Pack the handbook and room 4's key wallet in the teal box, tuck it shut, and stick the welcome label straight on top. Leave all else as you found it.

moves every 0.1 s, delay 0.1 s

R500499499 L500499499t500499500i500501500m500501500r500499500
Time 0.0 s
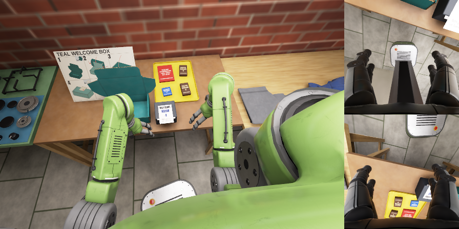C561 R541668333500600500406500466126t518426647i518574647m482574647r482426647e541628259 L458668312500600500594500533126t518574647i518426647m482426647r482574647e449620237

R499496503t500505500i500495500m500495500r500505500 L495498501500499500500t500494500i500506500m500506500r500494500
R498492510 L488497504500496500500t500488500i500512500m500512500r500488500
R495486521t500504500i500496500m500496500r500504500e499483521 L477494510500493500500t500489500i500511500m500511500r500489500
R492478533t500502500e499473532 L465490516500489500500t500491500i500511500m500511500r500489500
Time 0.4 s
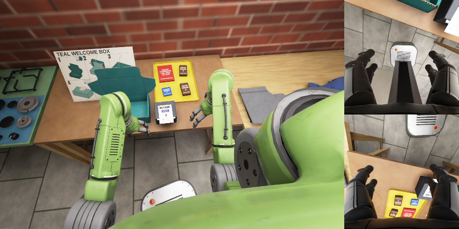C561 R540665336500600500406500467122t518431647i518569647m482569647r482431647e541627262 L455667314500600500593500537113t518565647i518435647m482435647r482565647e449619238

R490472541t500509502i500485503m500485503r500515503e498471540 L456487518500486500500t500494500i500511500m500511500r500489500
R489469545t500501500i500498500m500498500r500502500 L450487516500485500500t500495500i500511500m500511500r500489500
R489469546t500507501i500489502m500489502r500511502 L448487513501485501500t500495500i500511500m500511500r500489500
R490469546t500518502i500473501m500473501r500527501 L447487509501485501500t500493500i500510500m500510500r500490500
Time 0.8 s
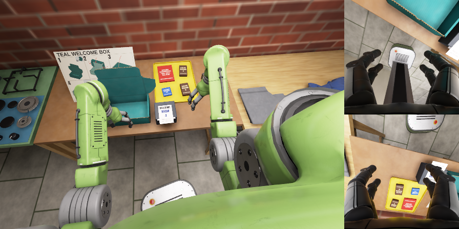C561 R536654354500600499406500467110t518436648i518562648m482562648r482438648e540616278 L436662321501600499584499555091t518556647i518449647m482449647r482551647e446616246

R490469544t500497499i500505498m500505498r500495498 L446486504500485501500t500492500i500504500m500504500r500496500
R491470541i500514497m500514497r500486497 L446486500500485501500t500492500i500504500m500504500r500496500
R492475534 L446487496500485501500t500502500
R494482524 L447488492500485501500t500493500i500518498m500518498r500482498
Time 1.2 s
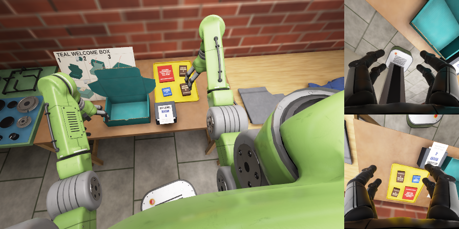C561 R533642372500600499406500466111t518435647i518562648m482562648r482438648e538604298 L413657323501600500569500572075t518547647i518456647m482456647r482544647e439613252

R497490512 L447487488500485501500t500499500i500501500m500501500r500499500
R499496503 L448487485500485501500t500496499
L450487481500485501500
L452488476500485501500t500498500
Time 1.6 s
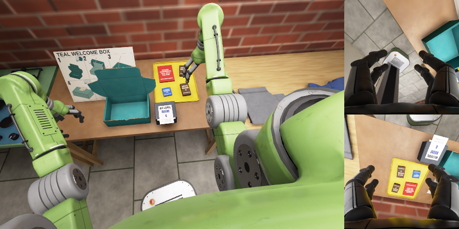C561 R532639378500600499406500467117t518433647i518566647m482566647r482434647e538600304 L390652319501600500551500586069t518544647i518459647m482459647r482541647e431609255

L453488472500485501500
R501499499 L454488471500485501500
L455488469500485501500
L457487466500485501500
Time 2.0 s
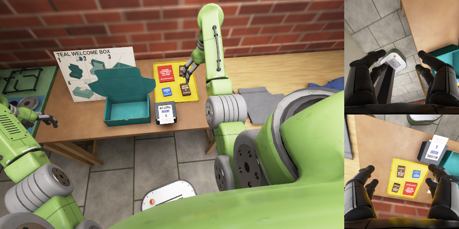C561 R532639378500600500406500467117t518433647i518566647m482566647r482434647e538600304 L370647308501600500530500595069t518543647i518458647m482458647r482542647e422605255

L461487463500485501500
L464488460500484501500
L467489459500485500500
L469489459499486500500
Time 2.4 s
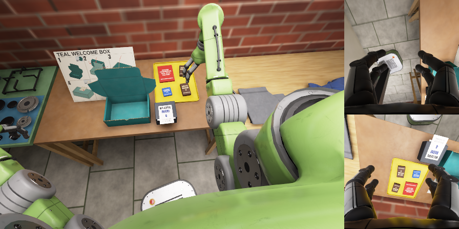C561 R532638378500600500406500467117t518433647i518566647m482566647r482434647e538600304 L353642292500600501508499600069t518543647i518458647m482458647r482542647e415602251

L475490466499489501500
L482493477499492501500
L491496488500495501500
L498498495
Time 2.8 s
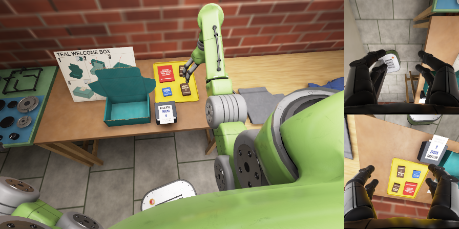C561 R532638378500600500406500467117t518433647i518566647m482566647r482434647e538600305 L342639280500600500493500600069t518543647i518458647m482458647r482542647e409599247

hold
hold
hold
hold
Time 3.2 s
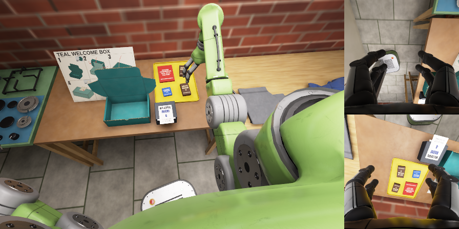C561 R532638378500600500406500467117t518433647i518566647m482566647r482434647e538600304 L342638279500600500492500600069t518543647i518458647m482458647r482542647e408599246

hold
R501499498 L501499498
hold
L502499499
hold
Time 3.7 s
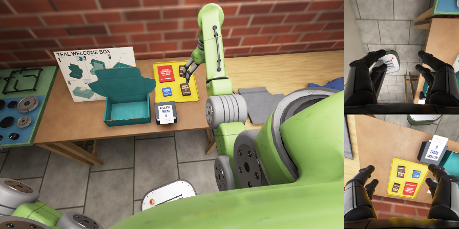C561 R532638377500600500406500467117t518433647i518566647m482566647r482434647e538600304 L342638279500600500492500600069t518543647i518458647m482458647r482542647e409599246

hold
L501499499
B505501497
B513503492
B523505487
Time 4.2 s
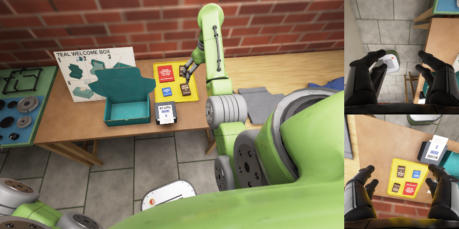C561 R532638378500600500406500467117t518433647i518566647m482566647r482434647e538600305 L342638279500600500492500600069t518543647i518458647m482458647r482542647e408599247

B531506483
B538507478
B544508474
B548509472
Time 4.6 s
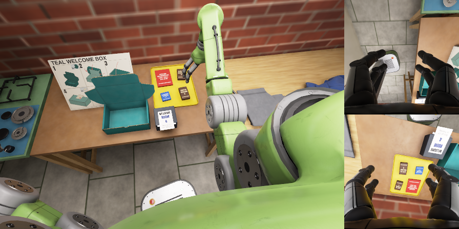C561 R532638378500600500406500467117t518433647i518566647m482566647r482434647e537600306 L342638280500600501492499600069t518543647i518458647m482458647r482542647e408599248

B551509471
L502498498500500500500 B552509470
B551509471
B549509472
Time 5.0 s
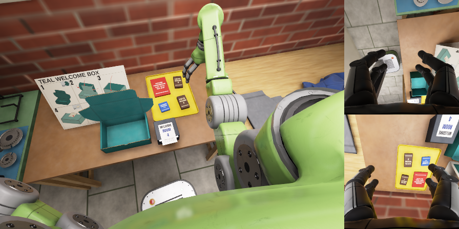C561 R532638378500600500406500466117t518433647i518566647m482566647r482434647e538600304 L342638279500600500492500600069t518543647i518458647m482458647r482542647e409598246

B546509473
B541508476
B534506481
B526505485
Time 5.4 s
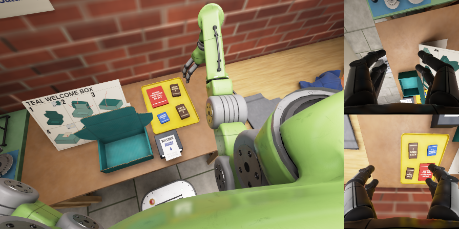C561 R532638377500600500406500467117t518433647i518566647m482566647r482434647e538600303 L343638279500600500492500600069t518543647i518458647m482458647r482542647e409598245

B517504490
B508502495
hold
hold
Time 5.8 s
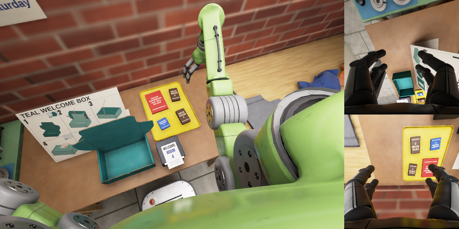C561 R532639376500600500406500467117t518433647i518566647m482566647r482434647e539600302 L343638278500600500492500600069t518543647i518458647m482458647r482542647e410598244

hold
hold
hold
hold
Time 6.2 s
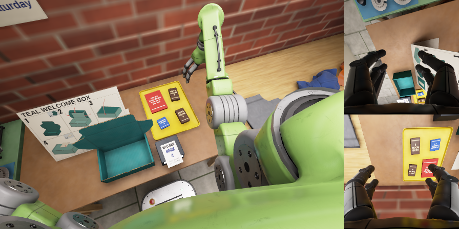C561 R532638378500600500406500467117t518433647i518566647m482566647r482434647e537600305 L342638280500600500492500600069t518543647i518458647m482458647r482542647e408598247

hold
hold
hold
hold
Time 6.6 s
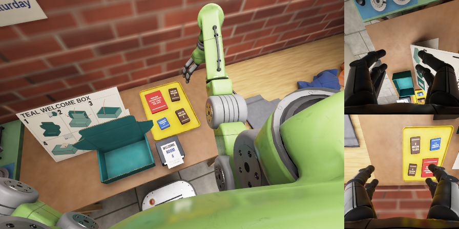C561 R532638377500600500406500466117t518433647i518566647m482566647r482434647e538600304 L342638279500600500492500600069t518543647i518458647m482458647r482542647e409598246

R501503499 L501502499
R500510500e500509502 L501509500e499510501
R500518500e500517501 L501518501e499518501
R501524500e500523501 L501524500e500523501
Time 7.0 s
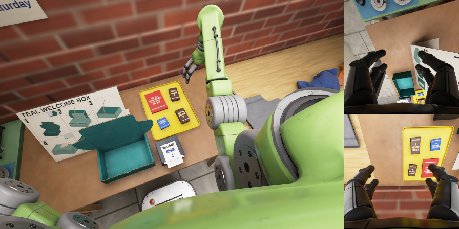C561 R532639378500600500406500467117t518433647i518566647m482566647r482434647e538601305 L342639279500600500492500600069t518543647i518458647m482458647r482542647e408599247

R501524499e500524501 L501524499e500523501
R501522498e500523501 L501522499e500523501
R501521498e500522501 L501520499e499522501
R501521499e500522502 L501520498e499522501
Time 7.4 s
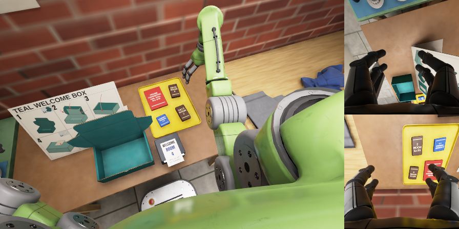C561 R532640377500600500406500467117t518433647i518566647m482566647r482434647e538601304 L342640279500600500492500600069t518543647i518458647m482458647r482542647e409599246

R501520499e500521502 L501520499e499521501
R501515499e500517502 L501515500e498518502
R501507499e500509502 L501507500e499510502
hold
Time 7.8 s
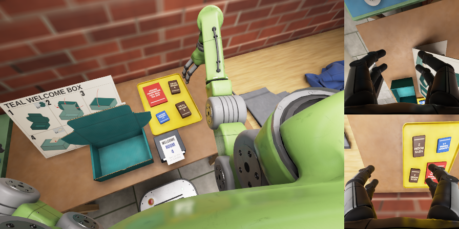C561 R532639377500600500406500467117t518433647i518566647m482566647r482434647e538601304 L342639279500600500492500600069t518543647i518458647m482458647r482542647e408599247

hold
L501499498
hold
R500501500
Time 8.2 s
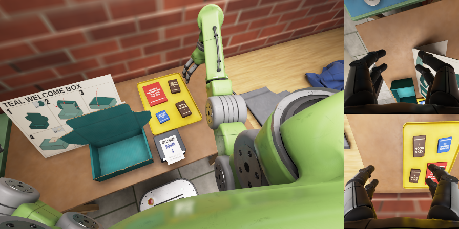C561 R532639377500600500406500467117t518433647i518566647m482566647r482434647e538600304 L342639279500600500492500600069t518543647i518458647m482458647r482542647e408599247

R494504501
R487508501
R475515503500499500500
R464521505
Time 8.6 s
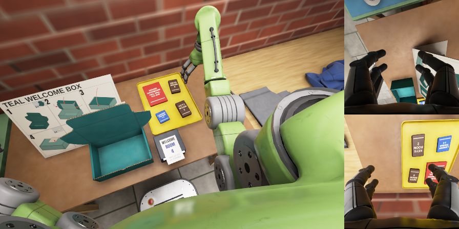C561 R529641378500600500406500467117t518433647i518566647m482566647r482434647e537601305 L342639279500600500492500600069t518543647i518458647m482458647r482542647e408599247

R457526506
R454528506501499500500
R454528506501498500500
R454528507
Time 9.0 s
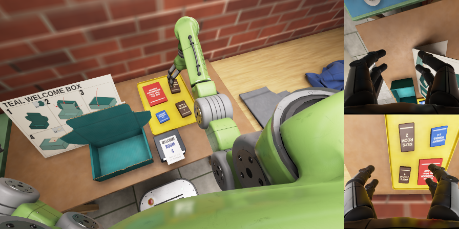C561 R511651381501600499406500465117t518433647i518566647m482566647r482434647e529606308 L342639279500600500492500600069t518543647i518458647m482458647r482542647e408599246

R453528507501499501500
R453528506501499501500
R455527506501499501500
R458525506
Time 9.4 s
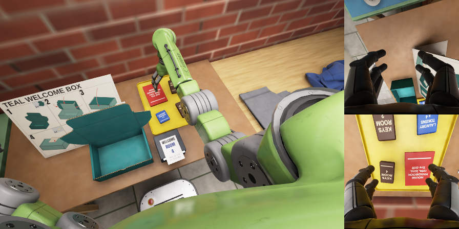C561 R491664384501600499407501463117t518433647i518566647m482566647r482434647e520608314 L342639279500600500492500600069t518543647i518458647m482458647r482542647e409599246

R468519504502499501500
R479513502
R490506501
R498501500
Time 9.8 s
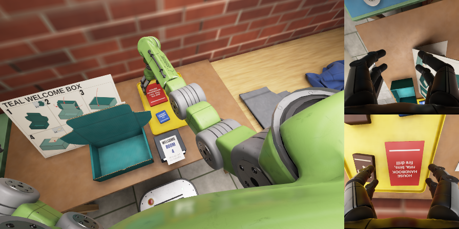C561 R477673387501600500407501462117t518433647i518566647m482566647r482434647e512606318 L342639279500600500492500600069t518543647i518458647m482458647r482542647e409599246

hold
R502500499500500501500
hold
R501504499
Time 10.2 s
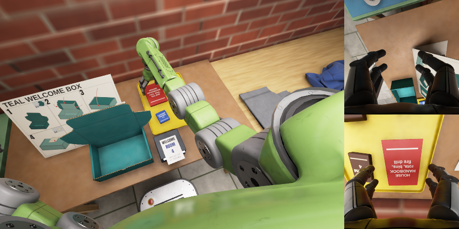C561 R476673387500600500407500462117t518433647i518566647m482566647r482434647e511606318 L342639279500600500492500600069t518543647i518458647m482458647r482542647e409599246

R501509498
R501516498
R501521498
R501522498
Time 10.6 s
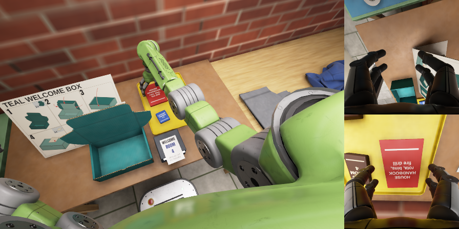C561 R476677387500600500407500462117t518433647i518566647m482566647r482434647e512607318 L342639279500600500492500600069t518543647i518458647m482458647r482542647e409599246

R501519499
R501513499
R501508499
R501503499
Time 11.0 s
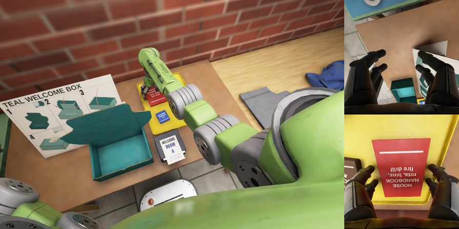C561 R476686386500600500407500462117t518433647i518566647m482566647r482434647e511609319 L342639279500600500492500600069t518543647i518458647m482458647r482542647e409599246

R502501499
hold
Re500494501
hold
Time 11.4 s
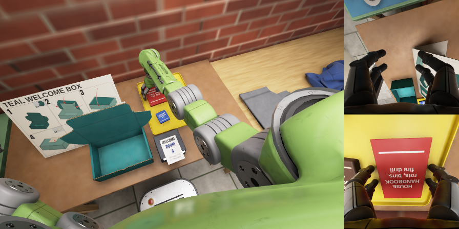C561 R476686387500600500407500462117t518433647i518566647m482566647r482434647e511609319 L342639279500600500492500600069t518543647i518458647m482458647r482542647e409599247

hold
Rt500503500i500498500m500498500r500502500
Rt500508500i500492500m500492500r500508500
Rt500509500i500495500m500495500r500505500
Rt500513502i500479503m500479503r500520503
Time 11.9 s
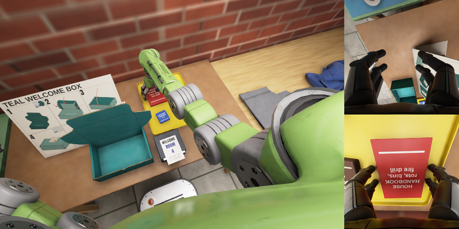C561 R476686387500600500407500462112t518436647i518565646m482564646r482436647e511608319 L342639279500600500492500600069t518543647i518458647m482458647r482542647e409599246

Rt500527500i500458499m500458499r500542499
Rt500539497i500442491m500442491r500558491
hold
hold
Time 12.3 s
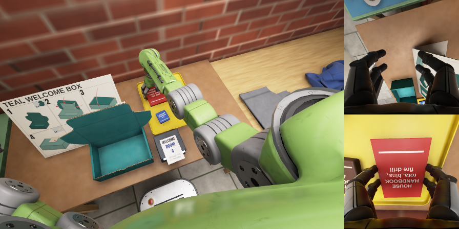C561 R476686387500600500407500462098t518443648i518558647m482557648r482443648e511608320 L342639279500600500492500600069t518543647i518458647m482458647r482542647e409599247

R501500498
R501494498
R502486498t500536496i500446491m500446491r500553491
R506475495500498501500t500534497i500448493m500448493r500551493
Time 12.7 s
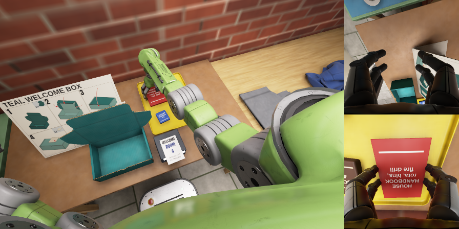C561 R476685386500600500407500462098t518444648i518558647m482557647r482443648e511608319 L342639279500600500492500600069t518543647i518458647m482458647r482542647e409599246

R511470487500495500500t500533497i500450493m500450493r500549493
R519471476500491500500t500532498i500451494m500452494r500548494
R527476467500487500500t500531498i500453495m500453495r500546495
R533481460499485500500t500530498i500454495m500454495r500545495
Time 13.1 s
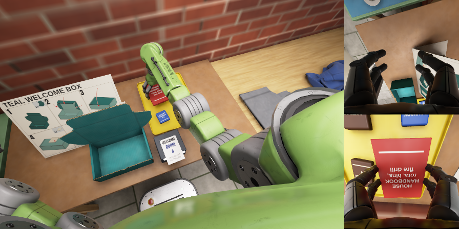C561 R481673379499600501411500454098t518444647i518558647m482558647r482443648e516611311 L342639279500600500492500600069t518543647i518458647m482458647r482542647e409599246

R535483458499484500500
R535484458499484499500i500455496m500455496r500544496
R535484457499483499500t500529499
R533485456498483499500
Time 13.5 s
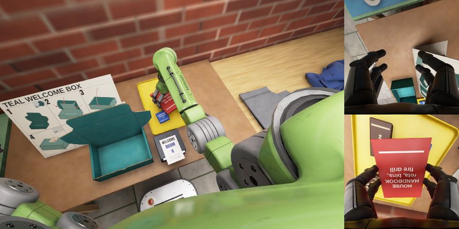C561 R495666362499600502425501434098t518443647i518558647m482558647r482443648e526617294 L342639279500600500492500600069t518543647i518458647m482458647r482542647e408599247

R531487455498484499500
R525491452499484499500
R519495448499483499500
R510498446498483499500
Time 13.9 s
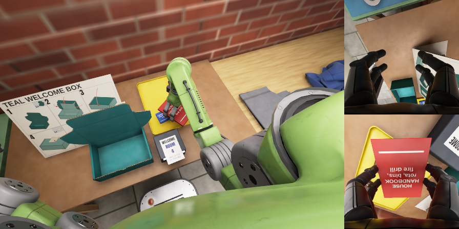C561 R506661342500600502443501418098t518443647i518558647m482558647r482443648e535619275 L342639279500600500492500600069t518543647i518458647m482458647r482542647e408599247

R502499446498483500500t500530498i500454495m500454495r500545495
R491500447499483500500e517502467
R481501450499484500500e516502477
R471501456498484500500e512499490
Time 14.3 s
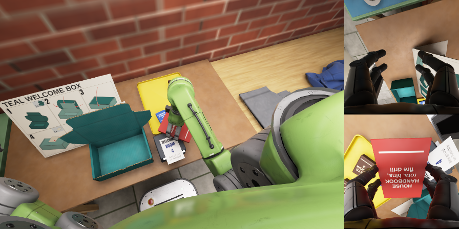C561 R505660320500600502464501407098t518443647i518558647m482558647r482443648e543619257 L342638280500600500492500600069t518543647i518458647m482458647r482542647e408598247

R464501462498483500500e506497501
R457502469499483500500e496499511
R451502475499483500500e486501517
R448502479499483501500e477501519
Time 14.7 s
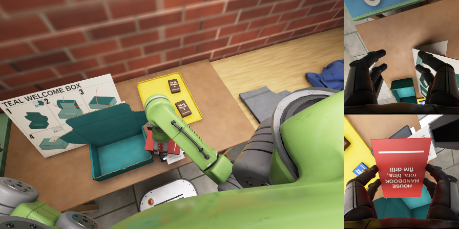C561 R488661305501600501488501401098t518443647i518558647m482558647r482443648e546619256 L342638280500600500492500600069t518543647i518458647m482458647r482542647e408599247

R447502480499484501500
R446502481499484501500
R446501484500484501500
R447500488500484502500
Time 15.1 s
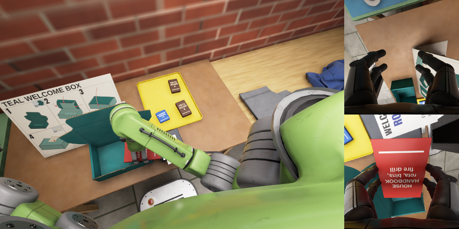C561 R465662298501600500512500401098t518443647i518558647m482558647r482443648e534618264 L342638280500600500492500600069t518543647i518458647m482458647r482542647e408598247

R450500491500485502500
R461499494500488502500
R474499496500492501500
R488499498500496501500
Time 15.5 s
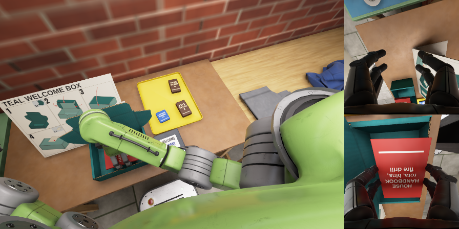C561 R447663295501600500531500405098t518443647i518558647m482558647r482443648e518618269 L342638280500600500492500600069t518543647i518458647m482458647r482542647e409599247

hold
R501498499
hold
R500499499500500501500
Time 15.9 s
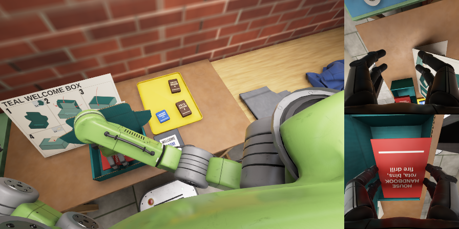C561 R444663295500600500533500406098t518443647i518558647m482558647r482443648e515617270 L342638280500600500492500600069t518543647i518458647m482458647r482542647e409598247

R500504501
R500509503
R500518505
R500526505
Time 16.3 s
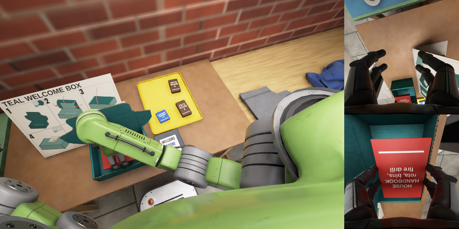C561 R444666296500600500533500406098t518443647i518558647m482558647r482443648e515619270 L342638280500600500492500600069t518543647i518458647m482458647r482542647e409598247

R501533504
R501535502
R501531500
R501523500
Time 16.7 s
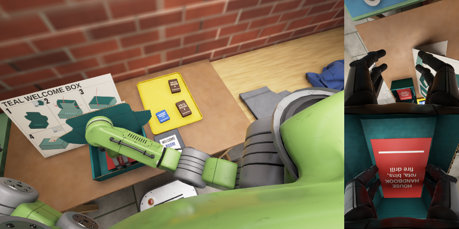C561 R444680297500600500533500406098t518443647i518558647m482558647r482443648e515624270 L342638280500600500492500600069t518543647i518458647m482458647r482542647e409598247

R501514499
R501507499
hold
hold
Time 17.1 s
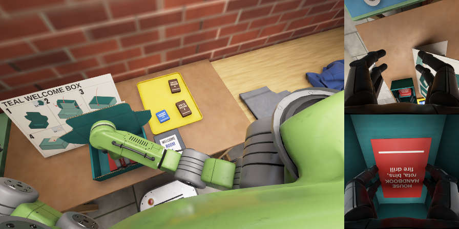C561 R443685297500600500533500406098t518443647i518558647m482558647r482443648e516627270 L342638280500600500492500600069t518543647i518458647m482458647r482542647e409598247

R501501499t500524500i500463498m500463498r500536498
Rt500509501i500486501m500486501r500514501
Rt500499500i500501500m500501500r500499500
Rt500499500i500501500m500501500r500499500
Rt500499500i500501500m500501500r500499500
Rt500498500i500502500m500502500r500499500
Rt500495500i500505501m500505501r500495501
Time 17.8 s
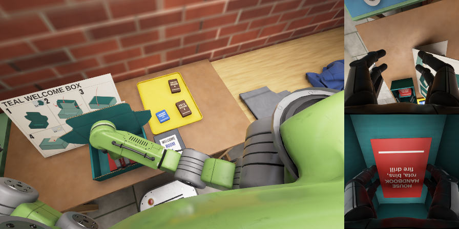C561 R443685297500600500533500406103t518441647i518560647m482560647r482440647e516627270 L342638280500600500492500600069t518543647i518458647m482458647r482542647e409598247

Rt500493500i500508500m500508500r500492500
Rt500495499i500508499m500508499r500491499
Rt500499500i500506499r500495499
Ri500505499m500504499r500498499
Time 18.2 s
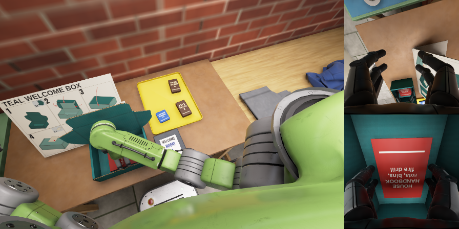C561 R443686297500600500533500406117t518434647i518567647m482567647r482432647e516627270 L342638280500600500492500600069t518543647i518458647m482458647r482542647e409598247

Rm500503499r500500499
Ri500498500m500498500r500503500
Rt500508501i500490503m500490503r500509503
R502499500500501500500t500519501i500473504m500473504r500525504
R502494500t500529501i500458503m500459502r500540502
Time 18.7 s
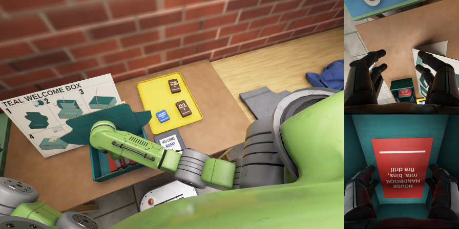C561 R443686297500600500533500406115t518436647i518568647m482567647r482435647e516627270 L342638280500600500492500600069t518543647i518458647m482458647r482542647e409598247

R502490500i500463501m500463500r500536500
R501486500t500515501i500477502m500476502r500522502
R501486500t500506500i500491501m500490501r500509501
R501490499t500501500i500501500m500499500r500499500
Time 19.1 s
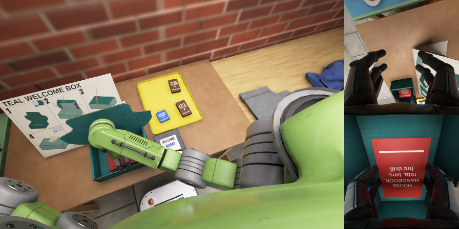C561 R444682297500600500532500405099t519443648i518558650m482558649r482443650e516626270 L342638280500600500492500600069t518543647i518458647m482458647r482542647e409598247

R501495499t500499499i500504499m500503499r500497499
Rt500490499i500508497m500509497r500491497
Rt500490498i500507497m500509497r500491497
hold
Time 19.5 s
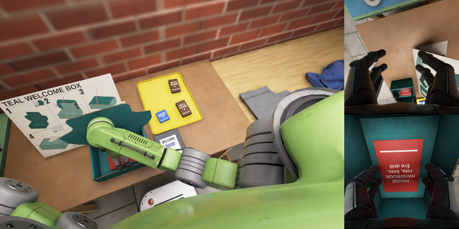C561 R443680297500600500532500405104t519441648i518561649m482560649r482440649e516625270 L342638280500600500492500600069t518543647i518458647m482458647r482542647e409598247

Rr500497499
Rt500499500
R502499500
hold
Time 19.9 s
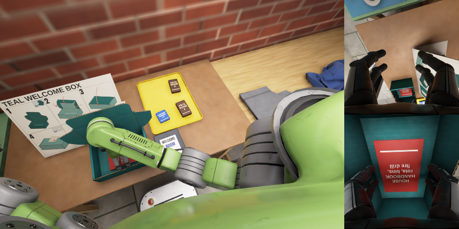C561 R443680297500600500532500405115t519434646i518565647m482565647r482435647e516625270 L342638280500600500492500600069t518543647i518458647m482458647r482542647e409598247

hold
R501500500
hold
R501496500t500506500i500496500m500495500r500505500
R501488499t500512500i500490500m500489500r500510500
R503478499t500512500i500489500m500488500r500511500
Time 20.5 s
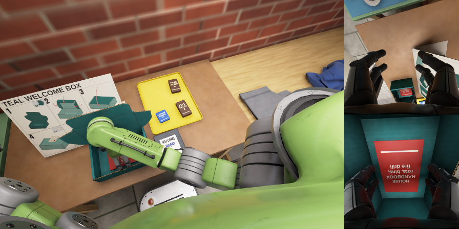C561 R444679298500600500532500405112t519436647i518564647m482564647r482436647e516625270 L342638280500600500492500600069t518543647i518458647m482458647r482542647e409598247

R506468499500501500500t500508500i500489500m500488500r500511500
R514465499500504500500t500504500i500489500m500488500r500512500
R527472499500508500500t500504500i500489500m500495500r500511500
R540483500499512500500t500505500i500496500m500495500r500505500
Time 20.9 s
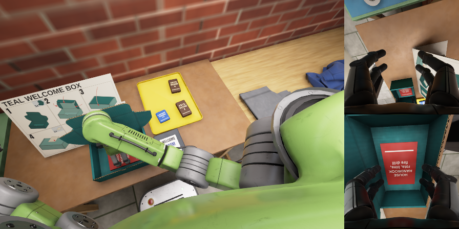C561 R446667297499600500530501405086t519448647i518550647m482549647r482450647e518620270 L342638280500600500492500600069t518543647i518458647m482458647r482542647e409598247

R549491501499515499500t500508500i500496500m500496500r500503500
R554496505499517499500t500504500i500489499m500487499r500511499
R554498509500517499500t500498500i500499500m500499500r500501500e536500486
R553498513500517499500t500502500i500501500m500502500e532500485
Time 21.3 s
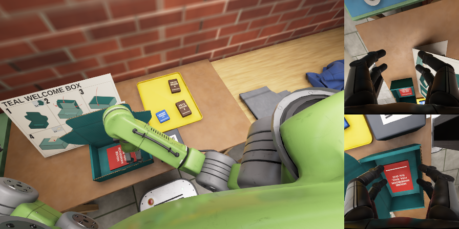C561 R465662298498600500510500400070t519455647i518542647m482541646r482458647e533618265 L342638280500600500492500600069t518543647i518458647m482458647r482542647e408598247

R553498516499517499500r500496500e527498484
R552498519499518499500
R551499521500518498500
R548499525500517498500
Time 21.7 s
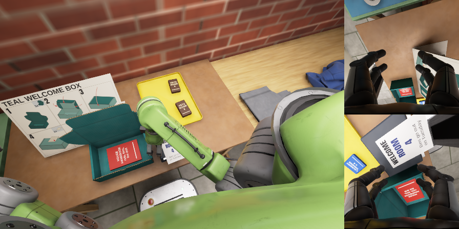C561 R486661305498600500485499401069t519457647i518542647m482543646r482457647e545618257 L342638280500600500492500600069t518543647i518458647m482458647r482542647e408598247

R542499531500517499500
R535500539501518499500
R527501544501518499500
R519503548500517499500
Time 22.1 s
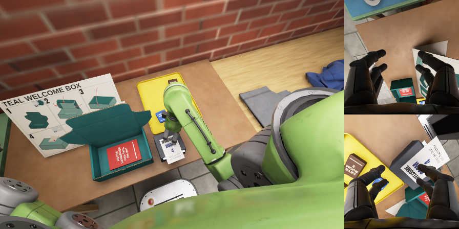C561 R504661318499600500460499408069t519457647i518542647m482543646r482457646e544617255 L342638280500600500492500600069t518543647i518458647m482458647r482542647e408598247

R511505551500517499500
R504507553501517499500
R499508553502518499500
R497507553502518500500
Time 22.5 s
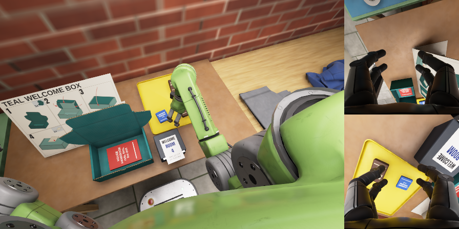C561 R509663339499600498438498421069t519457647i518542647m482543646r482457646e537617270 L342638280500600500492500600069t518543647i518458647m482458647r482542647e408599247

R497507553501517500500
R497508554501517500500
R497508554502517500500
R497508554502518500500
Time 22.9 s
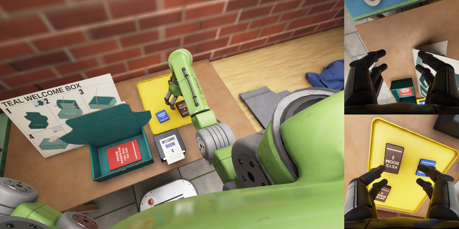C561 R507666362500600498421499439069t519457647i518542647m482543646r482457646e532615290 L342638280500600500492500600069t518543647i518458647m482458647r482542647e408598247

R496507554502518500500
R497507552502517500500
R497507550502516500500
R497505543502514500500
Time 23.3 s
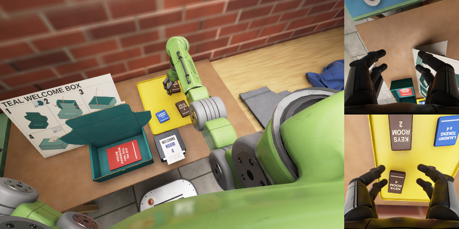C561 R506670384500600498408499461069t519457647i518542647m482543646r482457646e527609311 L342638279500600500492500600069t518543647i518458647m482458647r482542647e408598246

R498503531503510501500
R500502518503506501500
R501501507502503500500
R501499501
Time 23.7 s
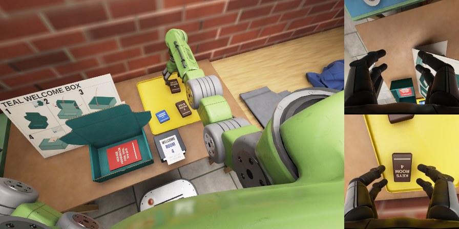C561 R505672398499600499403499476069t519457647i518542647m482543646r482457646e525602324 L342638279500600500492500600069t518543647i518458647m482458647r482542647e409598246

hold
hold
R501505500
R500511500
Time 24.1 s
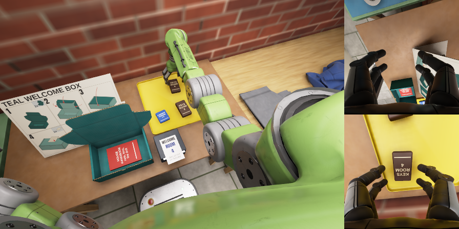C561 R505672399500600500403500477069t519457647i518542647m482543646r482457646e525602324 L342638279500600500492500600069t518543647i518458647m482458647r482542647e408598246

R500517499
R500521499
R500521499
R500518499
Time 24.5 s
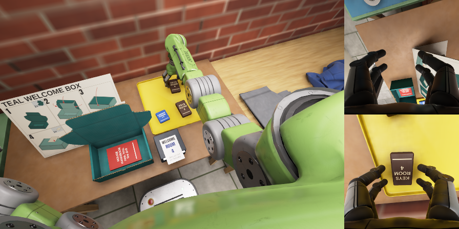C561 R505679399500600500403500477069t519457647i518542647m482543646r482457646e524604325 L342638279500600500492500600069t518543647i518458647m482458647r482542647e408598246

R501513499
R501507499
R501503499
hold
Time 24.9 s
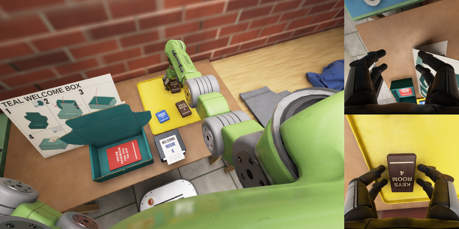C561 R504685399500600500403500477069t519457647i518542647m482543646r482457646e524605326 L342638279500600500492500600069t518543647i518458647m482458647r482542647e408598246

hold
Ri500501500
Rt500503500i500497500m500497500r500503500
Rt500508500i500492500m500491500r500509500
Rt500501500i500498500m500498500r500502500
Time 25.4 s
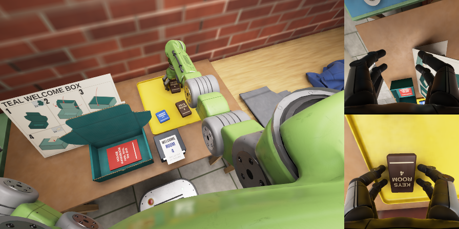C561 R504685400500600500403500477067t519459647i518542646m482542646r482458646e524605326 L342638279500600500492500600069t518543647i518458647m482458647r482542647e408598246

Rt500510498i500484498m500485498r500515498
Rt500523495i500467492m500468492r500532492
Rt500535489i500452481m500453481r500547481
Rt500534487i500453478m500454478r500548478
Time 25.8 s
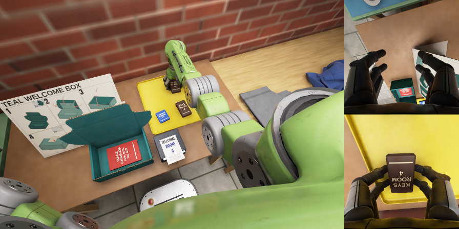C561 R504685399500600500403500477050t518467646i518533646m482533646r482467646e524605326 L342638279500600500492500600069t518543647i518458647m482458647r482542647e408598246

Rt500532488i500455480m500455480r500546480e500504500 Le499499501
R501498498t500530489i500457482m500458482r500543482
R501492498t500528491i500459484m500460484r500541484
R501485498i500460485m500461485r500540485
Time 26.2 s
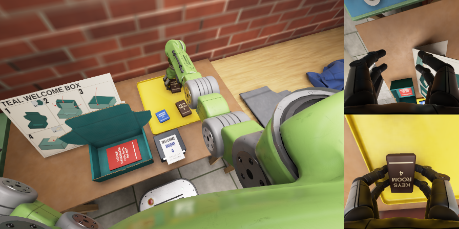C561 R504684399500600500403500477049t519467646i518532646m482532646r482467646e524606326 L342637279500600500492500600069t518543647i518458647m482458647r482542647e409598246

R502477494500498500500t500527491i500461485m500462485r500539485
R503473485500496500500t500526491i500462485
R503474472500492500500t500526492m500462486r500538486
R504479460499487500500e507517465
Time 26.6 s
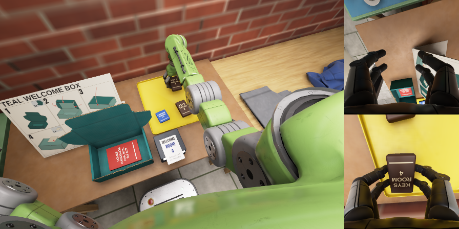C561 R505675395500600501404500473049t519467646i518533646m482533646r482467646e525606321 L342637279500600500492500600069t518543647i518458647m482458647r482542647e409598246

R505483452499484500500e508520460
R505486448499483500500
R505488447499483500500i500463486m500463486r500537486
R505488447499483500500
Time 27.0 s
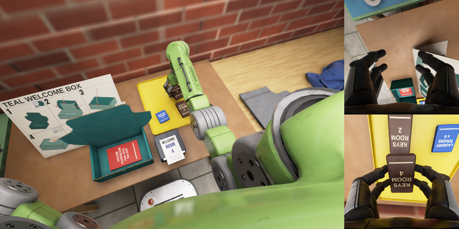C561 R506669375500600501412500452049t519467646i518533646m482533646r482467646e528616303 L342639279500600500492500600069t518543647i518458647m482458647r482542647e408598246

R505488447498483500500
R505488447498483500500
R506488448498483500500
R505487447498483500500
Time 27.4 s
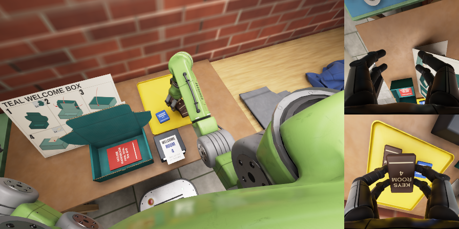C561 R508664353499600502427500432049t519467646i518533646m482533646r482467646e533619283 L342639279500600500492500600069t518543647i518458647m482458647r482542647e408598247

R505488447499483499500
R504488448499483499500
R498491449498483500500e515498466
R491493450498483500500e515501472
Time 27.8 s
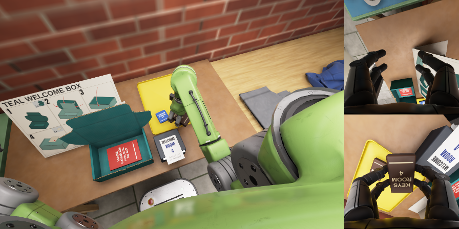C561 R509658331500600502446501416049t519467646i518533646m482533646r482467646e539618265 L342638280500600500492500600069t518543647i518458647m482458647r482542647e408598247

R482497452498483500500e514500478
R475499455498483500500e513497487
R467501461499483500500e508498498
R461502468499483500500e500499507
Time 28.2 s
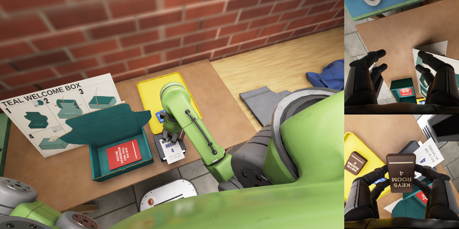C561 R500656312500600501468501405049t519467646i518533646m482533646r482467646e546617255 L342637280500600500492500600069t518543647i518458647m482458647r482542647e408598247

R455502474499483500500e490500515
R451502478499483501500e481502518 Le500499500
R450502481499483501500
R449502482499483501500
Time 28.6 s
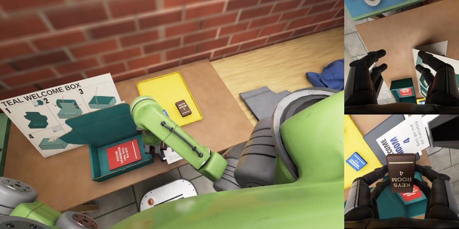C561 R480657302501600501493501400049t519467646i518533646m482533646r482467646e542617260 L342637280500600500492500600069t518543647i518458647m482458647r482542647e408597247

R449502483499483501500
R449501486499483502500
R450500490500483502500
R454500492500485501500
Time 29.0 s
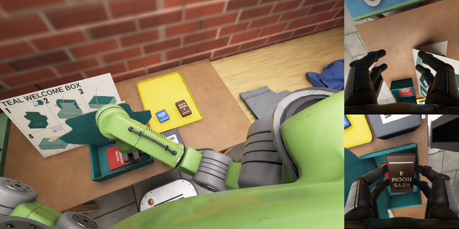C561 R458658296501600500518500402049t519467646i518533646m482533646r482467646e528617266 L342637280500600500492500600069t518543647i518458647m482458647r482542647e409597247

R464499494500489501500
R476499497500492502500
R489499498
hold
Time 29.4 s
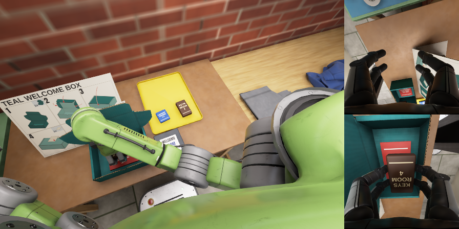C561 R445659294501600500532500405049t519467646i518533646m482533646r482467646e515616270 L343637280500600500492500600069t518543647i518458647m482458647r482542647e409597247

hold
hold
R500504501
R500510503
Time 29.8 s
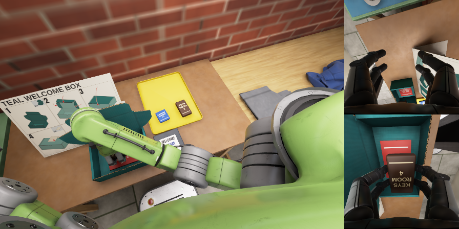C561 R444659294500600500533500405049t519467646i518533646m482533646r482467646e514617270 L342637280500600500492500600069t518543647i518458647m482458647r482542647e409597247

R500520505
R501528505
R501533503
R502535501
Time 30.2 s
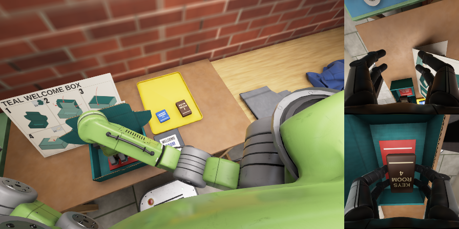C561 R444669296500600500532500405049t519467646i518533646m482533646r482467646e515621270 L342637280500600500492500600069t518543647i518458647m482458647r482542647e409597247

R502530500
R501522499
R501513499
R501507499
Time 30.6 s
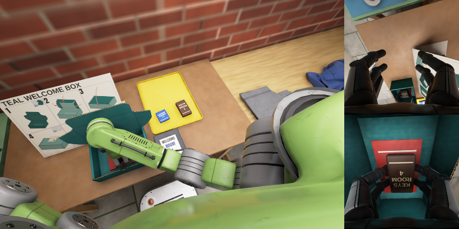C561 R444680296500600500533500405049t519467646i518533646m482533646r482467646e516626270 L342637280500600500492500600069t518543647i518458647m482458647r482542647e409597247

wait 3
Rt500513497i500480495m500480495r500520495
Rt500499500i500499500m500499500r500501500
Ri500501500m500501500r500499500
Rt500499500i500501500m500501500r500499500
Rt500499500i500501500m500501500r500499500
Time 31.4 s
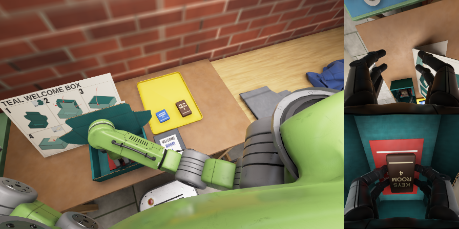C561 R444682296500600500533500405054t519465646i518535646m482535646r482465646e516627270 L342637280500600500492500600069t518543647i518458647m482458647r482542647e409597247

Rt500498500i500502500m500502500r500498500
Rt500493500i500507500m500507500r500494500
Rt500494500
hold
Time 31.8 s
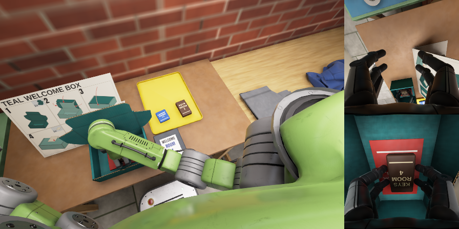C561 R444681296500600500533500405063t519460646i518539646m482539646r482461646e516627270 L342637280500600500492500600069t518543647i518458647m482458647r482542647e409597247

Rr500498501
Ri500501501m500501501
hold
Rt500500501
hold
R502496499
R502490499
R502480499
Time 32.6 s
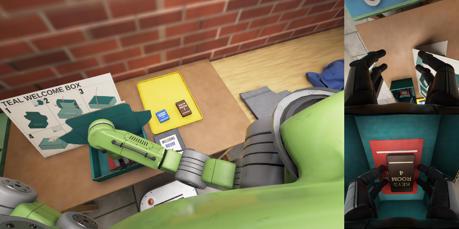C561 R444681296500600500533500405068t519458647i518542647m482542647r482458647e516627270 L342637280500600500492500600069t518543647i518458647m482458647r482542647e409597247

R502467498
R502458495
R504455491
R505461489
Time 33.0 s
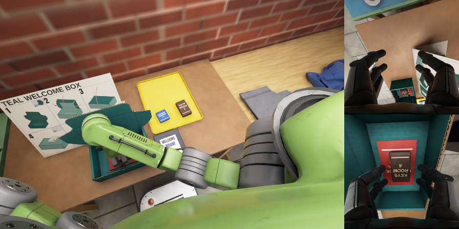C561 R444668295499600500533500405068t519458647i518542647m482542647r482458647e516622270 L342637280500600500492500600069t518543647i518458647m482458647r482542647e409597247

R505472489
R504484492
R502493496
hold
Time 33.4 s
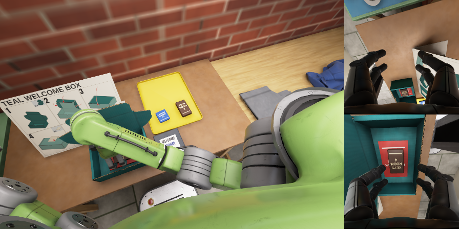C561 R446656292499600500532501405068t519458647i518542647m482542647r482458647e517615269 L342637280500600500492500600069t518543647i518458647m482458647r482542647e409597247

hold
B497501500
B490504500
R502499498 B478508499
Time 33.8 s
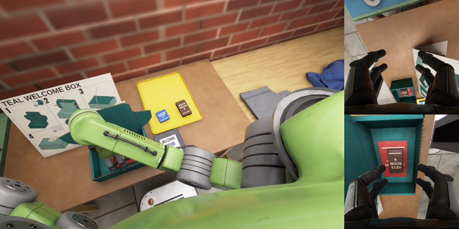C561 R446656291500600500533500405068t519458647i518542647m482542647r482458647e517615268 L342637280500600500492500600069t518543647i518458647m482458647r482542647e409597246

B466513499
B456516499
B448519500
B442521499
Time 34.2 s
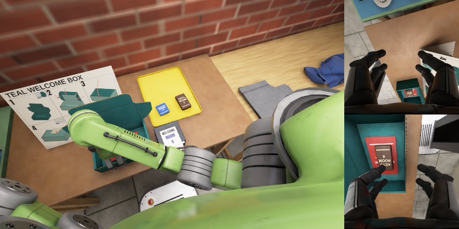C561 R446656290500600500533500405068t519458647i518542647m482542647r482458647e517615266 L342637278500600500492500600069t518543647i518458647m482458647r482542647e409597244

B440523499
B440523499
B442522499
B445520499
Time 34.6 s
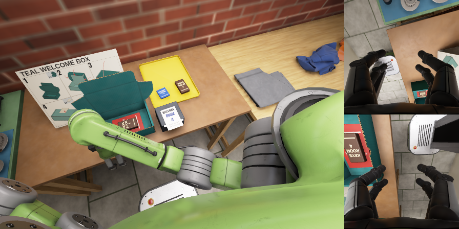C561 R446656291500600500533500405068t519458647i518542647m482542647r482458647e516615269 L342637280500600500492500600069t518543647i518458647m482458647r482542647e409597248

B451518499
B460515499
B470511499
B481507500
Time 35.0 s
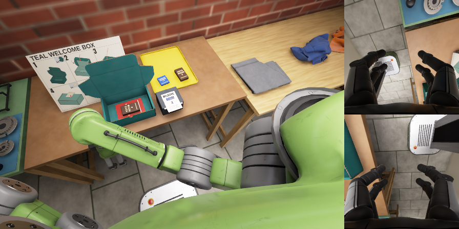C561 R446656292500600500532500405068t519458647i518542647m482542647r482458647e517615270 L342637281500600500492500600069t518543647i518458647m482458647r482542647e409597249

hold
hold
hold
hold
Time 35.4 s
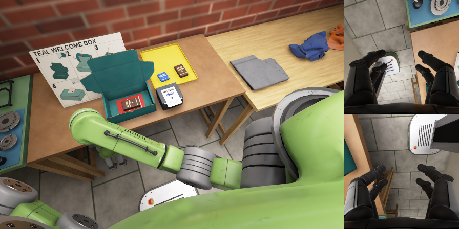C561 R446656292500600500532500405068t519458647i518542647m482542647r482458647e517615270 L343637280500600500492500600069t518543647i518458647m482458647r482542647e409597248

hold
hold
hold
hold
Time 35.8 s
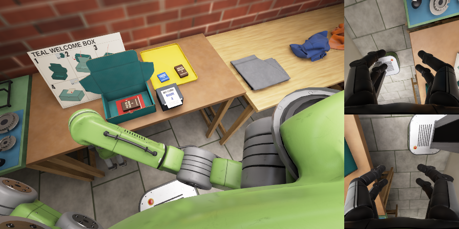C561 R446656291500600500533500405068t519458647i518542647m482542647r482458647e517615268 L342637279500600500492500600069t518543647i518458647m482458647r482542647e409597247

hold
hold
R505497507501500501500t500503500i500497500m500497500r500503500 L507498506502499500500t500497500i500503500m500503500r500497500
R509494515503500502500t500509500i500491500m500491500r500509500 L513497512504499500500t500491500i500509500m500509500r500491500
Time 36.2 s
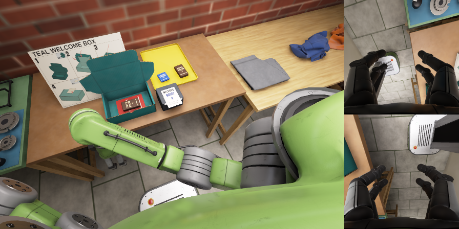C561 R446656291500600500533500405068t519458647i518542647m482542647r482458647e517615268 L342637280500600500492500600069t518543647i518458647m482458647r482542647e409597247

R515491527506500504500t500512500i500488500m500488500r500512500 L522496523507498500500t500488500i500512500m500512500r500488500
R521489538507500505500t500512500i500488500m500488500r500512500e516504503 L530496533510497499500t500488500i500512500m500512500r500488500
R524487545508499506500t500513500i500488500m500488500r500512500 L535495539512497498500t500488500i500512500m500512500r500488500
R524486548508499506500t500502499i500497499m500497499r500503499 L537495542512497498500t500494500i500505500m500505500r500495500
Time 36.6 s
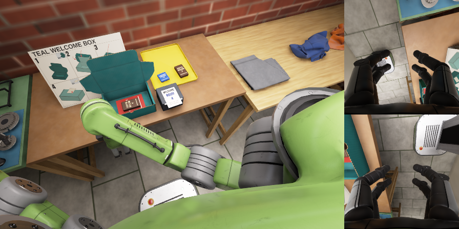C561 R451652303495600507532508406045t519470647i518531647m482531647r482469647e521616270 L351636290500600510489490599046t518531647i518468647m482468647r482532647e414601248

R524485549508500506500t500511497i500485496m500485496r500515496 L537495543511497498500t500490497i500515496m500515496r500485496
R524486549508500505500t500503500i500497500m500497500r500503500e505504504 L536496542510498497500t500497500i500503500m500503500r500497500e512511507
R524486549507499505500t500503501i500497501m500497501r500503501e504500504 L535495542509498496500t500497499i500505499m500505499r500495499e510508508
R524485549506499505500t500506499i500490498m500490498r500510498 L536495542508498496500t500485495i500520492m500520492r500480492
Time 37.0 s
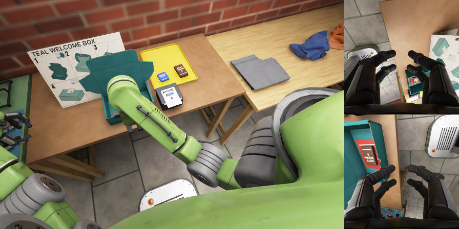C561 R461646324486597517532521408023t519481645i518520645m482520645r482481645e526618272 L366634308502597525485476596023t518520645i518481645m482481645r482519645e419607250

R524485549504499504500t500519492i500472488m500472488r500528488 L536495542506498496500t500499501i500500501m500500501r500500501
R524484550503499504500t500499501i500501501m500501501r500498501 L536494543504498495500t500495499i500508498m500508498r500492498
R524485550502499503500t500492503r500489504 L536494544503498494500t500508503i500489504m500489504r500511504
R524486549501500503500 L535495544501498493500r500507502
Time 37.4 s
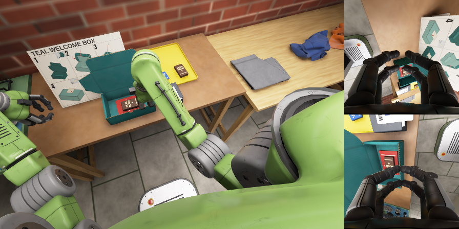C561 R471639346479595522532528410000t519490643i518505641m482507642r482493642e526617279 L381632327507594533480469593011t518515645i518487644m482487644r482513644e422609256

R524485550499500502500 L534495543498497493500
R523485550498499502500m500502500 L531494542495497492500i500497501m500497501
R521485548495499501500i500501500 L522493543492498491500
R517486544493500500500 L511493544490498490500
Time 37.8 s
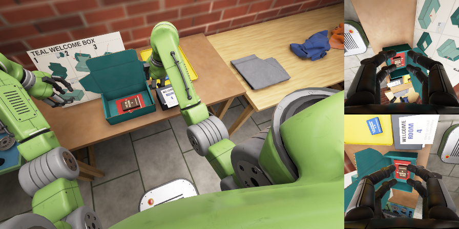C561 R481633367476595520532528409023t519480647i518519647m482519647r482481647e526611293 L396630345516594530473475593023t518520647i518480646m482480646r482519646e422606268

R505489539491500498500 L502493543490497491500
R494491534489500498500 L496492540491497492500
R485491531489500498500 L495492532493498494500e485459536
R478491530491500498500 L496493522496498496500
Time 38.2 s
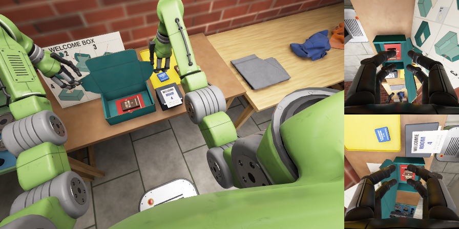C561 R484629384477597506533514407023t519480647i518520647m482520647r482480647e523597311 L399628363528595515468494595024t518520647i518480647m482480647r482519646e416590287

R476491527493500499500 L497495513498499498500
R481493520495500500500
R487494514497500500500 L500498499
R493496505
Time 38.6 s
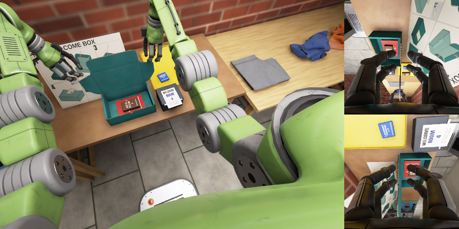C561 R476628395479597493534501406023t519480647i518520647m482520647r482480647e516581328 L398627370532594511467501594024t518520647i518480647m482480647r482519646e413581295

L501498498
hold
hold
hold
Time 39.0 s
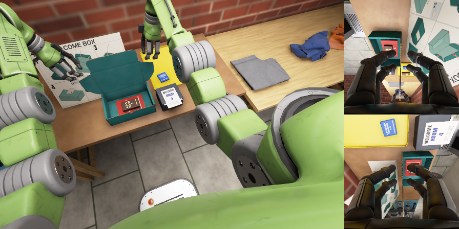C561 R474627398479597492534500406023t519480647i518520647m482520647r482480647e515578330 L398627370532594511466500594024t518520647i518480647m482480647r482519646e413581295

hold
R500500497
R500500496 L500499497
hold
L501499497
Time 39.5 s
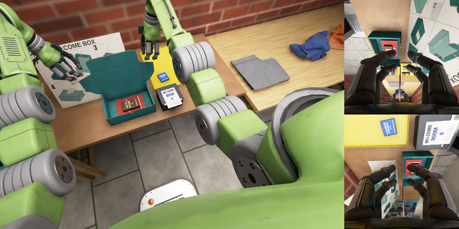C561 R474627397479597493534500406023t519480647i518520647m482520647r482480647e514579330 L398627370532594511466500594024t518520647i518480647m482480647r482519646e413581295

hold
hold
R500502498 L502502498
R499506497 L504506499
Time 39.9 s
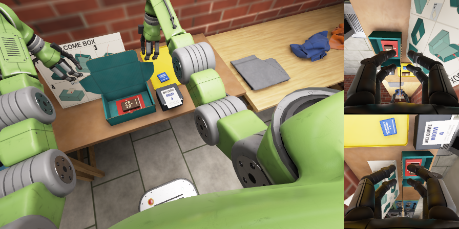C561 R474627397479597493534500406023t519480647i518520647m482520647r482480647e514579330 L398627370532594511466500594024t518520647i518480647m482480647r482519646e413581295

R498512496 L506511499
R497517496 L507516499
R497520496 L508519500
R497519497 L508518501
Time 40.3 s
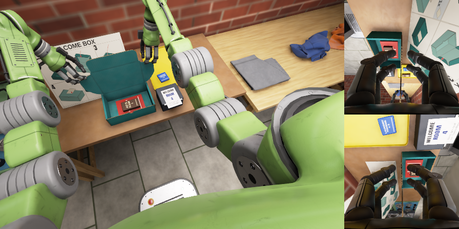C561 R472633396479597492534500406023t519480647i518520647m482520647r482480647e514582329 L400633371532594511467500594024t518520647i518480647m482480647r482519646e414585295

R497514497 L507515500
R499510497 L504510499
R500505497 L503505498
L502501498
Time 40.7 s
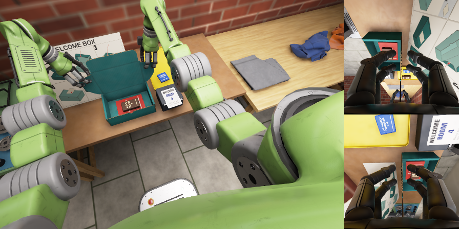C561 R471639396479597492534500406023t519480647i518520647m482520647r482480647e513586329 L402639371532594511466500594024t518520647i518480647m482480647r482519646e415589294

hold
hold
R501499499
hold
Rt500504500i500496500m500497500r500503500 Lt500497500i500503500m500503500r500498500
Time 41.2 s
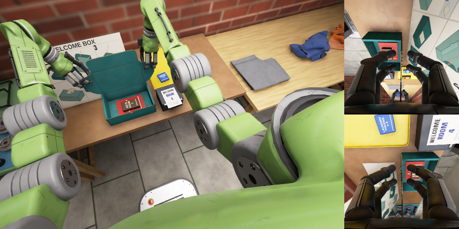C561 R471639396479597493534500406023t519480647i518520647m482520647r482480647e513587329 L402639371532594511466500594024t518520647i518480647m482480647r482519646e415590294

Rt500505500i500494500m500495500r500505500 Lt500495500i500505500m500505500r500496500
Rt500505500r500505500 Lt500495500i500505500m500505500
Rt500505500i500494500m500495500r500505500 Lt500495500i500505500m500505500r500496500
Rt500505500i500494500m500495500r500505500 Lt500495500i500505500m500505500r500496500
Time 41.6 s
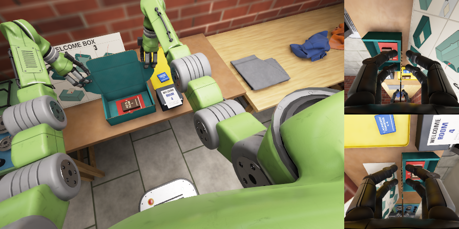C561 R471639396479597493534500406014t519485647i518515647m482516647r482484647e513587329 L402639371532594511466500594015t518516647i518484647m482484647r482516646e415590294

Rt500505500i500494500m500495500r500505500 Lt500495500i500505500m500505500r500496500
Rt500505500i500494500m500495500r500505500 Lt500495500i500505500m500505500r500496500
Rt500505500i500494500m500495500r500505500 Lt500495500i500505500m500505500r500496500
Rt500505500i500498500m500495500r500505500 Lt500495500i500505500m500505500r500496500
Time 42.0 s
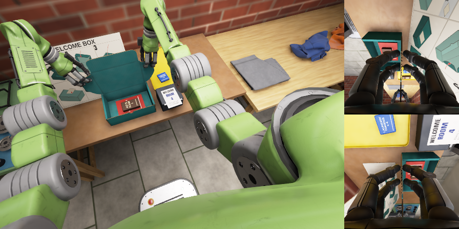C561 R471639396479597493534500406002t519491647i518509647m482510647r482490647e513587329 L402639371532594511466500594003t518509647i518490647m482490647r482512646e415590294

Rt500502499i500497498m500499499r500501499 Lt500499500i500501500m500503500r500496500
Rt500514492i500477487m500480489r500519489 Lt500500499m500500499r500496500
Rt500526484i500462474m500465476r500535476 Lm500500499r500498500
Rt500532477i500455463m500458466r500542466 Lt500485493i500521490m500521490r500482491
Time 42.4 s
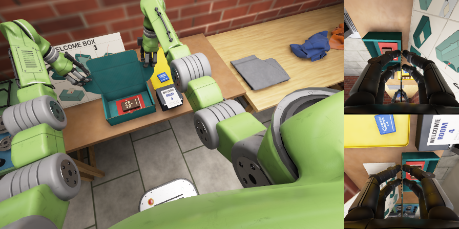C561 R471639396479597493534500406000t519493647i518508647m482507646r482493646e513587329 L402639371532594511467500594001t518508647i518491647m482491647r482508647e415590295

Ri500456464m500459468r500541468 Lt500473485i500537476m500537476r500467478
R501498498500501501500t500531478 L501499497500499500500t500467477i500545464m500545464r500459466
R502498496500504501500 L501498497501495500500t500468478m500543466
R502498495500508500500 L502498495501491500500r500459467
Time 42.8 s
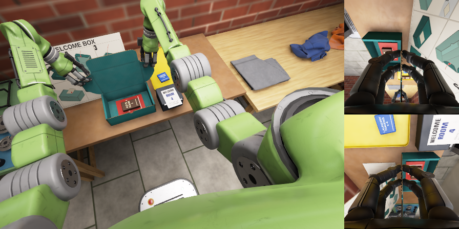C561 R471640396479597493533500406000t519495646i518507646m482506645r482494645e513587329 L402639371532594511466500594000t518505646i518493646m482494646r482506646e416590294

R503498493500515500500e502509494 L503498493500485500500i500543465
R502498492500520500500e503512490 L504499492500480500500
R502499490499523500500e503512488 L506500491500477499500
R502499490499525500500 L506499491500476499500
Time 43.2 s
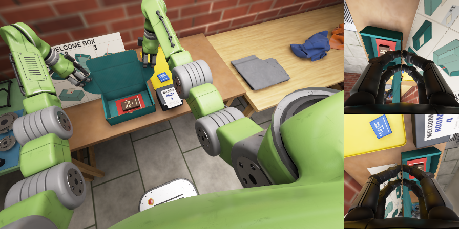C561 R471639394478597497514500401000t519495646i518506646m482507645r482495645e515591325 L403639369528594518447499585000t518505646i518493646m482494646r482506645e418597290

R501499491500525500500 L507499492500475499500
R500499491500525500500 L507499493500474500500
R499499491500525501500 L508500494500475500500
R498499492500525500500 L508500495500475499500
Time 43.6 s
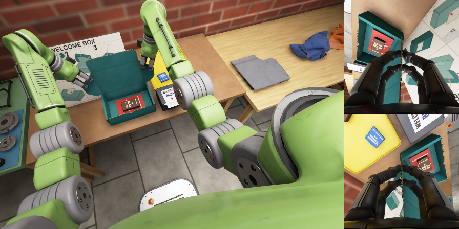C561 R471639391478597505477500403000t519495646i518506646m482507645r482495645e515595318 L405639367520594528420499560000t518505646i518494646m482494646r482506645e422607283

R497499492499525500500 L509500496500475499500
R496499492499526500500 L508499496500475500500
R496499492500526500500 L509499497500475499500
R496499492500525500500 L510499498500475499500
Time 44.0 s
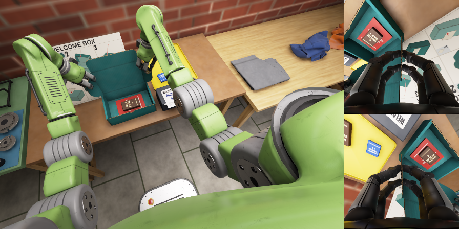C561 R470639388481597512443500418000t519495646i518506646m482507645r482495645e515597313 L408639366509594533404499527000t518505646i518494646m482494646r482506645e428613280

R495499493500525500500 L509499498500475500500
R494499494500525500500 L509499499500475500500
R494499494500525500500 L509499500501475500500
R495500493501524501500 L510500499502476500500
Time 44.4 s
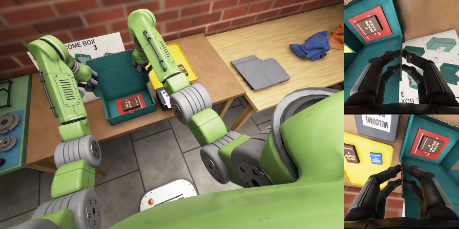C561 R467639386487597519417500444000t519495646i518506646m482507645r482495645e513598309 L411639365497594534400500491000t518505646i518493646m482494646r482506645e433617279

R497502490505519503500 L510502495505480501500
R501504485510514505500 L510505489510486503500
R505507478516508507500 L511508481517492505500
R508511474520503508500 L511512475521497507500
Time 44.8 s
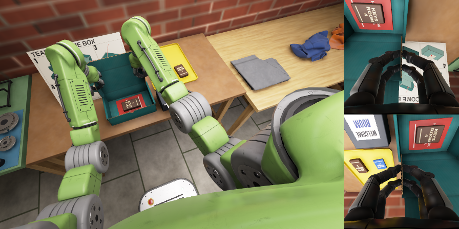C561 R466640382490595529405499470000t519495646i518506646m482507645r482495645e514602301 L414640363484591539407500462000t518505646i518493646m482494646r482506645e438622274

R509514473522501509500 L510516473523499509500
R509517475523500509500 L509519476524500509500
R508521478524500508500 L508522478524500509500
R507523480525500508500 L508525480524500509500
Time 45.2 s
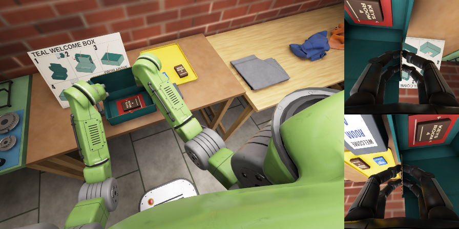C561 R469646374480580557404496473000t519495646i518506646m482507645r482495645e526620280 L417645355474572565409503460000t518505646i518493646m482494646r482506645e444639249

R507524482525500509500 L506527482525500509500
R507525484524500509500 L506528483524500509500
R506526486523500508500r500539469 L504528485523500509500
R505524489521500507500 L503527488521500508500
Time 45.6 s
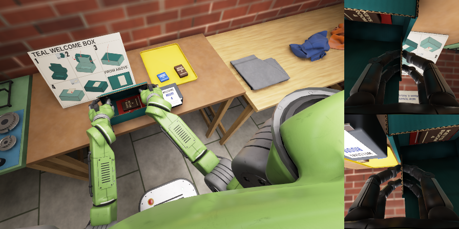C561 R472655367473552581404494471000t519495646i518506646m482507645r482495645e541632261 L420654349466541584408505460000t518505646i518494646m482494646r482506645e448645221

R503519492516500506500 L503521491517500506500
R502513495511500504500 L504515494511501504500
R500506497506500502500 L502509497505501502500
R500502498502500501500 L501504499
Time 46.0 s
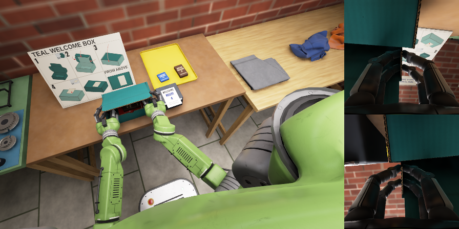C561 R473662364469530590405494470000t519495646i518506646m482506645r482495645e548638254 L421662345464517592408506462000t518505646i518493646m482494646r482506645e449646211

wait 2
Rt500523486i500466478m500469480r500530481 Lt500477487i500533478m500533479r500469479
Rt500507497i500489495m500490496r500510496 Lt500493497i500511496m500511496r500490496
Rt500499500i500501500m500501500r500499500 Lt500501500i500499500m500499500r500501500
Rt500499500 L500502499t500501500i500499500
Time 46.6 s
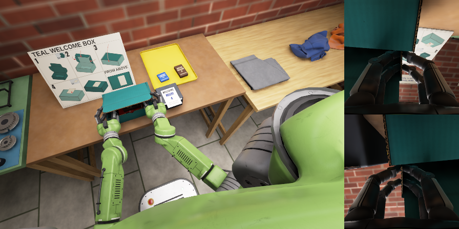C561 R473663363469528591405493470000t519493646i518507647m482507646r482493646e548638254 L422662345464515592407507463000t518507647i518493647m482493647r482507646e449646211

Rt500499499i500501499m500501499r500499499 Lt500501499i500498499m500499499r500501499
Rt500499499i500502500m500502500r500499499 Lt500501499i500498499m500499499r500501499
Rt500495499i500507500m500506500r500495499 Lt500505499i500494500m500494500r500506500
Rt500488500i500512500m500512501r500488500 Lt500512500i500489501m500486500r500513501
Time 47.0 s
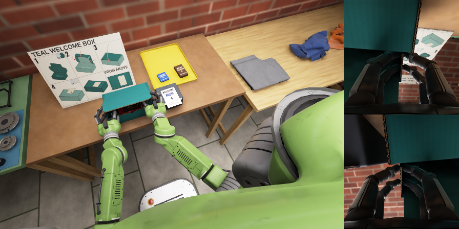C561 R473663363469528591405494470003t519490646i518509646m482509646r482490646e548638254 L422663345464516592407506463004t518511646i518491646m482491646r482510646e449646211

Rt500481500i500516500m500517501r500482501 Lt500514500i500489501
Rt500478499i500518500m500519501r500481501 Lt500509500i500492500m500492500
Rt500487500i500514500 Lt500502500
Rt500496500 Lt500498500
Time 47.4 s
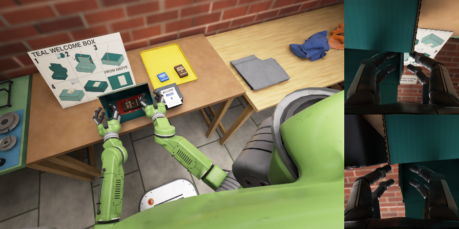C561 R473663363469528591405494470044t519467646i518527647m482528647r482471646e548638254 L422663345464516592407506463029t518524646i518479647m482478646r482521647e449646211

hold
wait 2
R501499498 L501499498
R501498497 L501499497
R501498495 L501499496
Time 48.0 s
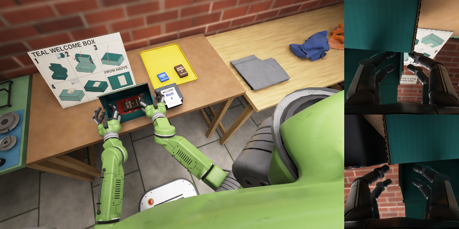C561 R473663363469528591405494470051t519466646i518533646m482532647r482467646e548638254 L422663345464516592407506463027t518522646i518478647m482478646r482522647e449646210

R502497494 L502498495
R505494489 L504496491
R507490484500500501500 L507493486500500501500
R511486482497503505500 L510489480498501503500
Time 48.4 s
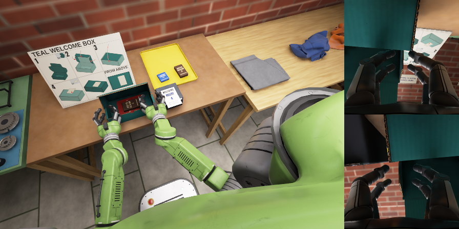C561 R474662360469528591405494470051t519466646i518533646m482533647r482467646e550638252 L422662342464516592407506463027t518522646i518478647m482478646r482522647e449645208

R516483486493506510500 L514484478495502507500
R521480496489511518500 L518477480489504513500
R525478505485515524500 L521472484484506520500
R526478510483518527500 L524469488480508524500
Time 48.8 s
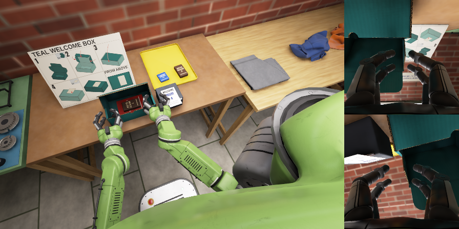C561 R480655356472532591405476480051t519466646i518533646m482533647r482467646e555635248 L428656334465520592406493466027t518522646i518478646m482478646r482522647e446642200

R526479512482520527500 L525467491477509526500
R522481515483521527500 L526467494477511527500
R516483517484522528500 L526467497477514527500
R506487523484521528500 L526468504477515526500
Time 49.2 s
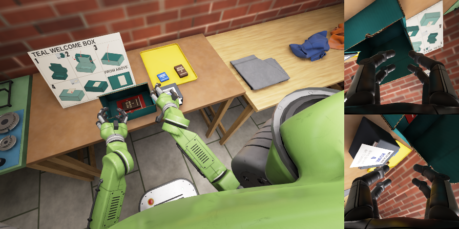C561 R491646360482545587422439515051t519466646i518533646m482533647r482467646e552632248 L438643329467535588414451487027t518522646i518478646m482478646r482522647e441641202

R496491529483519528500 L526469511477516525500
R488493536481517529500 L525470517478517525500
R483494539480515530500 L524472521478518524500
R481495540479514530500 L520479525479518522500
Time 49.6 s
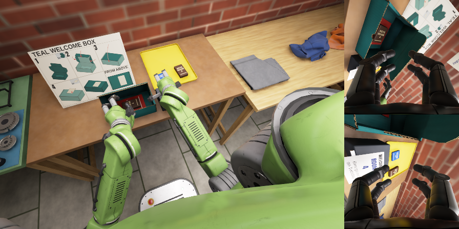C561 R491643372483559579463422550051t519466646i518533646m482533647r482467646e540630262 L449630333470550581440424525027t518522646i518478646m482478646r482522647e445640221

R481496540478514529500 L516485526481518519500
R479498537476514527500 L510491521486514514500
R475502530474514525500 L505496514492510509500
R471509520474516522500 L501498506496505504500
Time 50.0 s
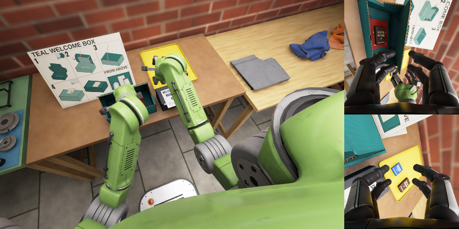C561 R482642389470572562508437577051t519466646i518533646m482533647r482467646e530623283 L456624342473563573472422556027t518522646i518478646m482478646r482522647e453633241

R468516511473519519500
R465520505474522516500
R465522502475525514500 L500500498
R465524501475527512500
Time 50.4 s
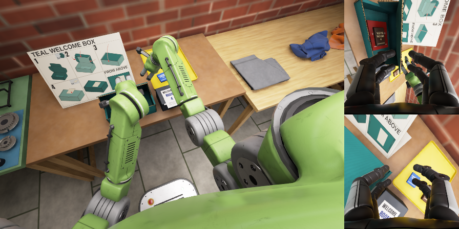C561 R469648395462583541545478586051t519466646i518533646m482533647r482467646e523613300 L457624344474564572477424560027t518522646i518478646m482478646r482522647e454632243

R466524501475528509500
R467522501477528507500e476480527
R470520500479525506500e478482525 Le500500502
R478515499484519505500
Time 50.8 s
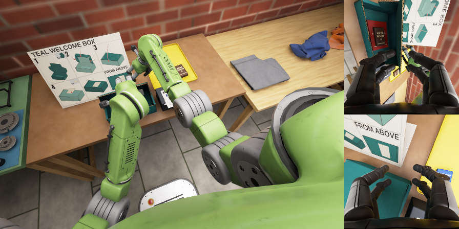C561 R454658396462589525577515562051t519466646i518533646m482533647r482467646e514604312 L457624344474564572477423560027t518522646i518478646m482478646r482522647e454632243

R485509499490512503500
R494505498496506501500
hold
hold
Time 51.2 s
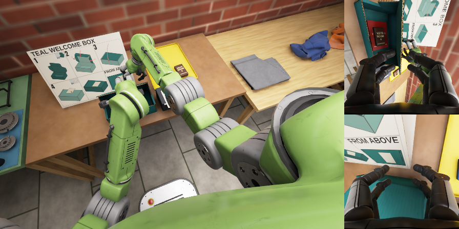C561 R448662396462591517587528541051t519466646i518533646m482533647r482467646e509599317 L457623344474564572477424560027t518522646i518478646m482478646r482522647e454632243

R500500499
hold
hold
hold
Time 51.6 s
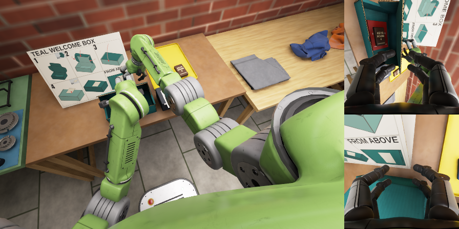C561 R447662396462591518587528541051t519466646i518533646m482533647r482467646e509599318 L457623344474564572477424560027t518522646i518478646m482478646r482522647e454632243

Rt500499500i500501500m500502499r500499500e500495502 L500500499e499496496
R500502498t500494500i500507500m500507499r500493500 L500503501501500501500e498497495
R499505499t500491500i500510500m500510500r500490500 L499506503e499502498
R497511499 L497511506501501501500
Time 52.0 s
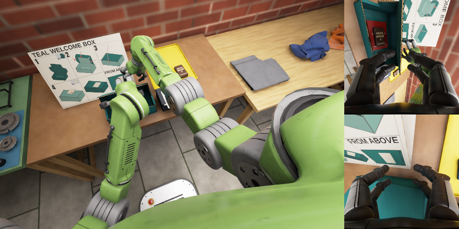C561 R447664396462591518587528541054t519465646i518535646m482535646r482465646e509599318 L457625344473564572478423560027t518522646i518478646m482478646r482522647e453632242

R495514499 L495513510502501501500
R495515499 L495513512
R496514498 L495511512
R497511496 L496508509
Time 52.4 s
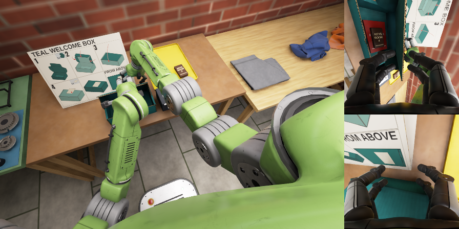C561 R446669396463591518587528541069t519457646i518543646m482542647r482457646e507600319 L455630349473562573479422559027t518522646i518478646m482478646r482522647e453634242

R499508495 L498505505
R500505495
R501502496
R501500498
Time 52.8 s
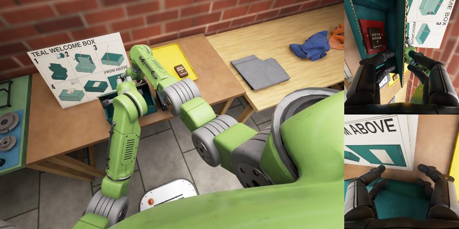C561 R445674395462591518587528541069t519457646i518543646m482543647r482457646e507602318 L454632352473562573479422559027t518522646i518478646m482478646r482522647e453634243

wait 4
Rm500501500
hold
hold
Lt500495500i500505500m500505500r500495500
hold
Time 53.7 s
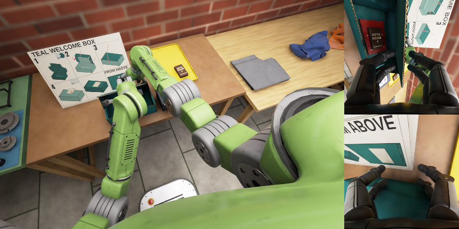C561 R445674395462591518587528541069t519457646i518543646m482543647r482457646e507602318 L454632352473562574479422559027t518522646i518478646m482478646r482522647e453634243

Lt500495500i500505500r500495500
Lt500495500i500505500m500505500r500495500
Lt500496500i500505500m500505500r500495500
Lt500495500i500505500m500505500r500495500
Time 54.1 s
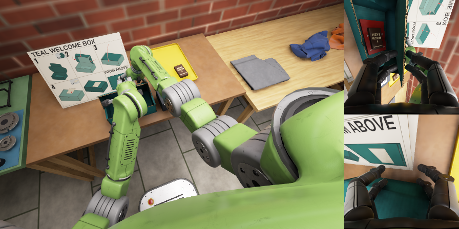C561 R445674395462591518587528541069t519457646i518543646m482543647r482457646e507602318 L454632352473562574479422559014t518515646i518485647m482484646r482516647e453634243

Lt500496500i500505500m500505500r500494500
Lt500496500i500505500m500505500r500494500
Lt500495500i500505500m500505500r500494500
Lt500495500i500505500m500505500r500494500
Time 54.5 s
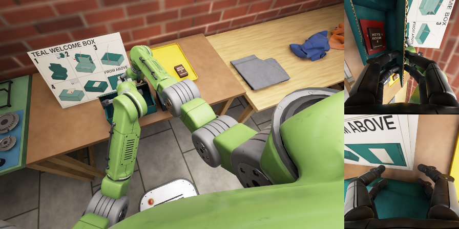C561 R445674395462591518587528541069t519457646i518543646m482543647r482457646e507602318 L454632352473562574479422559003t518510647i518491647m482490647r482510647e453634243

Lt500501500i500505500m500505500r500500499
Lt500493497i500511495m500510496r500489495
Lt500480489i500527483m500526484r500471482
Lt500469480i500539469m500538470r500457468
L501501498501500500500t500468478i500541466m500540467r500456464
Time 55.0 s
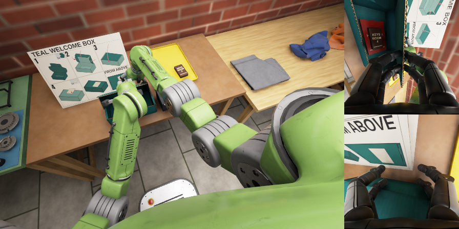C561 R445674395462591518587528541069t519457646i518543646m482543647r482457646e507602318 L454632352473562573479422559000t518507646i518494646m482494646r482507647e453634243

L501502497504500501500
L502506494509499503500i500540467
L503510492513499505500r500457465
L503513491516500506500i500540468m500539469
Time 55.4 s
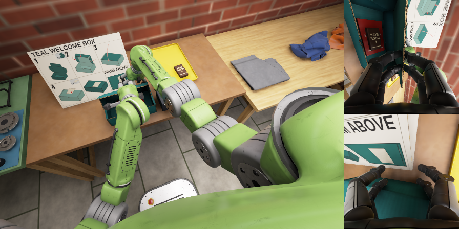C561 R445674395462591518587528541069t519457646i518543646m482543647r482457646e507602318 L454634350471555578481417552000t518507646i518495645m482495645r482507646e452636239

L502515492518500507500
L502517494519500507500
L501519497520500507500
Rm500499500 L500520499519500507500
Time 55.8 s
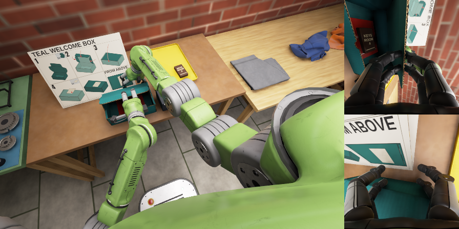C561 R444674395462591518587528541069t519457646i518543646m482543647r482457646e507602319 L455639348467530589489405528000t518507646i518495645m482495645r482507646e447641226

L500520501519500508500
R501501498 L499521505519500508500
L498521507518500507500
Rr500498500 L497521508518500506500
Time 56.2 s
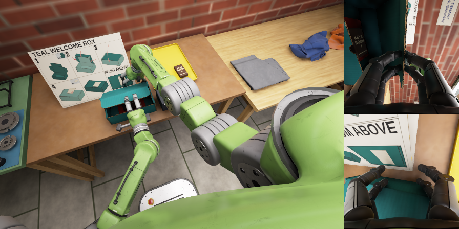C561 R444673397462591518587528541069t519457646i518543646m482543647r482459647e506601320 L455644348465500594500400500000t518507646i518495645m482495645r482507646e444644220

L496519509517500506500
Rr500497500 L497515508514500506500t500470479i500541466m500540467r500457466
L498510506510500504500
L499506504505500502500
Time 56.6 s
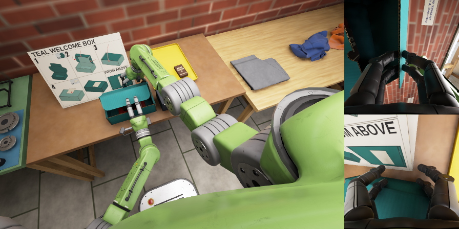C561 R444673396462591518587528541069t519457646i518543646m482543647r482458647e506601319 L454650350467475591508403477000t518506645i518494646m482494646r482506645e446647223

Lt500471481i500542465m500542466r500458468
Rr500497500
Rm500501500
hold
L500503502t500485492i500525486m500524486r500476487
L500504502497500499500t500500499i500501500m500501500r500499500
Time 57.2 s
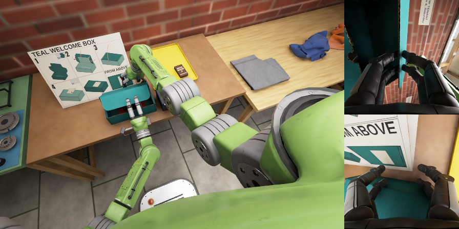C561 R444673396462591518587528541069t519457646i518543646m482543647r482458647e506601319 L455650350467472590509404473000t518506645i518494646m482494646r482506645e447647225

L500504502494500498500t500501500i500499500m500499500r500501500
L500504501492500498500t500501500r500501500
L500505501491500497500t500501500i500499499m500499499r500501500
Rr500497499 L500505500491500497500t500501499i500498499m500498499r500501499
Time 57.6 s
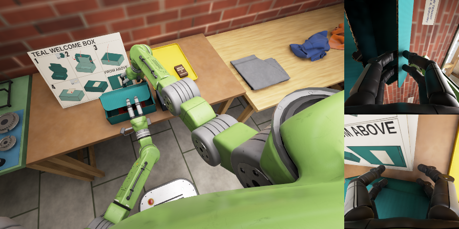C561 R444673396462591518587528541069t519457646i518543646m482543647r482457647e507601319 L454652350467478592507402480001t518509646i518491647m482491647r482509646e446647223

L500505500491501497500t500508500i500489500m500490500r500508500
L500506500491501497500t500516500i500484500m500484500r500514500
Rr500496500 L500505501489500496500t500523500i500482500m500482500r500521499
L500504501487500495500t500524499i500484500m500484500r500522499
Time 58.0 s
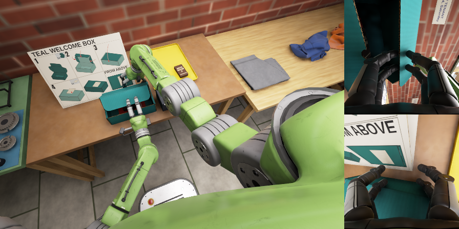C561 R445673396463591518587528541069t519457646i518543646m482543647r482457646e507601319 L454655350467492594503400492020t518519646i518483647m482483646r482519646e445646221

L500504501485500495500t500518499i500490500r500517499
L499504501484500494500t500510499r500509499
L499504501483500494500t500494500i500511498m500511498r500490500
L499504502483500494500t500488501r500484500
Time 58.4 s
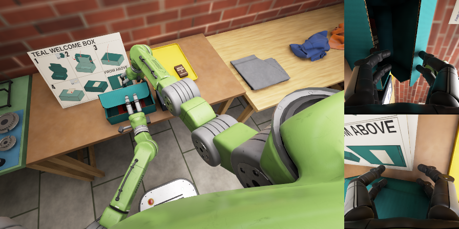C561 R445673396463591518587528541069t519457646i518543646m482543647r482457646e506601319 L454657351467513594496401512061t518545645i518468647m482468646r482544645e445645221

L500504500484500494500t500488501r500484500
Rr500497500 L501502498486500495500t500493500i500501499m500501500r500486500
Rr500497501 L502499495488500496500t500493499i500500499m500499500r500486499
L503497493491500497500t500493499i500501499m500501499r500486498
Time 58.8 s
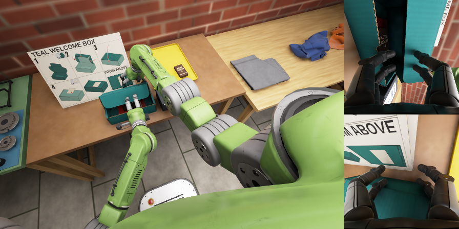C561 R445673396463591518587528541069t519457646i518543646m482543647r482457646e506601319 L454659350469535589488406533037t518532646i518479645m482479645r482534645e446643223

L503495491493500498500t500502501i500489502m500489502r500503501
Rr500498500 L503493490494500498500r500508502
Rr500499500 L503490491493500498500r500510503
L503485494492500497500r500507502
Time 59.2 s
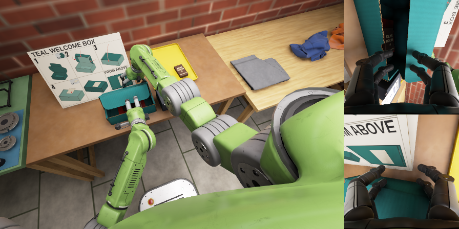C561 R445673395462591518587528541069t519457646i518543646m482543647r482456647e506601319 L456657347471545585485411543044t518531646i518471646m482471646r482530646e446642223

Rm500500499 L502481494490499497500
L500477495489499497500
Rr500500499 L498473495488500496500t500501500r500499500
Rm500501500 L495468494487500495500r500497499
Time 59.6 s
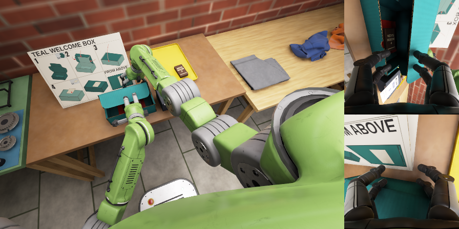C561 R445673395462591518587528541069t519457646i518543646m482543646r482456647e507601319 L456650344473557578482418554049t518532646i518467646m482467647r482536648e448640227

L491465496485500494500
L488465501484500494500
L484470508484500494500r500499500
Rr500501500 L481478515483500494500
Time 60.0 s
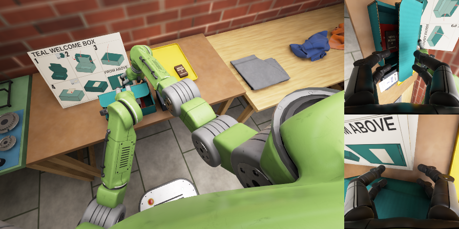C561 R445674395462591518587528541069t519457646i518543646m482543646r482456646e507602318 L453637343478573564476432569050t518533646i518467646m482467647r482534647e451633240

Rm500500501r500501501 L481486519485500495500
L485494517488500496500
L491499511493500497500
L497499504497500499500
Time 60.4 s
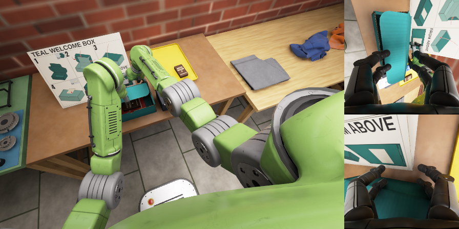C561 R445674395462591518587528541069t519457646i518543646m482544647r482456647e507602318 L446632349484587547472451582050t518533646i518467646m482467647r482533647e451622258

Rr500501500
Rr500501500
hold
hold
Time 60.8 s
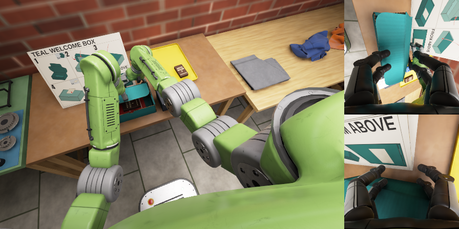C561 R445674395462591518587528541069t519457646i518543646m482543647r482457647e507602318 L445631351485588544471453584050t518533646i518467646m482467647r482533647e450621260

hold
L500501500
Rr500501499 L500501500
hold
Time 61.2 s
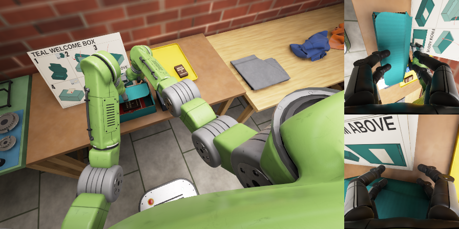C561 R445674395462591518587528541069t519457646i518543646m482543647r482457647e507602318 L445632351485588544471453584050t518533646i518467646m482467647r482533647e450621260

hold
L499505500
L498511500499500500500
L497517500
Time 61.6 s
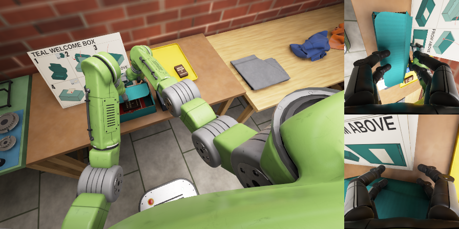C561 R445674395462591518587528541069t519457646i518543646m482543647r482458646e507602318 L444634351485589544471453584050t518533646i518467646m482467647r482533647e450621260

Rr500499500 L498521501498500499500
L499523501
L499523501m500499500
L499523501
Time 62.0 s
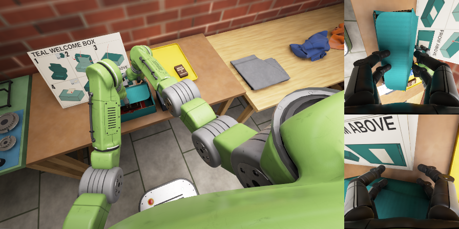C561 R445674395462591518587528541069t519457646i518543646m482543647r482457646e507602318 L444643352486590542471456585050t518533646i518467646m482468646r482533647e450624259

Rr500499501 L499522501
L499520502500500500500
L498519503499500500500
L498517505499500500500
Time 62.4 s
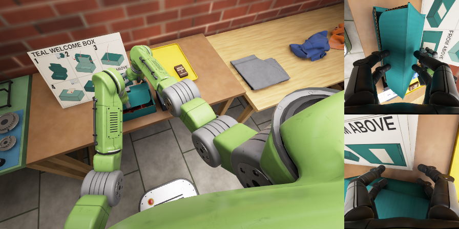C561 R445674395462591518587528541069t519457646i518543646m482543647r482457647e507602318 L443652353486590541471457585051t518533646i518466646m482466646r482533647e449628258

L498516506499500500500
L498515505498500499500m500501501
L499514503498500499500i500502501
L500512500497500499500
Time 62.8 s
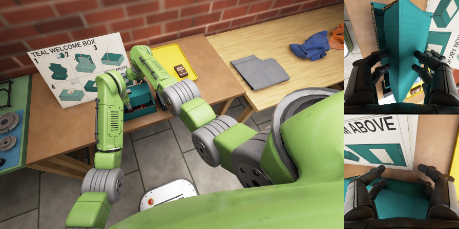C561 R445674395462591518587528541069t519457646i518543646m482543647r482457647e507602318 L442658355487592538470460587052t518533646i518465646m482465647r482533647e449629259

L501511496496500499500m500503500
Rr500500499 L502510492494500498500i500504500m500504500
L504510489492500497500t500499500i500505499m500505499r500498500
L505508486492500497500t500497500i500506499m500506499
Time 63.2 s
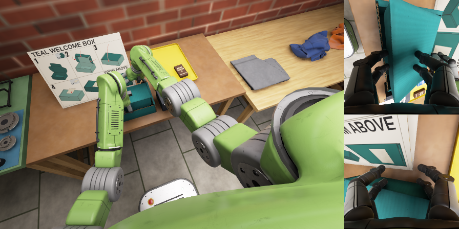C561 R445674395462591518587528541069t519457646i518543646m482543647r482457647e507602318 L443663353489594532469466589056t518536647i518464648m482464647r482537647e449629260

L505508485494500498500i500506499r500494499
L504510487495500498500t501495500i500503499r500493499
L503511491496500498500i500499500m500499500r500494499
L502511495497500499500i500498500r500494500
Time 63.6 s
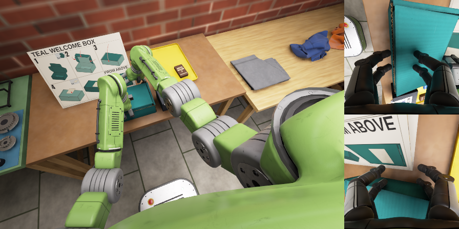C561 R445674395462591518587528541069t519457646i518543646m482543647r482457646e507602318 L445666348492597524468475591047t519532647i518469646m482469647r482535646e449629259

L501510498t500499500m500498500r500495500
L501507499499500500500t499501500r500495500
Rr500500501 L501506499i500499500
Lt500502500
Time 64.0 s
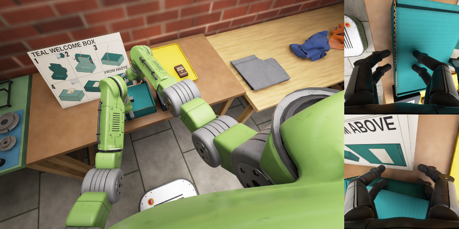C561 R445674395462591518587528541069t519457646i518543646m482543647r482457646e507602318 L445670348492597523468476592048t519532647i518468646m482467647r482533646e449630259

Lt500501500
hold
hold
R503492500t500506500i500494500m500495499r500505499 L501497498t500494500i500505500m500505500r500494501
R507484500501499500500t500512500i500489500m500489499r500511499 L500488498498500499500t500489500i500511500m500511500r500489501
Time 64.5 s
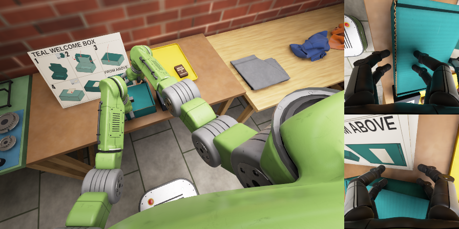C561 R445674395462591518587528541069t519457646i518543646m482543647r482457647e507602318 L445670348492597523468476592049t518533647i518467646m482467647r482533646e449630259

R515475500504496500500t500512500i500488500m500488500r500512500 L495477506497501496500t500488500i500512500m500512500r500488500
R524470499508493499500t500512500i500488500m500488500r500512500 L489470515497501493500t500489500i500512500m500512500r500488500
R533471500514488497500t500511500i500488500m500488500r500512500 L482472527496501489500t500495498i500506498m500507498r500493498
R538475500518484496500t500506500i500492500m500492500r500508500 L476476536495501486500t500485494i500521492m500522492r500477491
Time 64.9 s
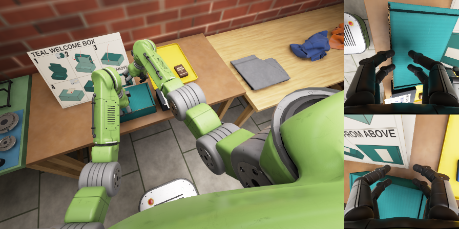C561 R451664395462590522585525547044t519471646i518531647m482531646r482469647e512603313 L443662350498598520468481593024t518520647i518479647m482479647r482521647e447625265

R540479499521482495500t500508498i500487497m500487497r500513497 L473480540495502485500t500499500i500503500m500502500r500498500
R541482497522481494500t500501500i500498500m500499500r500501500 L474482538496502485500t500492498i500511496m500511496r500489496
R538487488522482492500t500501500i500498500m500498500r500502500 L480485528497501489500t500505503i500493504m500492504r500508504
R534491477523482491500t500512496i500482494m500483494r500518494 L487489518498500493500t500504502r500507503
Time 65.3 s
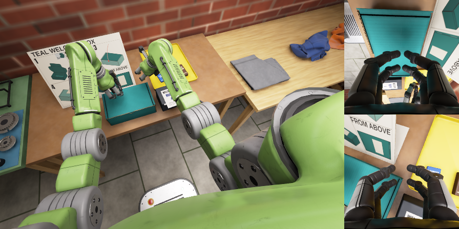C561 R467655395461584538571501571022t519480645i518519645m482519645r482481645e523612301 L433654366519598511467496594005t518512644i518490644m482490644r482509644e436610285

R529496466523483489500t500500501i500500501m500500501r500501501 L494494507500500496500
R526500460523484488500t500505499i500492498m500492498r500508498
R525503458523484488500t500494502i500510503m500508503r500491503
R524504458523485487500t500496501i500507502m500506502
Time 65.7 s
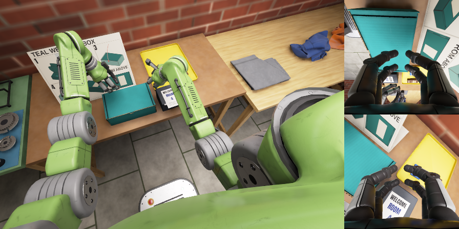C561 R480652383461574555549466580013t519484645i518513645m482514645r482487645e533622279 L430651371527596508468501595014t518515646i518485646m482484647r482516647e432603292

R524504458523486486500
R524504458523487484500
R524504458522488483500
R524504458522489483500 L500499499
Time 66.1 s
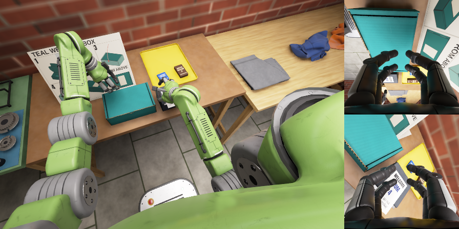C561 R490653366463562569522433571023t519480646i518520647m482520646r482481646e544627253 L430651372526596509468500595015t518516646i518485647m482484647r482516647e432603292

R523504459522490483500
R521504462521492484500
R516502471516494488500
R511501480511496492500
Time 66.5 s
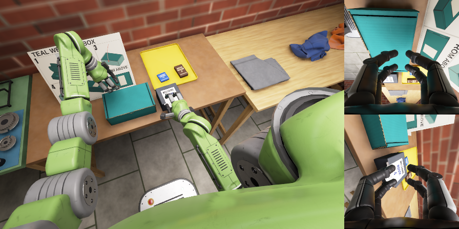C561 R499654350466548581494413549024t519480646i518520647m482520647r482480646e556625230 L430651372526596509468500595015t518516646i518485647m482484647r482516647e432603292

R505501490506498495500
R501501496502499498500
hold
hold
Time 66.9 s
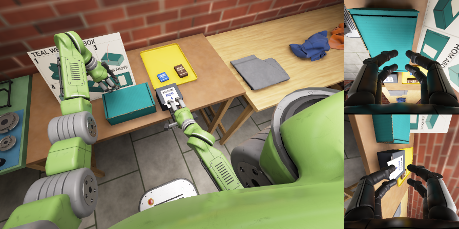C561 R502655345466542584484409539024t519480646i518520647m482520647r482480646e561623225 L430651372526596509468500595015t518516646i518485647m482484647r482516647e431603292

hold
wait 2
L500498498
hold
hold
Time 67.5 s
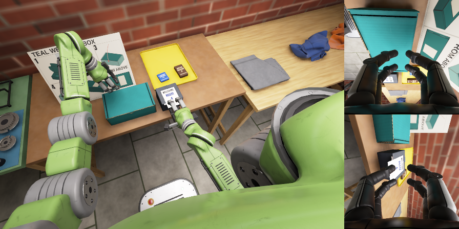C561 R502655345466542584485409540024t519480646i518520647m482520647r482480646e561623224 L430651372526596509468500595015t518516646i518485647m482484647r482516647e432603292

hold
R500503500
R500509500
R499516500
R498521501500501500500
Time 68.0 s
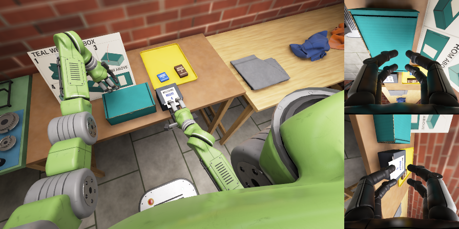C561 R502657345466542584485409539024t519480646i518520647m482520647r482480646e560623225 L430651372526596509467500595015t518516646i518485647m482484647r482516647e432603292

R497522503
R496520506
R495515510
R495511512
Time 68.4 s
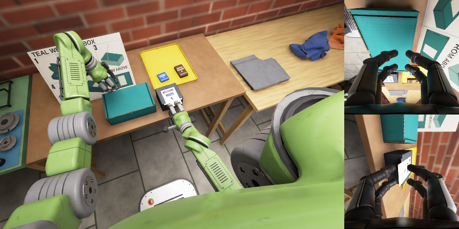C561 R501666347467542584485409539024t519480646i518520647m482520647r482480646e559627228 L430651372526596509468500595015t518516646i518485647m482484647r482516647e432603292

R495507512
R495505510
R496503507
R498502504
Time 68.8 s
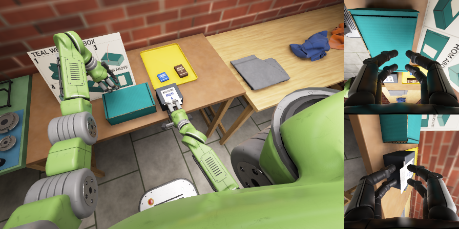C561 R499669352467542584485409540024t519480646i518520647m482520647r482480646e556630232 L430651372526596509468500595015t518516646i518485647m482484647r482516647e432603292

hold
R500500499
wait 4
R500500500
hold
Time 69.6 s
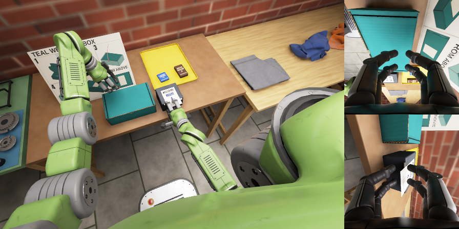C561 R498670353467542584485409540024t519480646i518520647m482520647r482480646e555631233 L430651372526596509468500595015t518516646i518485647m482484647r482516647e432603292

hold
hold
Rt500504500i500495500m500495500r500504500
hold
Rt500504500i500495500m500495500r500504500
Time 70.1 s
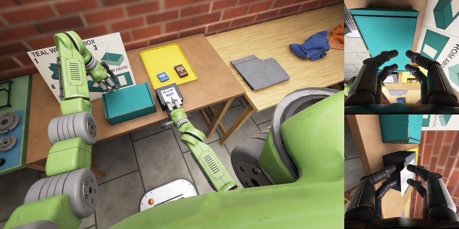C561 R498670354467542584485409540020t519482646i518518647m482518647r482482646e555631234 L430651372526596509468500595015t518516646i518485647m482484647r482516647e432603292

Rt500504500i500495500m500495500r500505500
Rt500504500i500495500m500495500
Rt500504500i500494500m500495500r500505500
Rt500504500i500494500m500495500r500505500
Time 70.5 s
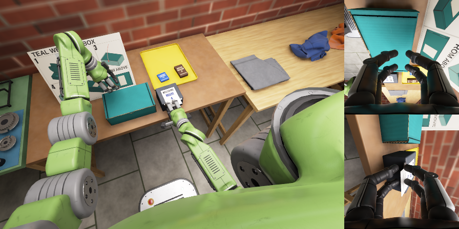C561 R498670354467542584485409540009t519487646i518512647m482512647r482487646e555631234 L430651372526596509468500595015t518516646i518485647m482484647r482516647e432603292

Rt500504500i500494500m500498500r500505500
Rt500504500i500499499m500500499r500505500
Rt500504500i500500499r500505500
R500498499t500504500
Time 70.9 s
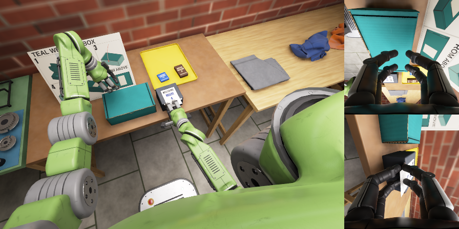C561 R498670354467542584485409540001t519492646i518509647m482511647r482493647e555631234 L430651372526596509468500595015t518516646i518485647m482484647r482516647e432603292

R499494500t500502499i500492497m500494498r500505498
R498486501t500511493i500477489m500479490r500519489
R496478503t500521486i500464476m500465478r500533476
R491471505t500527480i500460468m500457467r500541465e499503508
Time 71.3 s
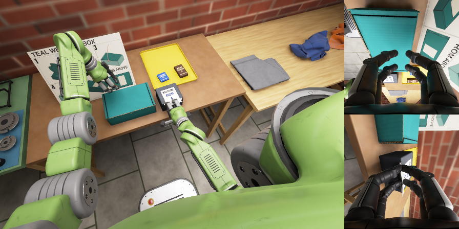C561 R498667354467543584485409540000t519496645i518503645m482508645r482496646e555630234 L430651372526596509468500595015t518516646i518485647m482484647r482516647e431603292

R484464506500501500500m500459468r500540466e498505515
R475464506t499523485i500468476m500465476r500534475e497505522
R466471504t499519489i500472482m500471482r500529481
R457481502500501500500i500472481
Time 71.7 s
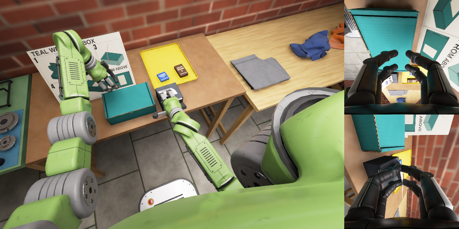C561 R490652357468542585485409540000t519495645i518502644m482506645r482497645e555631240 L430650372526596509468500595015t518516646i518485647m482484647r482516647e432603292

R450490499i500473482
R446495497500501500500
R444497495500501500500t499520488
R446497495500501500500t499523485i500469477m500467477r500533476
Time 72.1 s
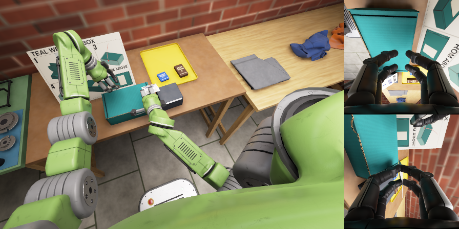C561 R468648357469542585486409540000t519494645i518502644m482507645r482497645e548634254 L430650372526596509467500595015t518516646i518485647m482484647r482516647e432603292

R449498495500501500500t499526482i500467474m500463473r500536472
R457498496500501500500t499529480i500464470m500460469r500539468
R470498497
R483499498
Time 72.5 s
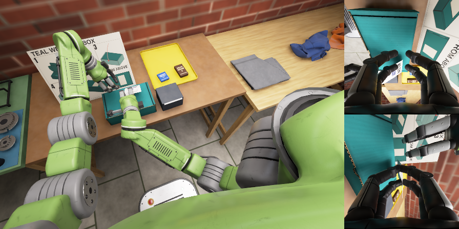C561 R448647356472542586487409540000t519494645i518501643m482506645r482497645e534634264 L430650372526596509467500595015t518516646i518485647m482484647r482516647e432603292

R494499498t499525484i500469478m500466477r500533476
Rt499521487i500474483m500471482r500529481
hold
hold
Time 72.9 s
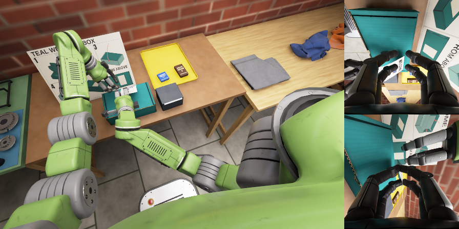C561 R445647356471542586486409540000t519492646i518501644m482506645r482497645e530634266 L430650372526596509468500595015t518516646i518485647m482484647r482516647e432603292

Rr500529480
Re500494500 L501500499t500498500i500503500m500503500r500497500
R501503499 L504501500500500502500t500495500i500505500m500505500r500495500
R501507498 L508502501499500504500i500505500m500505500r500495500
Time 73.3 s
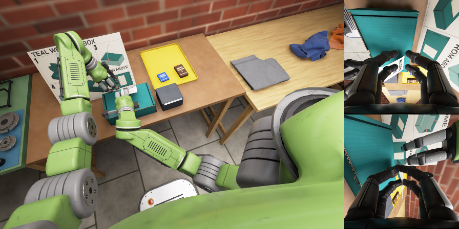C561 R445649356471542586487409540000t519492646i518501644m482506645r482497645e530635266 L430651372526596509467500595012t518514646i518486647m482485647r482515647e432604292

R502514497 L515505501498500506500t500495500i500505500m500505500r500495500
R502517497500499500500 L521506504497500509500t500495500i500505500m500505500r500495500
R503520496 L523509504496500510500t500495500i500505500m500505500r500495500
R503521496500499500500 L523510505496500510500t500495500i500505500m500505500r500495500
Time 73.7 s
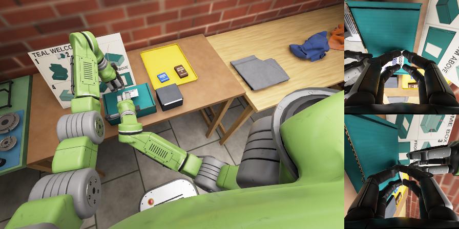C561 R445655355471542586486409540000t519492646i518501644m482506645r482497645e532635265 L436654373516599506468500595000t518508646i518492647m482491647r482509647e437604293

R502519496500498500500 L521512504497500509500t500492497i500512495m500512495r500488495
R501515496 L517515503498500508500t500481489i500528483m500528483r500472483
R501510497 L511518502498500507500t500485492i500522488m500521488r500479488
R500505498 L507518501499500505500t500494497i500511495m500510495r500490495
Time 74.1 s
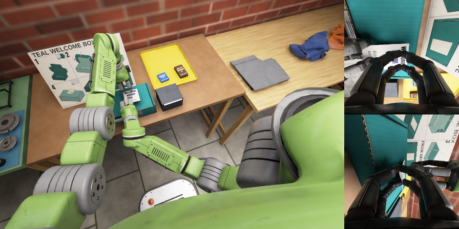C561 R446663354469542585485409540000t519492646i518501644m482506645r482497645e533637264 L444660375503600501468500595000t518504646i518494646m482495646r482505646e444602297

L504517500t500498499i500505498m500504498r500496498
L502515499t500498499i500504498m500504498r500496498
L500512499t500498498m500504498r500496498
L500509499
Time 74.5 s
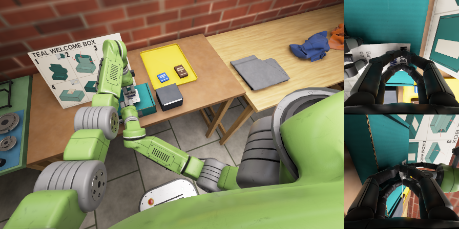C561 R446664354469542585485409540000t519492646i518501644m482506645r482496645e533637264 L445667375500600500468500595000t518506646i518494646m482494646r482506646e447603298

Rt500526484i500470478m500467477r500533476 L500510498t500486492i500521488m500521488r500480488
Rt500529481i500467474m500463473r500536472 L500511498t500475484i500536475m500536475r500465475
Rt500531479i500464470m500460469r500539468 L500511498499500500500t500469479i500543466m500543466r500458466
hold
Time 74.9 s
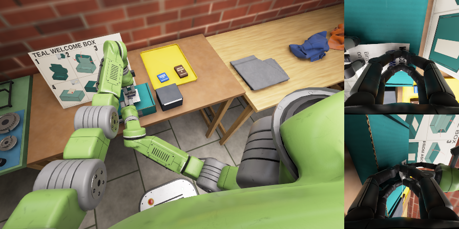C561 R446664354469542585485409540000t519492646i518501643m482506645r482497645e533637265 L445668377500600501467499595000t519504644i518495645m482495645r482504645e446603299

Lr500459467
Rt499531479i500464471
Rt500511494i500481488m500477486r500522487 Lt500470480i500543467
Rt500501500i500511502m500509499r500501500
Rt500501500m500508499 L500510496
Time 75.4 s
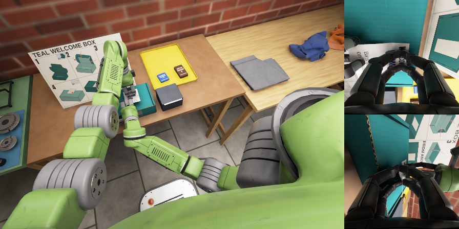C561 R446664355469542585485409540000t519492646i518501643m482506645r482496645e533637265 L445668377500600501468499595000t519504644i518495645m482495645r482504644e447603299

Ri500512503m500508499
Ri500514503m500512501
Rm500509502
Rm500505502
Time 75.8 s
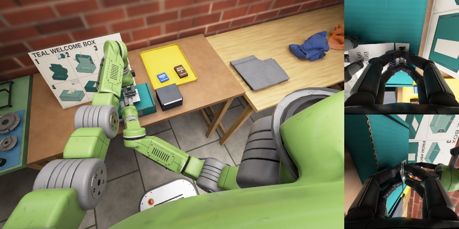C561 R446664354469542585485409540005t519493646i518514646m482516644r482496646e533637265 L445668377499600501468499595000t519504644i518495645m482495645r482504645e447603299

Ri500503500r500501499
hold
hold
R500500498
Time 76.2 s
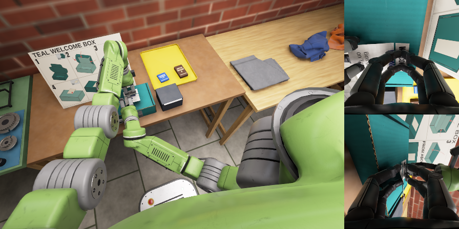C561 R446664354469542585485409540012t519493646i518521647m482521646r482496645e533637265 L445668377499600501468499595000t519504644i518495645m482495645r482504645e447603299

R501500497
R501500496
R501499495r500502499
R501499495
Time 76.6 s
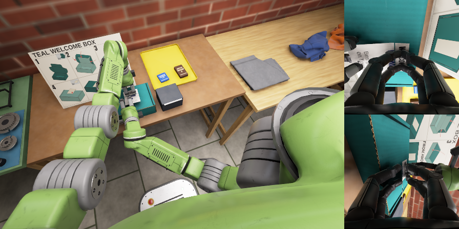C561 R446664353469542585485409540012t519493646i518521647m482521646r482494647e534637264 L445668377499600501468499595000t519503644i518495645m482495645r482504644e447603299

R501499496
R501499496
R501499496
R502499496
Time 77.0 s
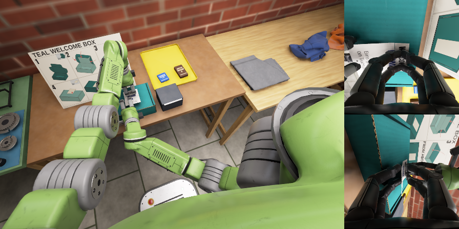C561 R446664352469542585485409540012t519493646i518521647m482521646r482492648e534637264 L445668377499600501468499595000t519503644i518495645m482495645r482504644e447603299

R502499496
R502499495
hold
R501499496
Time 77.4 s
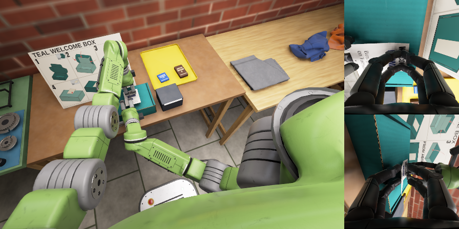C561 R447664351469542585485409540012t519493646i518521647m482521646r482492648e535637263 L445668377499600501467499595000t519503644i518495645m482495645r482504644e447603299

R501499495
R502499495
hold
R502498495
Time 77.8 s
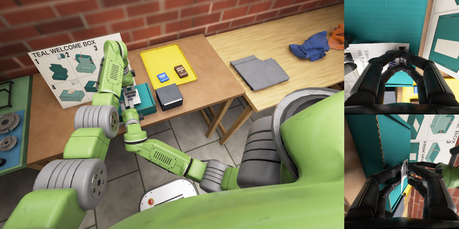C561 R447664351469542585485409540012t519493646i518521647m482521646r482492648e535637263 L445668377499600501467499595000t519503644i518495645m482495645r482504644e447603299

hold
R502499495
R502499495
R501499495
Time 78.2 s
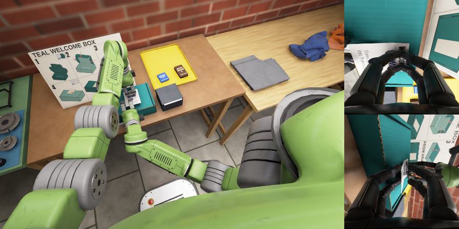C561 R447664350469542585485409540012t519493646i518521647m482521646r482494647e536637263 L445668377499600501467499595000t519503644i518495645m482495645r482504645e447603299

R501500497
R503501495
R506501491
R507500489m500500501
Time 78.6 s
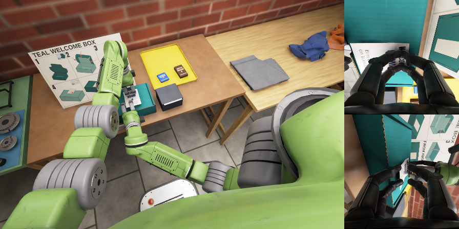C561 R448664347469542585485409540012t519493646i518521647m482521646r482497645e537637262 L445668377499600501467499595000t519503645i518495645m482495645r482504645e447603300

R507500490
R505500494
hold
hold
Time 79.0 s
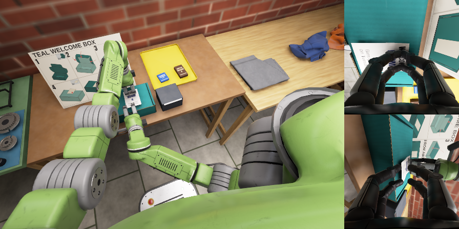C561 R451664344469542585485409540012t519493646i518521647m482522647r482497645e541637261 L445668377499600501468499595000t519503645i518495645m482495645r482504645e446603300

R499501500
R501501500t499492501i500494500m500493500r500488502 L500509496t500471480i500543467m500542468r500459468
R510499502t499487501i500499500m500499500r500483502 L500505496t500479487i500533478m500532479r500469479
R522498504t499483500i500506500m500506500r500479501 L500499495t500497497i500510494m500509494r500491494
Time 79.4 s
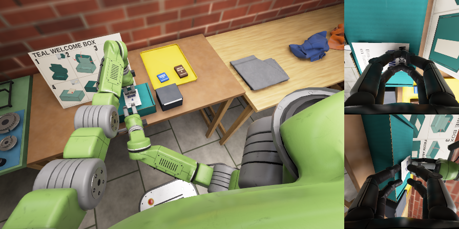C561 R452664344469542585485409540014t519488647i518519647m482519647r482491646e541637261 L445668377499600501468499595000t519504645i518495645m482495645r482504645e447603299

R536497506t500487500i500510500m500510500r500484500 L502493490t500510501i500492501m500491501r500509501
R546494508 L505488484t500511502i500490502m500490502r500510502
R550490510t500497500 L507492479t500508502i500490502m500491502r500509502
R550487512 L508502478
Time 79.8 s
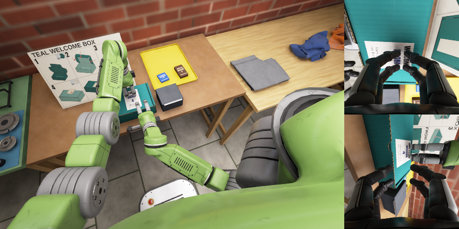C561 R468663346469543585485410540038t519473647i518527647m482527647r482473647e552636253 L446665371500600500467499595009t519514646i518488646m482488646r482512646e447606294

R549487514 L505511485i500498500
R548487516 L501514495
R547488517 L499510499
R546488516e489498475 Le500501500
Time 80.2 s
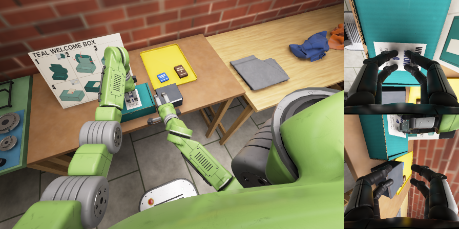C561 R489657354469543585486410540040t518472647i518528647m482528647r482472647e557631242 L448668368500600501467499595013t519514646i518485646m482484646r482514646e448611291

R538490513 L500500497t500502501r500502501
R527492510 L501493494t500503501r500503501
R514495505e493502495 L504491486e500499497
Re498502499 L507494478t500501500r500501500e503511482
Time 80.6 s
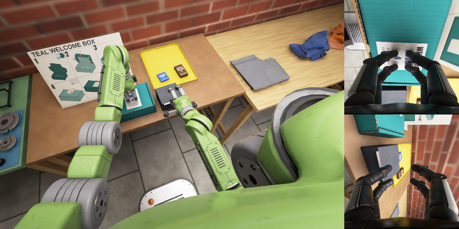C561 R503652358469543585485410540040t518472647i518528647m482528647r482472647e552629233 L448666366500600500467500595015t519516647i518485646m482484647r482516647e448610289

L506504480t500499500r500499500
L503512488r500499500
L501513495
L500509499
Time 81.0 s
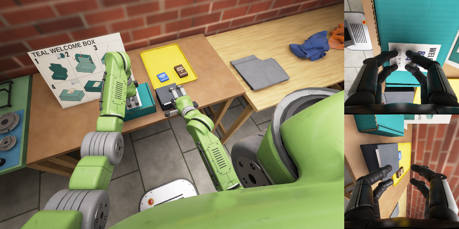C561 R504652358469542585485409540040t518472647i518528647m482528647r482472647e551629233 L450667361500600501468499595014t519515646i518485646m482484647r482515646e449615284

L501505498
L500497497
L495483497500500497500t500501500
L487469497502500494500t500501500r500501500
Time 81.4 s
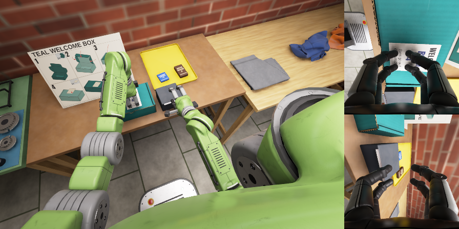C561 R504653358469543585485409540040t518472647i518528647m482528647r482472647e551629233 L450667360500600500468500595014t519515647i518485646m482484647r482515647e449615283

L476462491503500492500
L466463486502500492500
L459468482502500493500
L455473480501500494500
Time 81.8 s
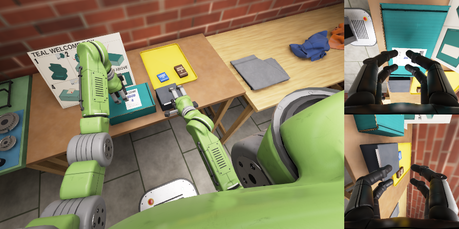C561 R504652358469542585485409540040t518472647i518528647m482528647r482472647e552629233 L439651356511599505467499595015t519516647i518485646m482484647r482516647e442611281

L453475479501500495500
Re500501501 L455476479501500496500e479478488
Re500502501 L463480482500500497500r500499500e483476490
R501499499e500502501 L474485487500500498500e488480493
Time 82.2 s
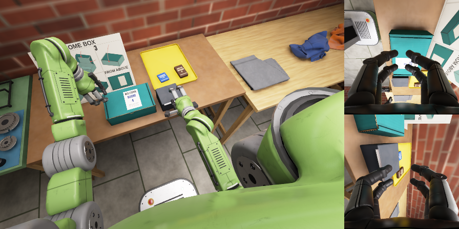C561 R504653358469542585485409540040t518472647i518528647m482528647r482472647e552631233 L421642348518598507467499594015t519516647i518485646m482484647r482516647e433606275

L487493493
L496497497
hold
hold
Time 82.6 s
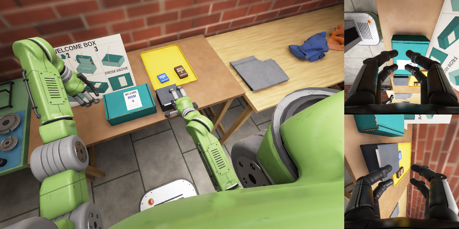C561 R504654358469542585485409540040t518472647i518528647m482528647r482472647e552632233 L415640346519598507467500594015t519516647i518485646m482484647r482515647e430602273

hold
hold
hold
hold
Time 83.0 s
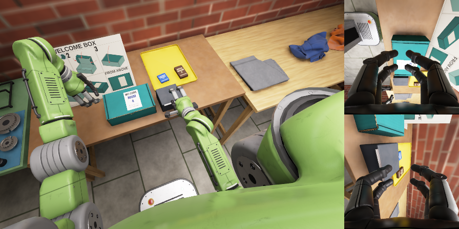C561 R504654358469542585485409540040t518472647i518528647m482528647r482472647e552632233 L415640346519598507467500594015t519516647i518485646m482484647r482515647e430602273

hold
hold
hold
hold
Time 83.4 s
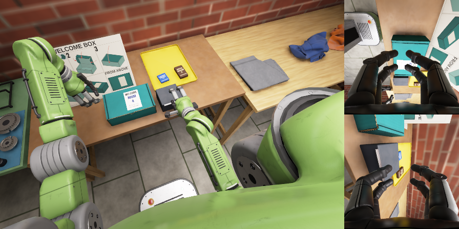C561 R504654358469542585485409540040t518472647i518528647m482528647r482472647e552632233 L415640346519598507467500594015t519516647i518485646m482484647r482515647e430602273

done
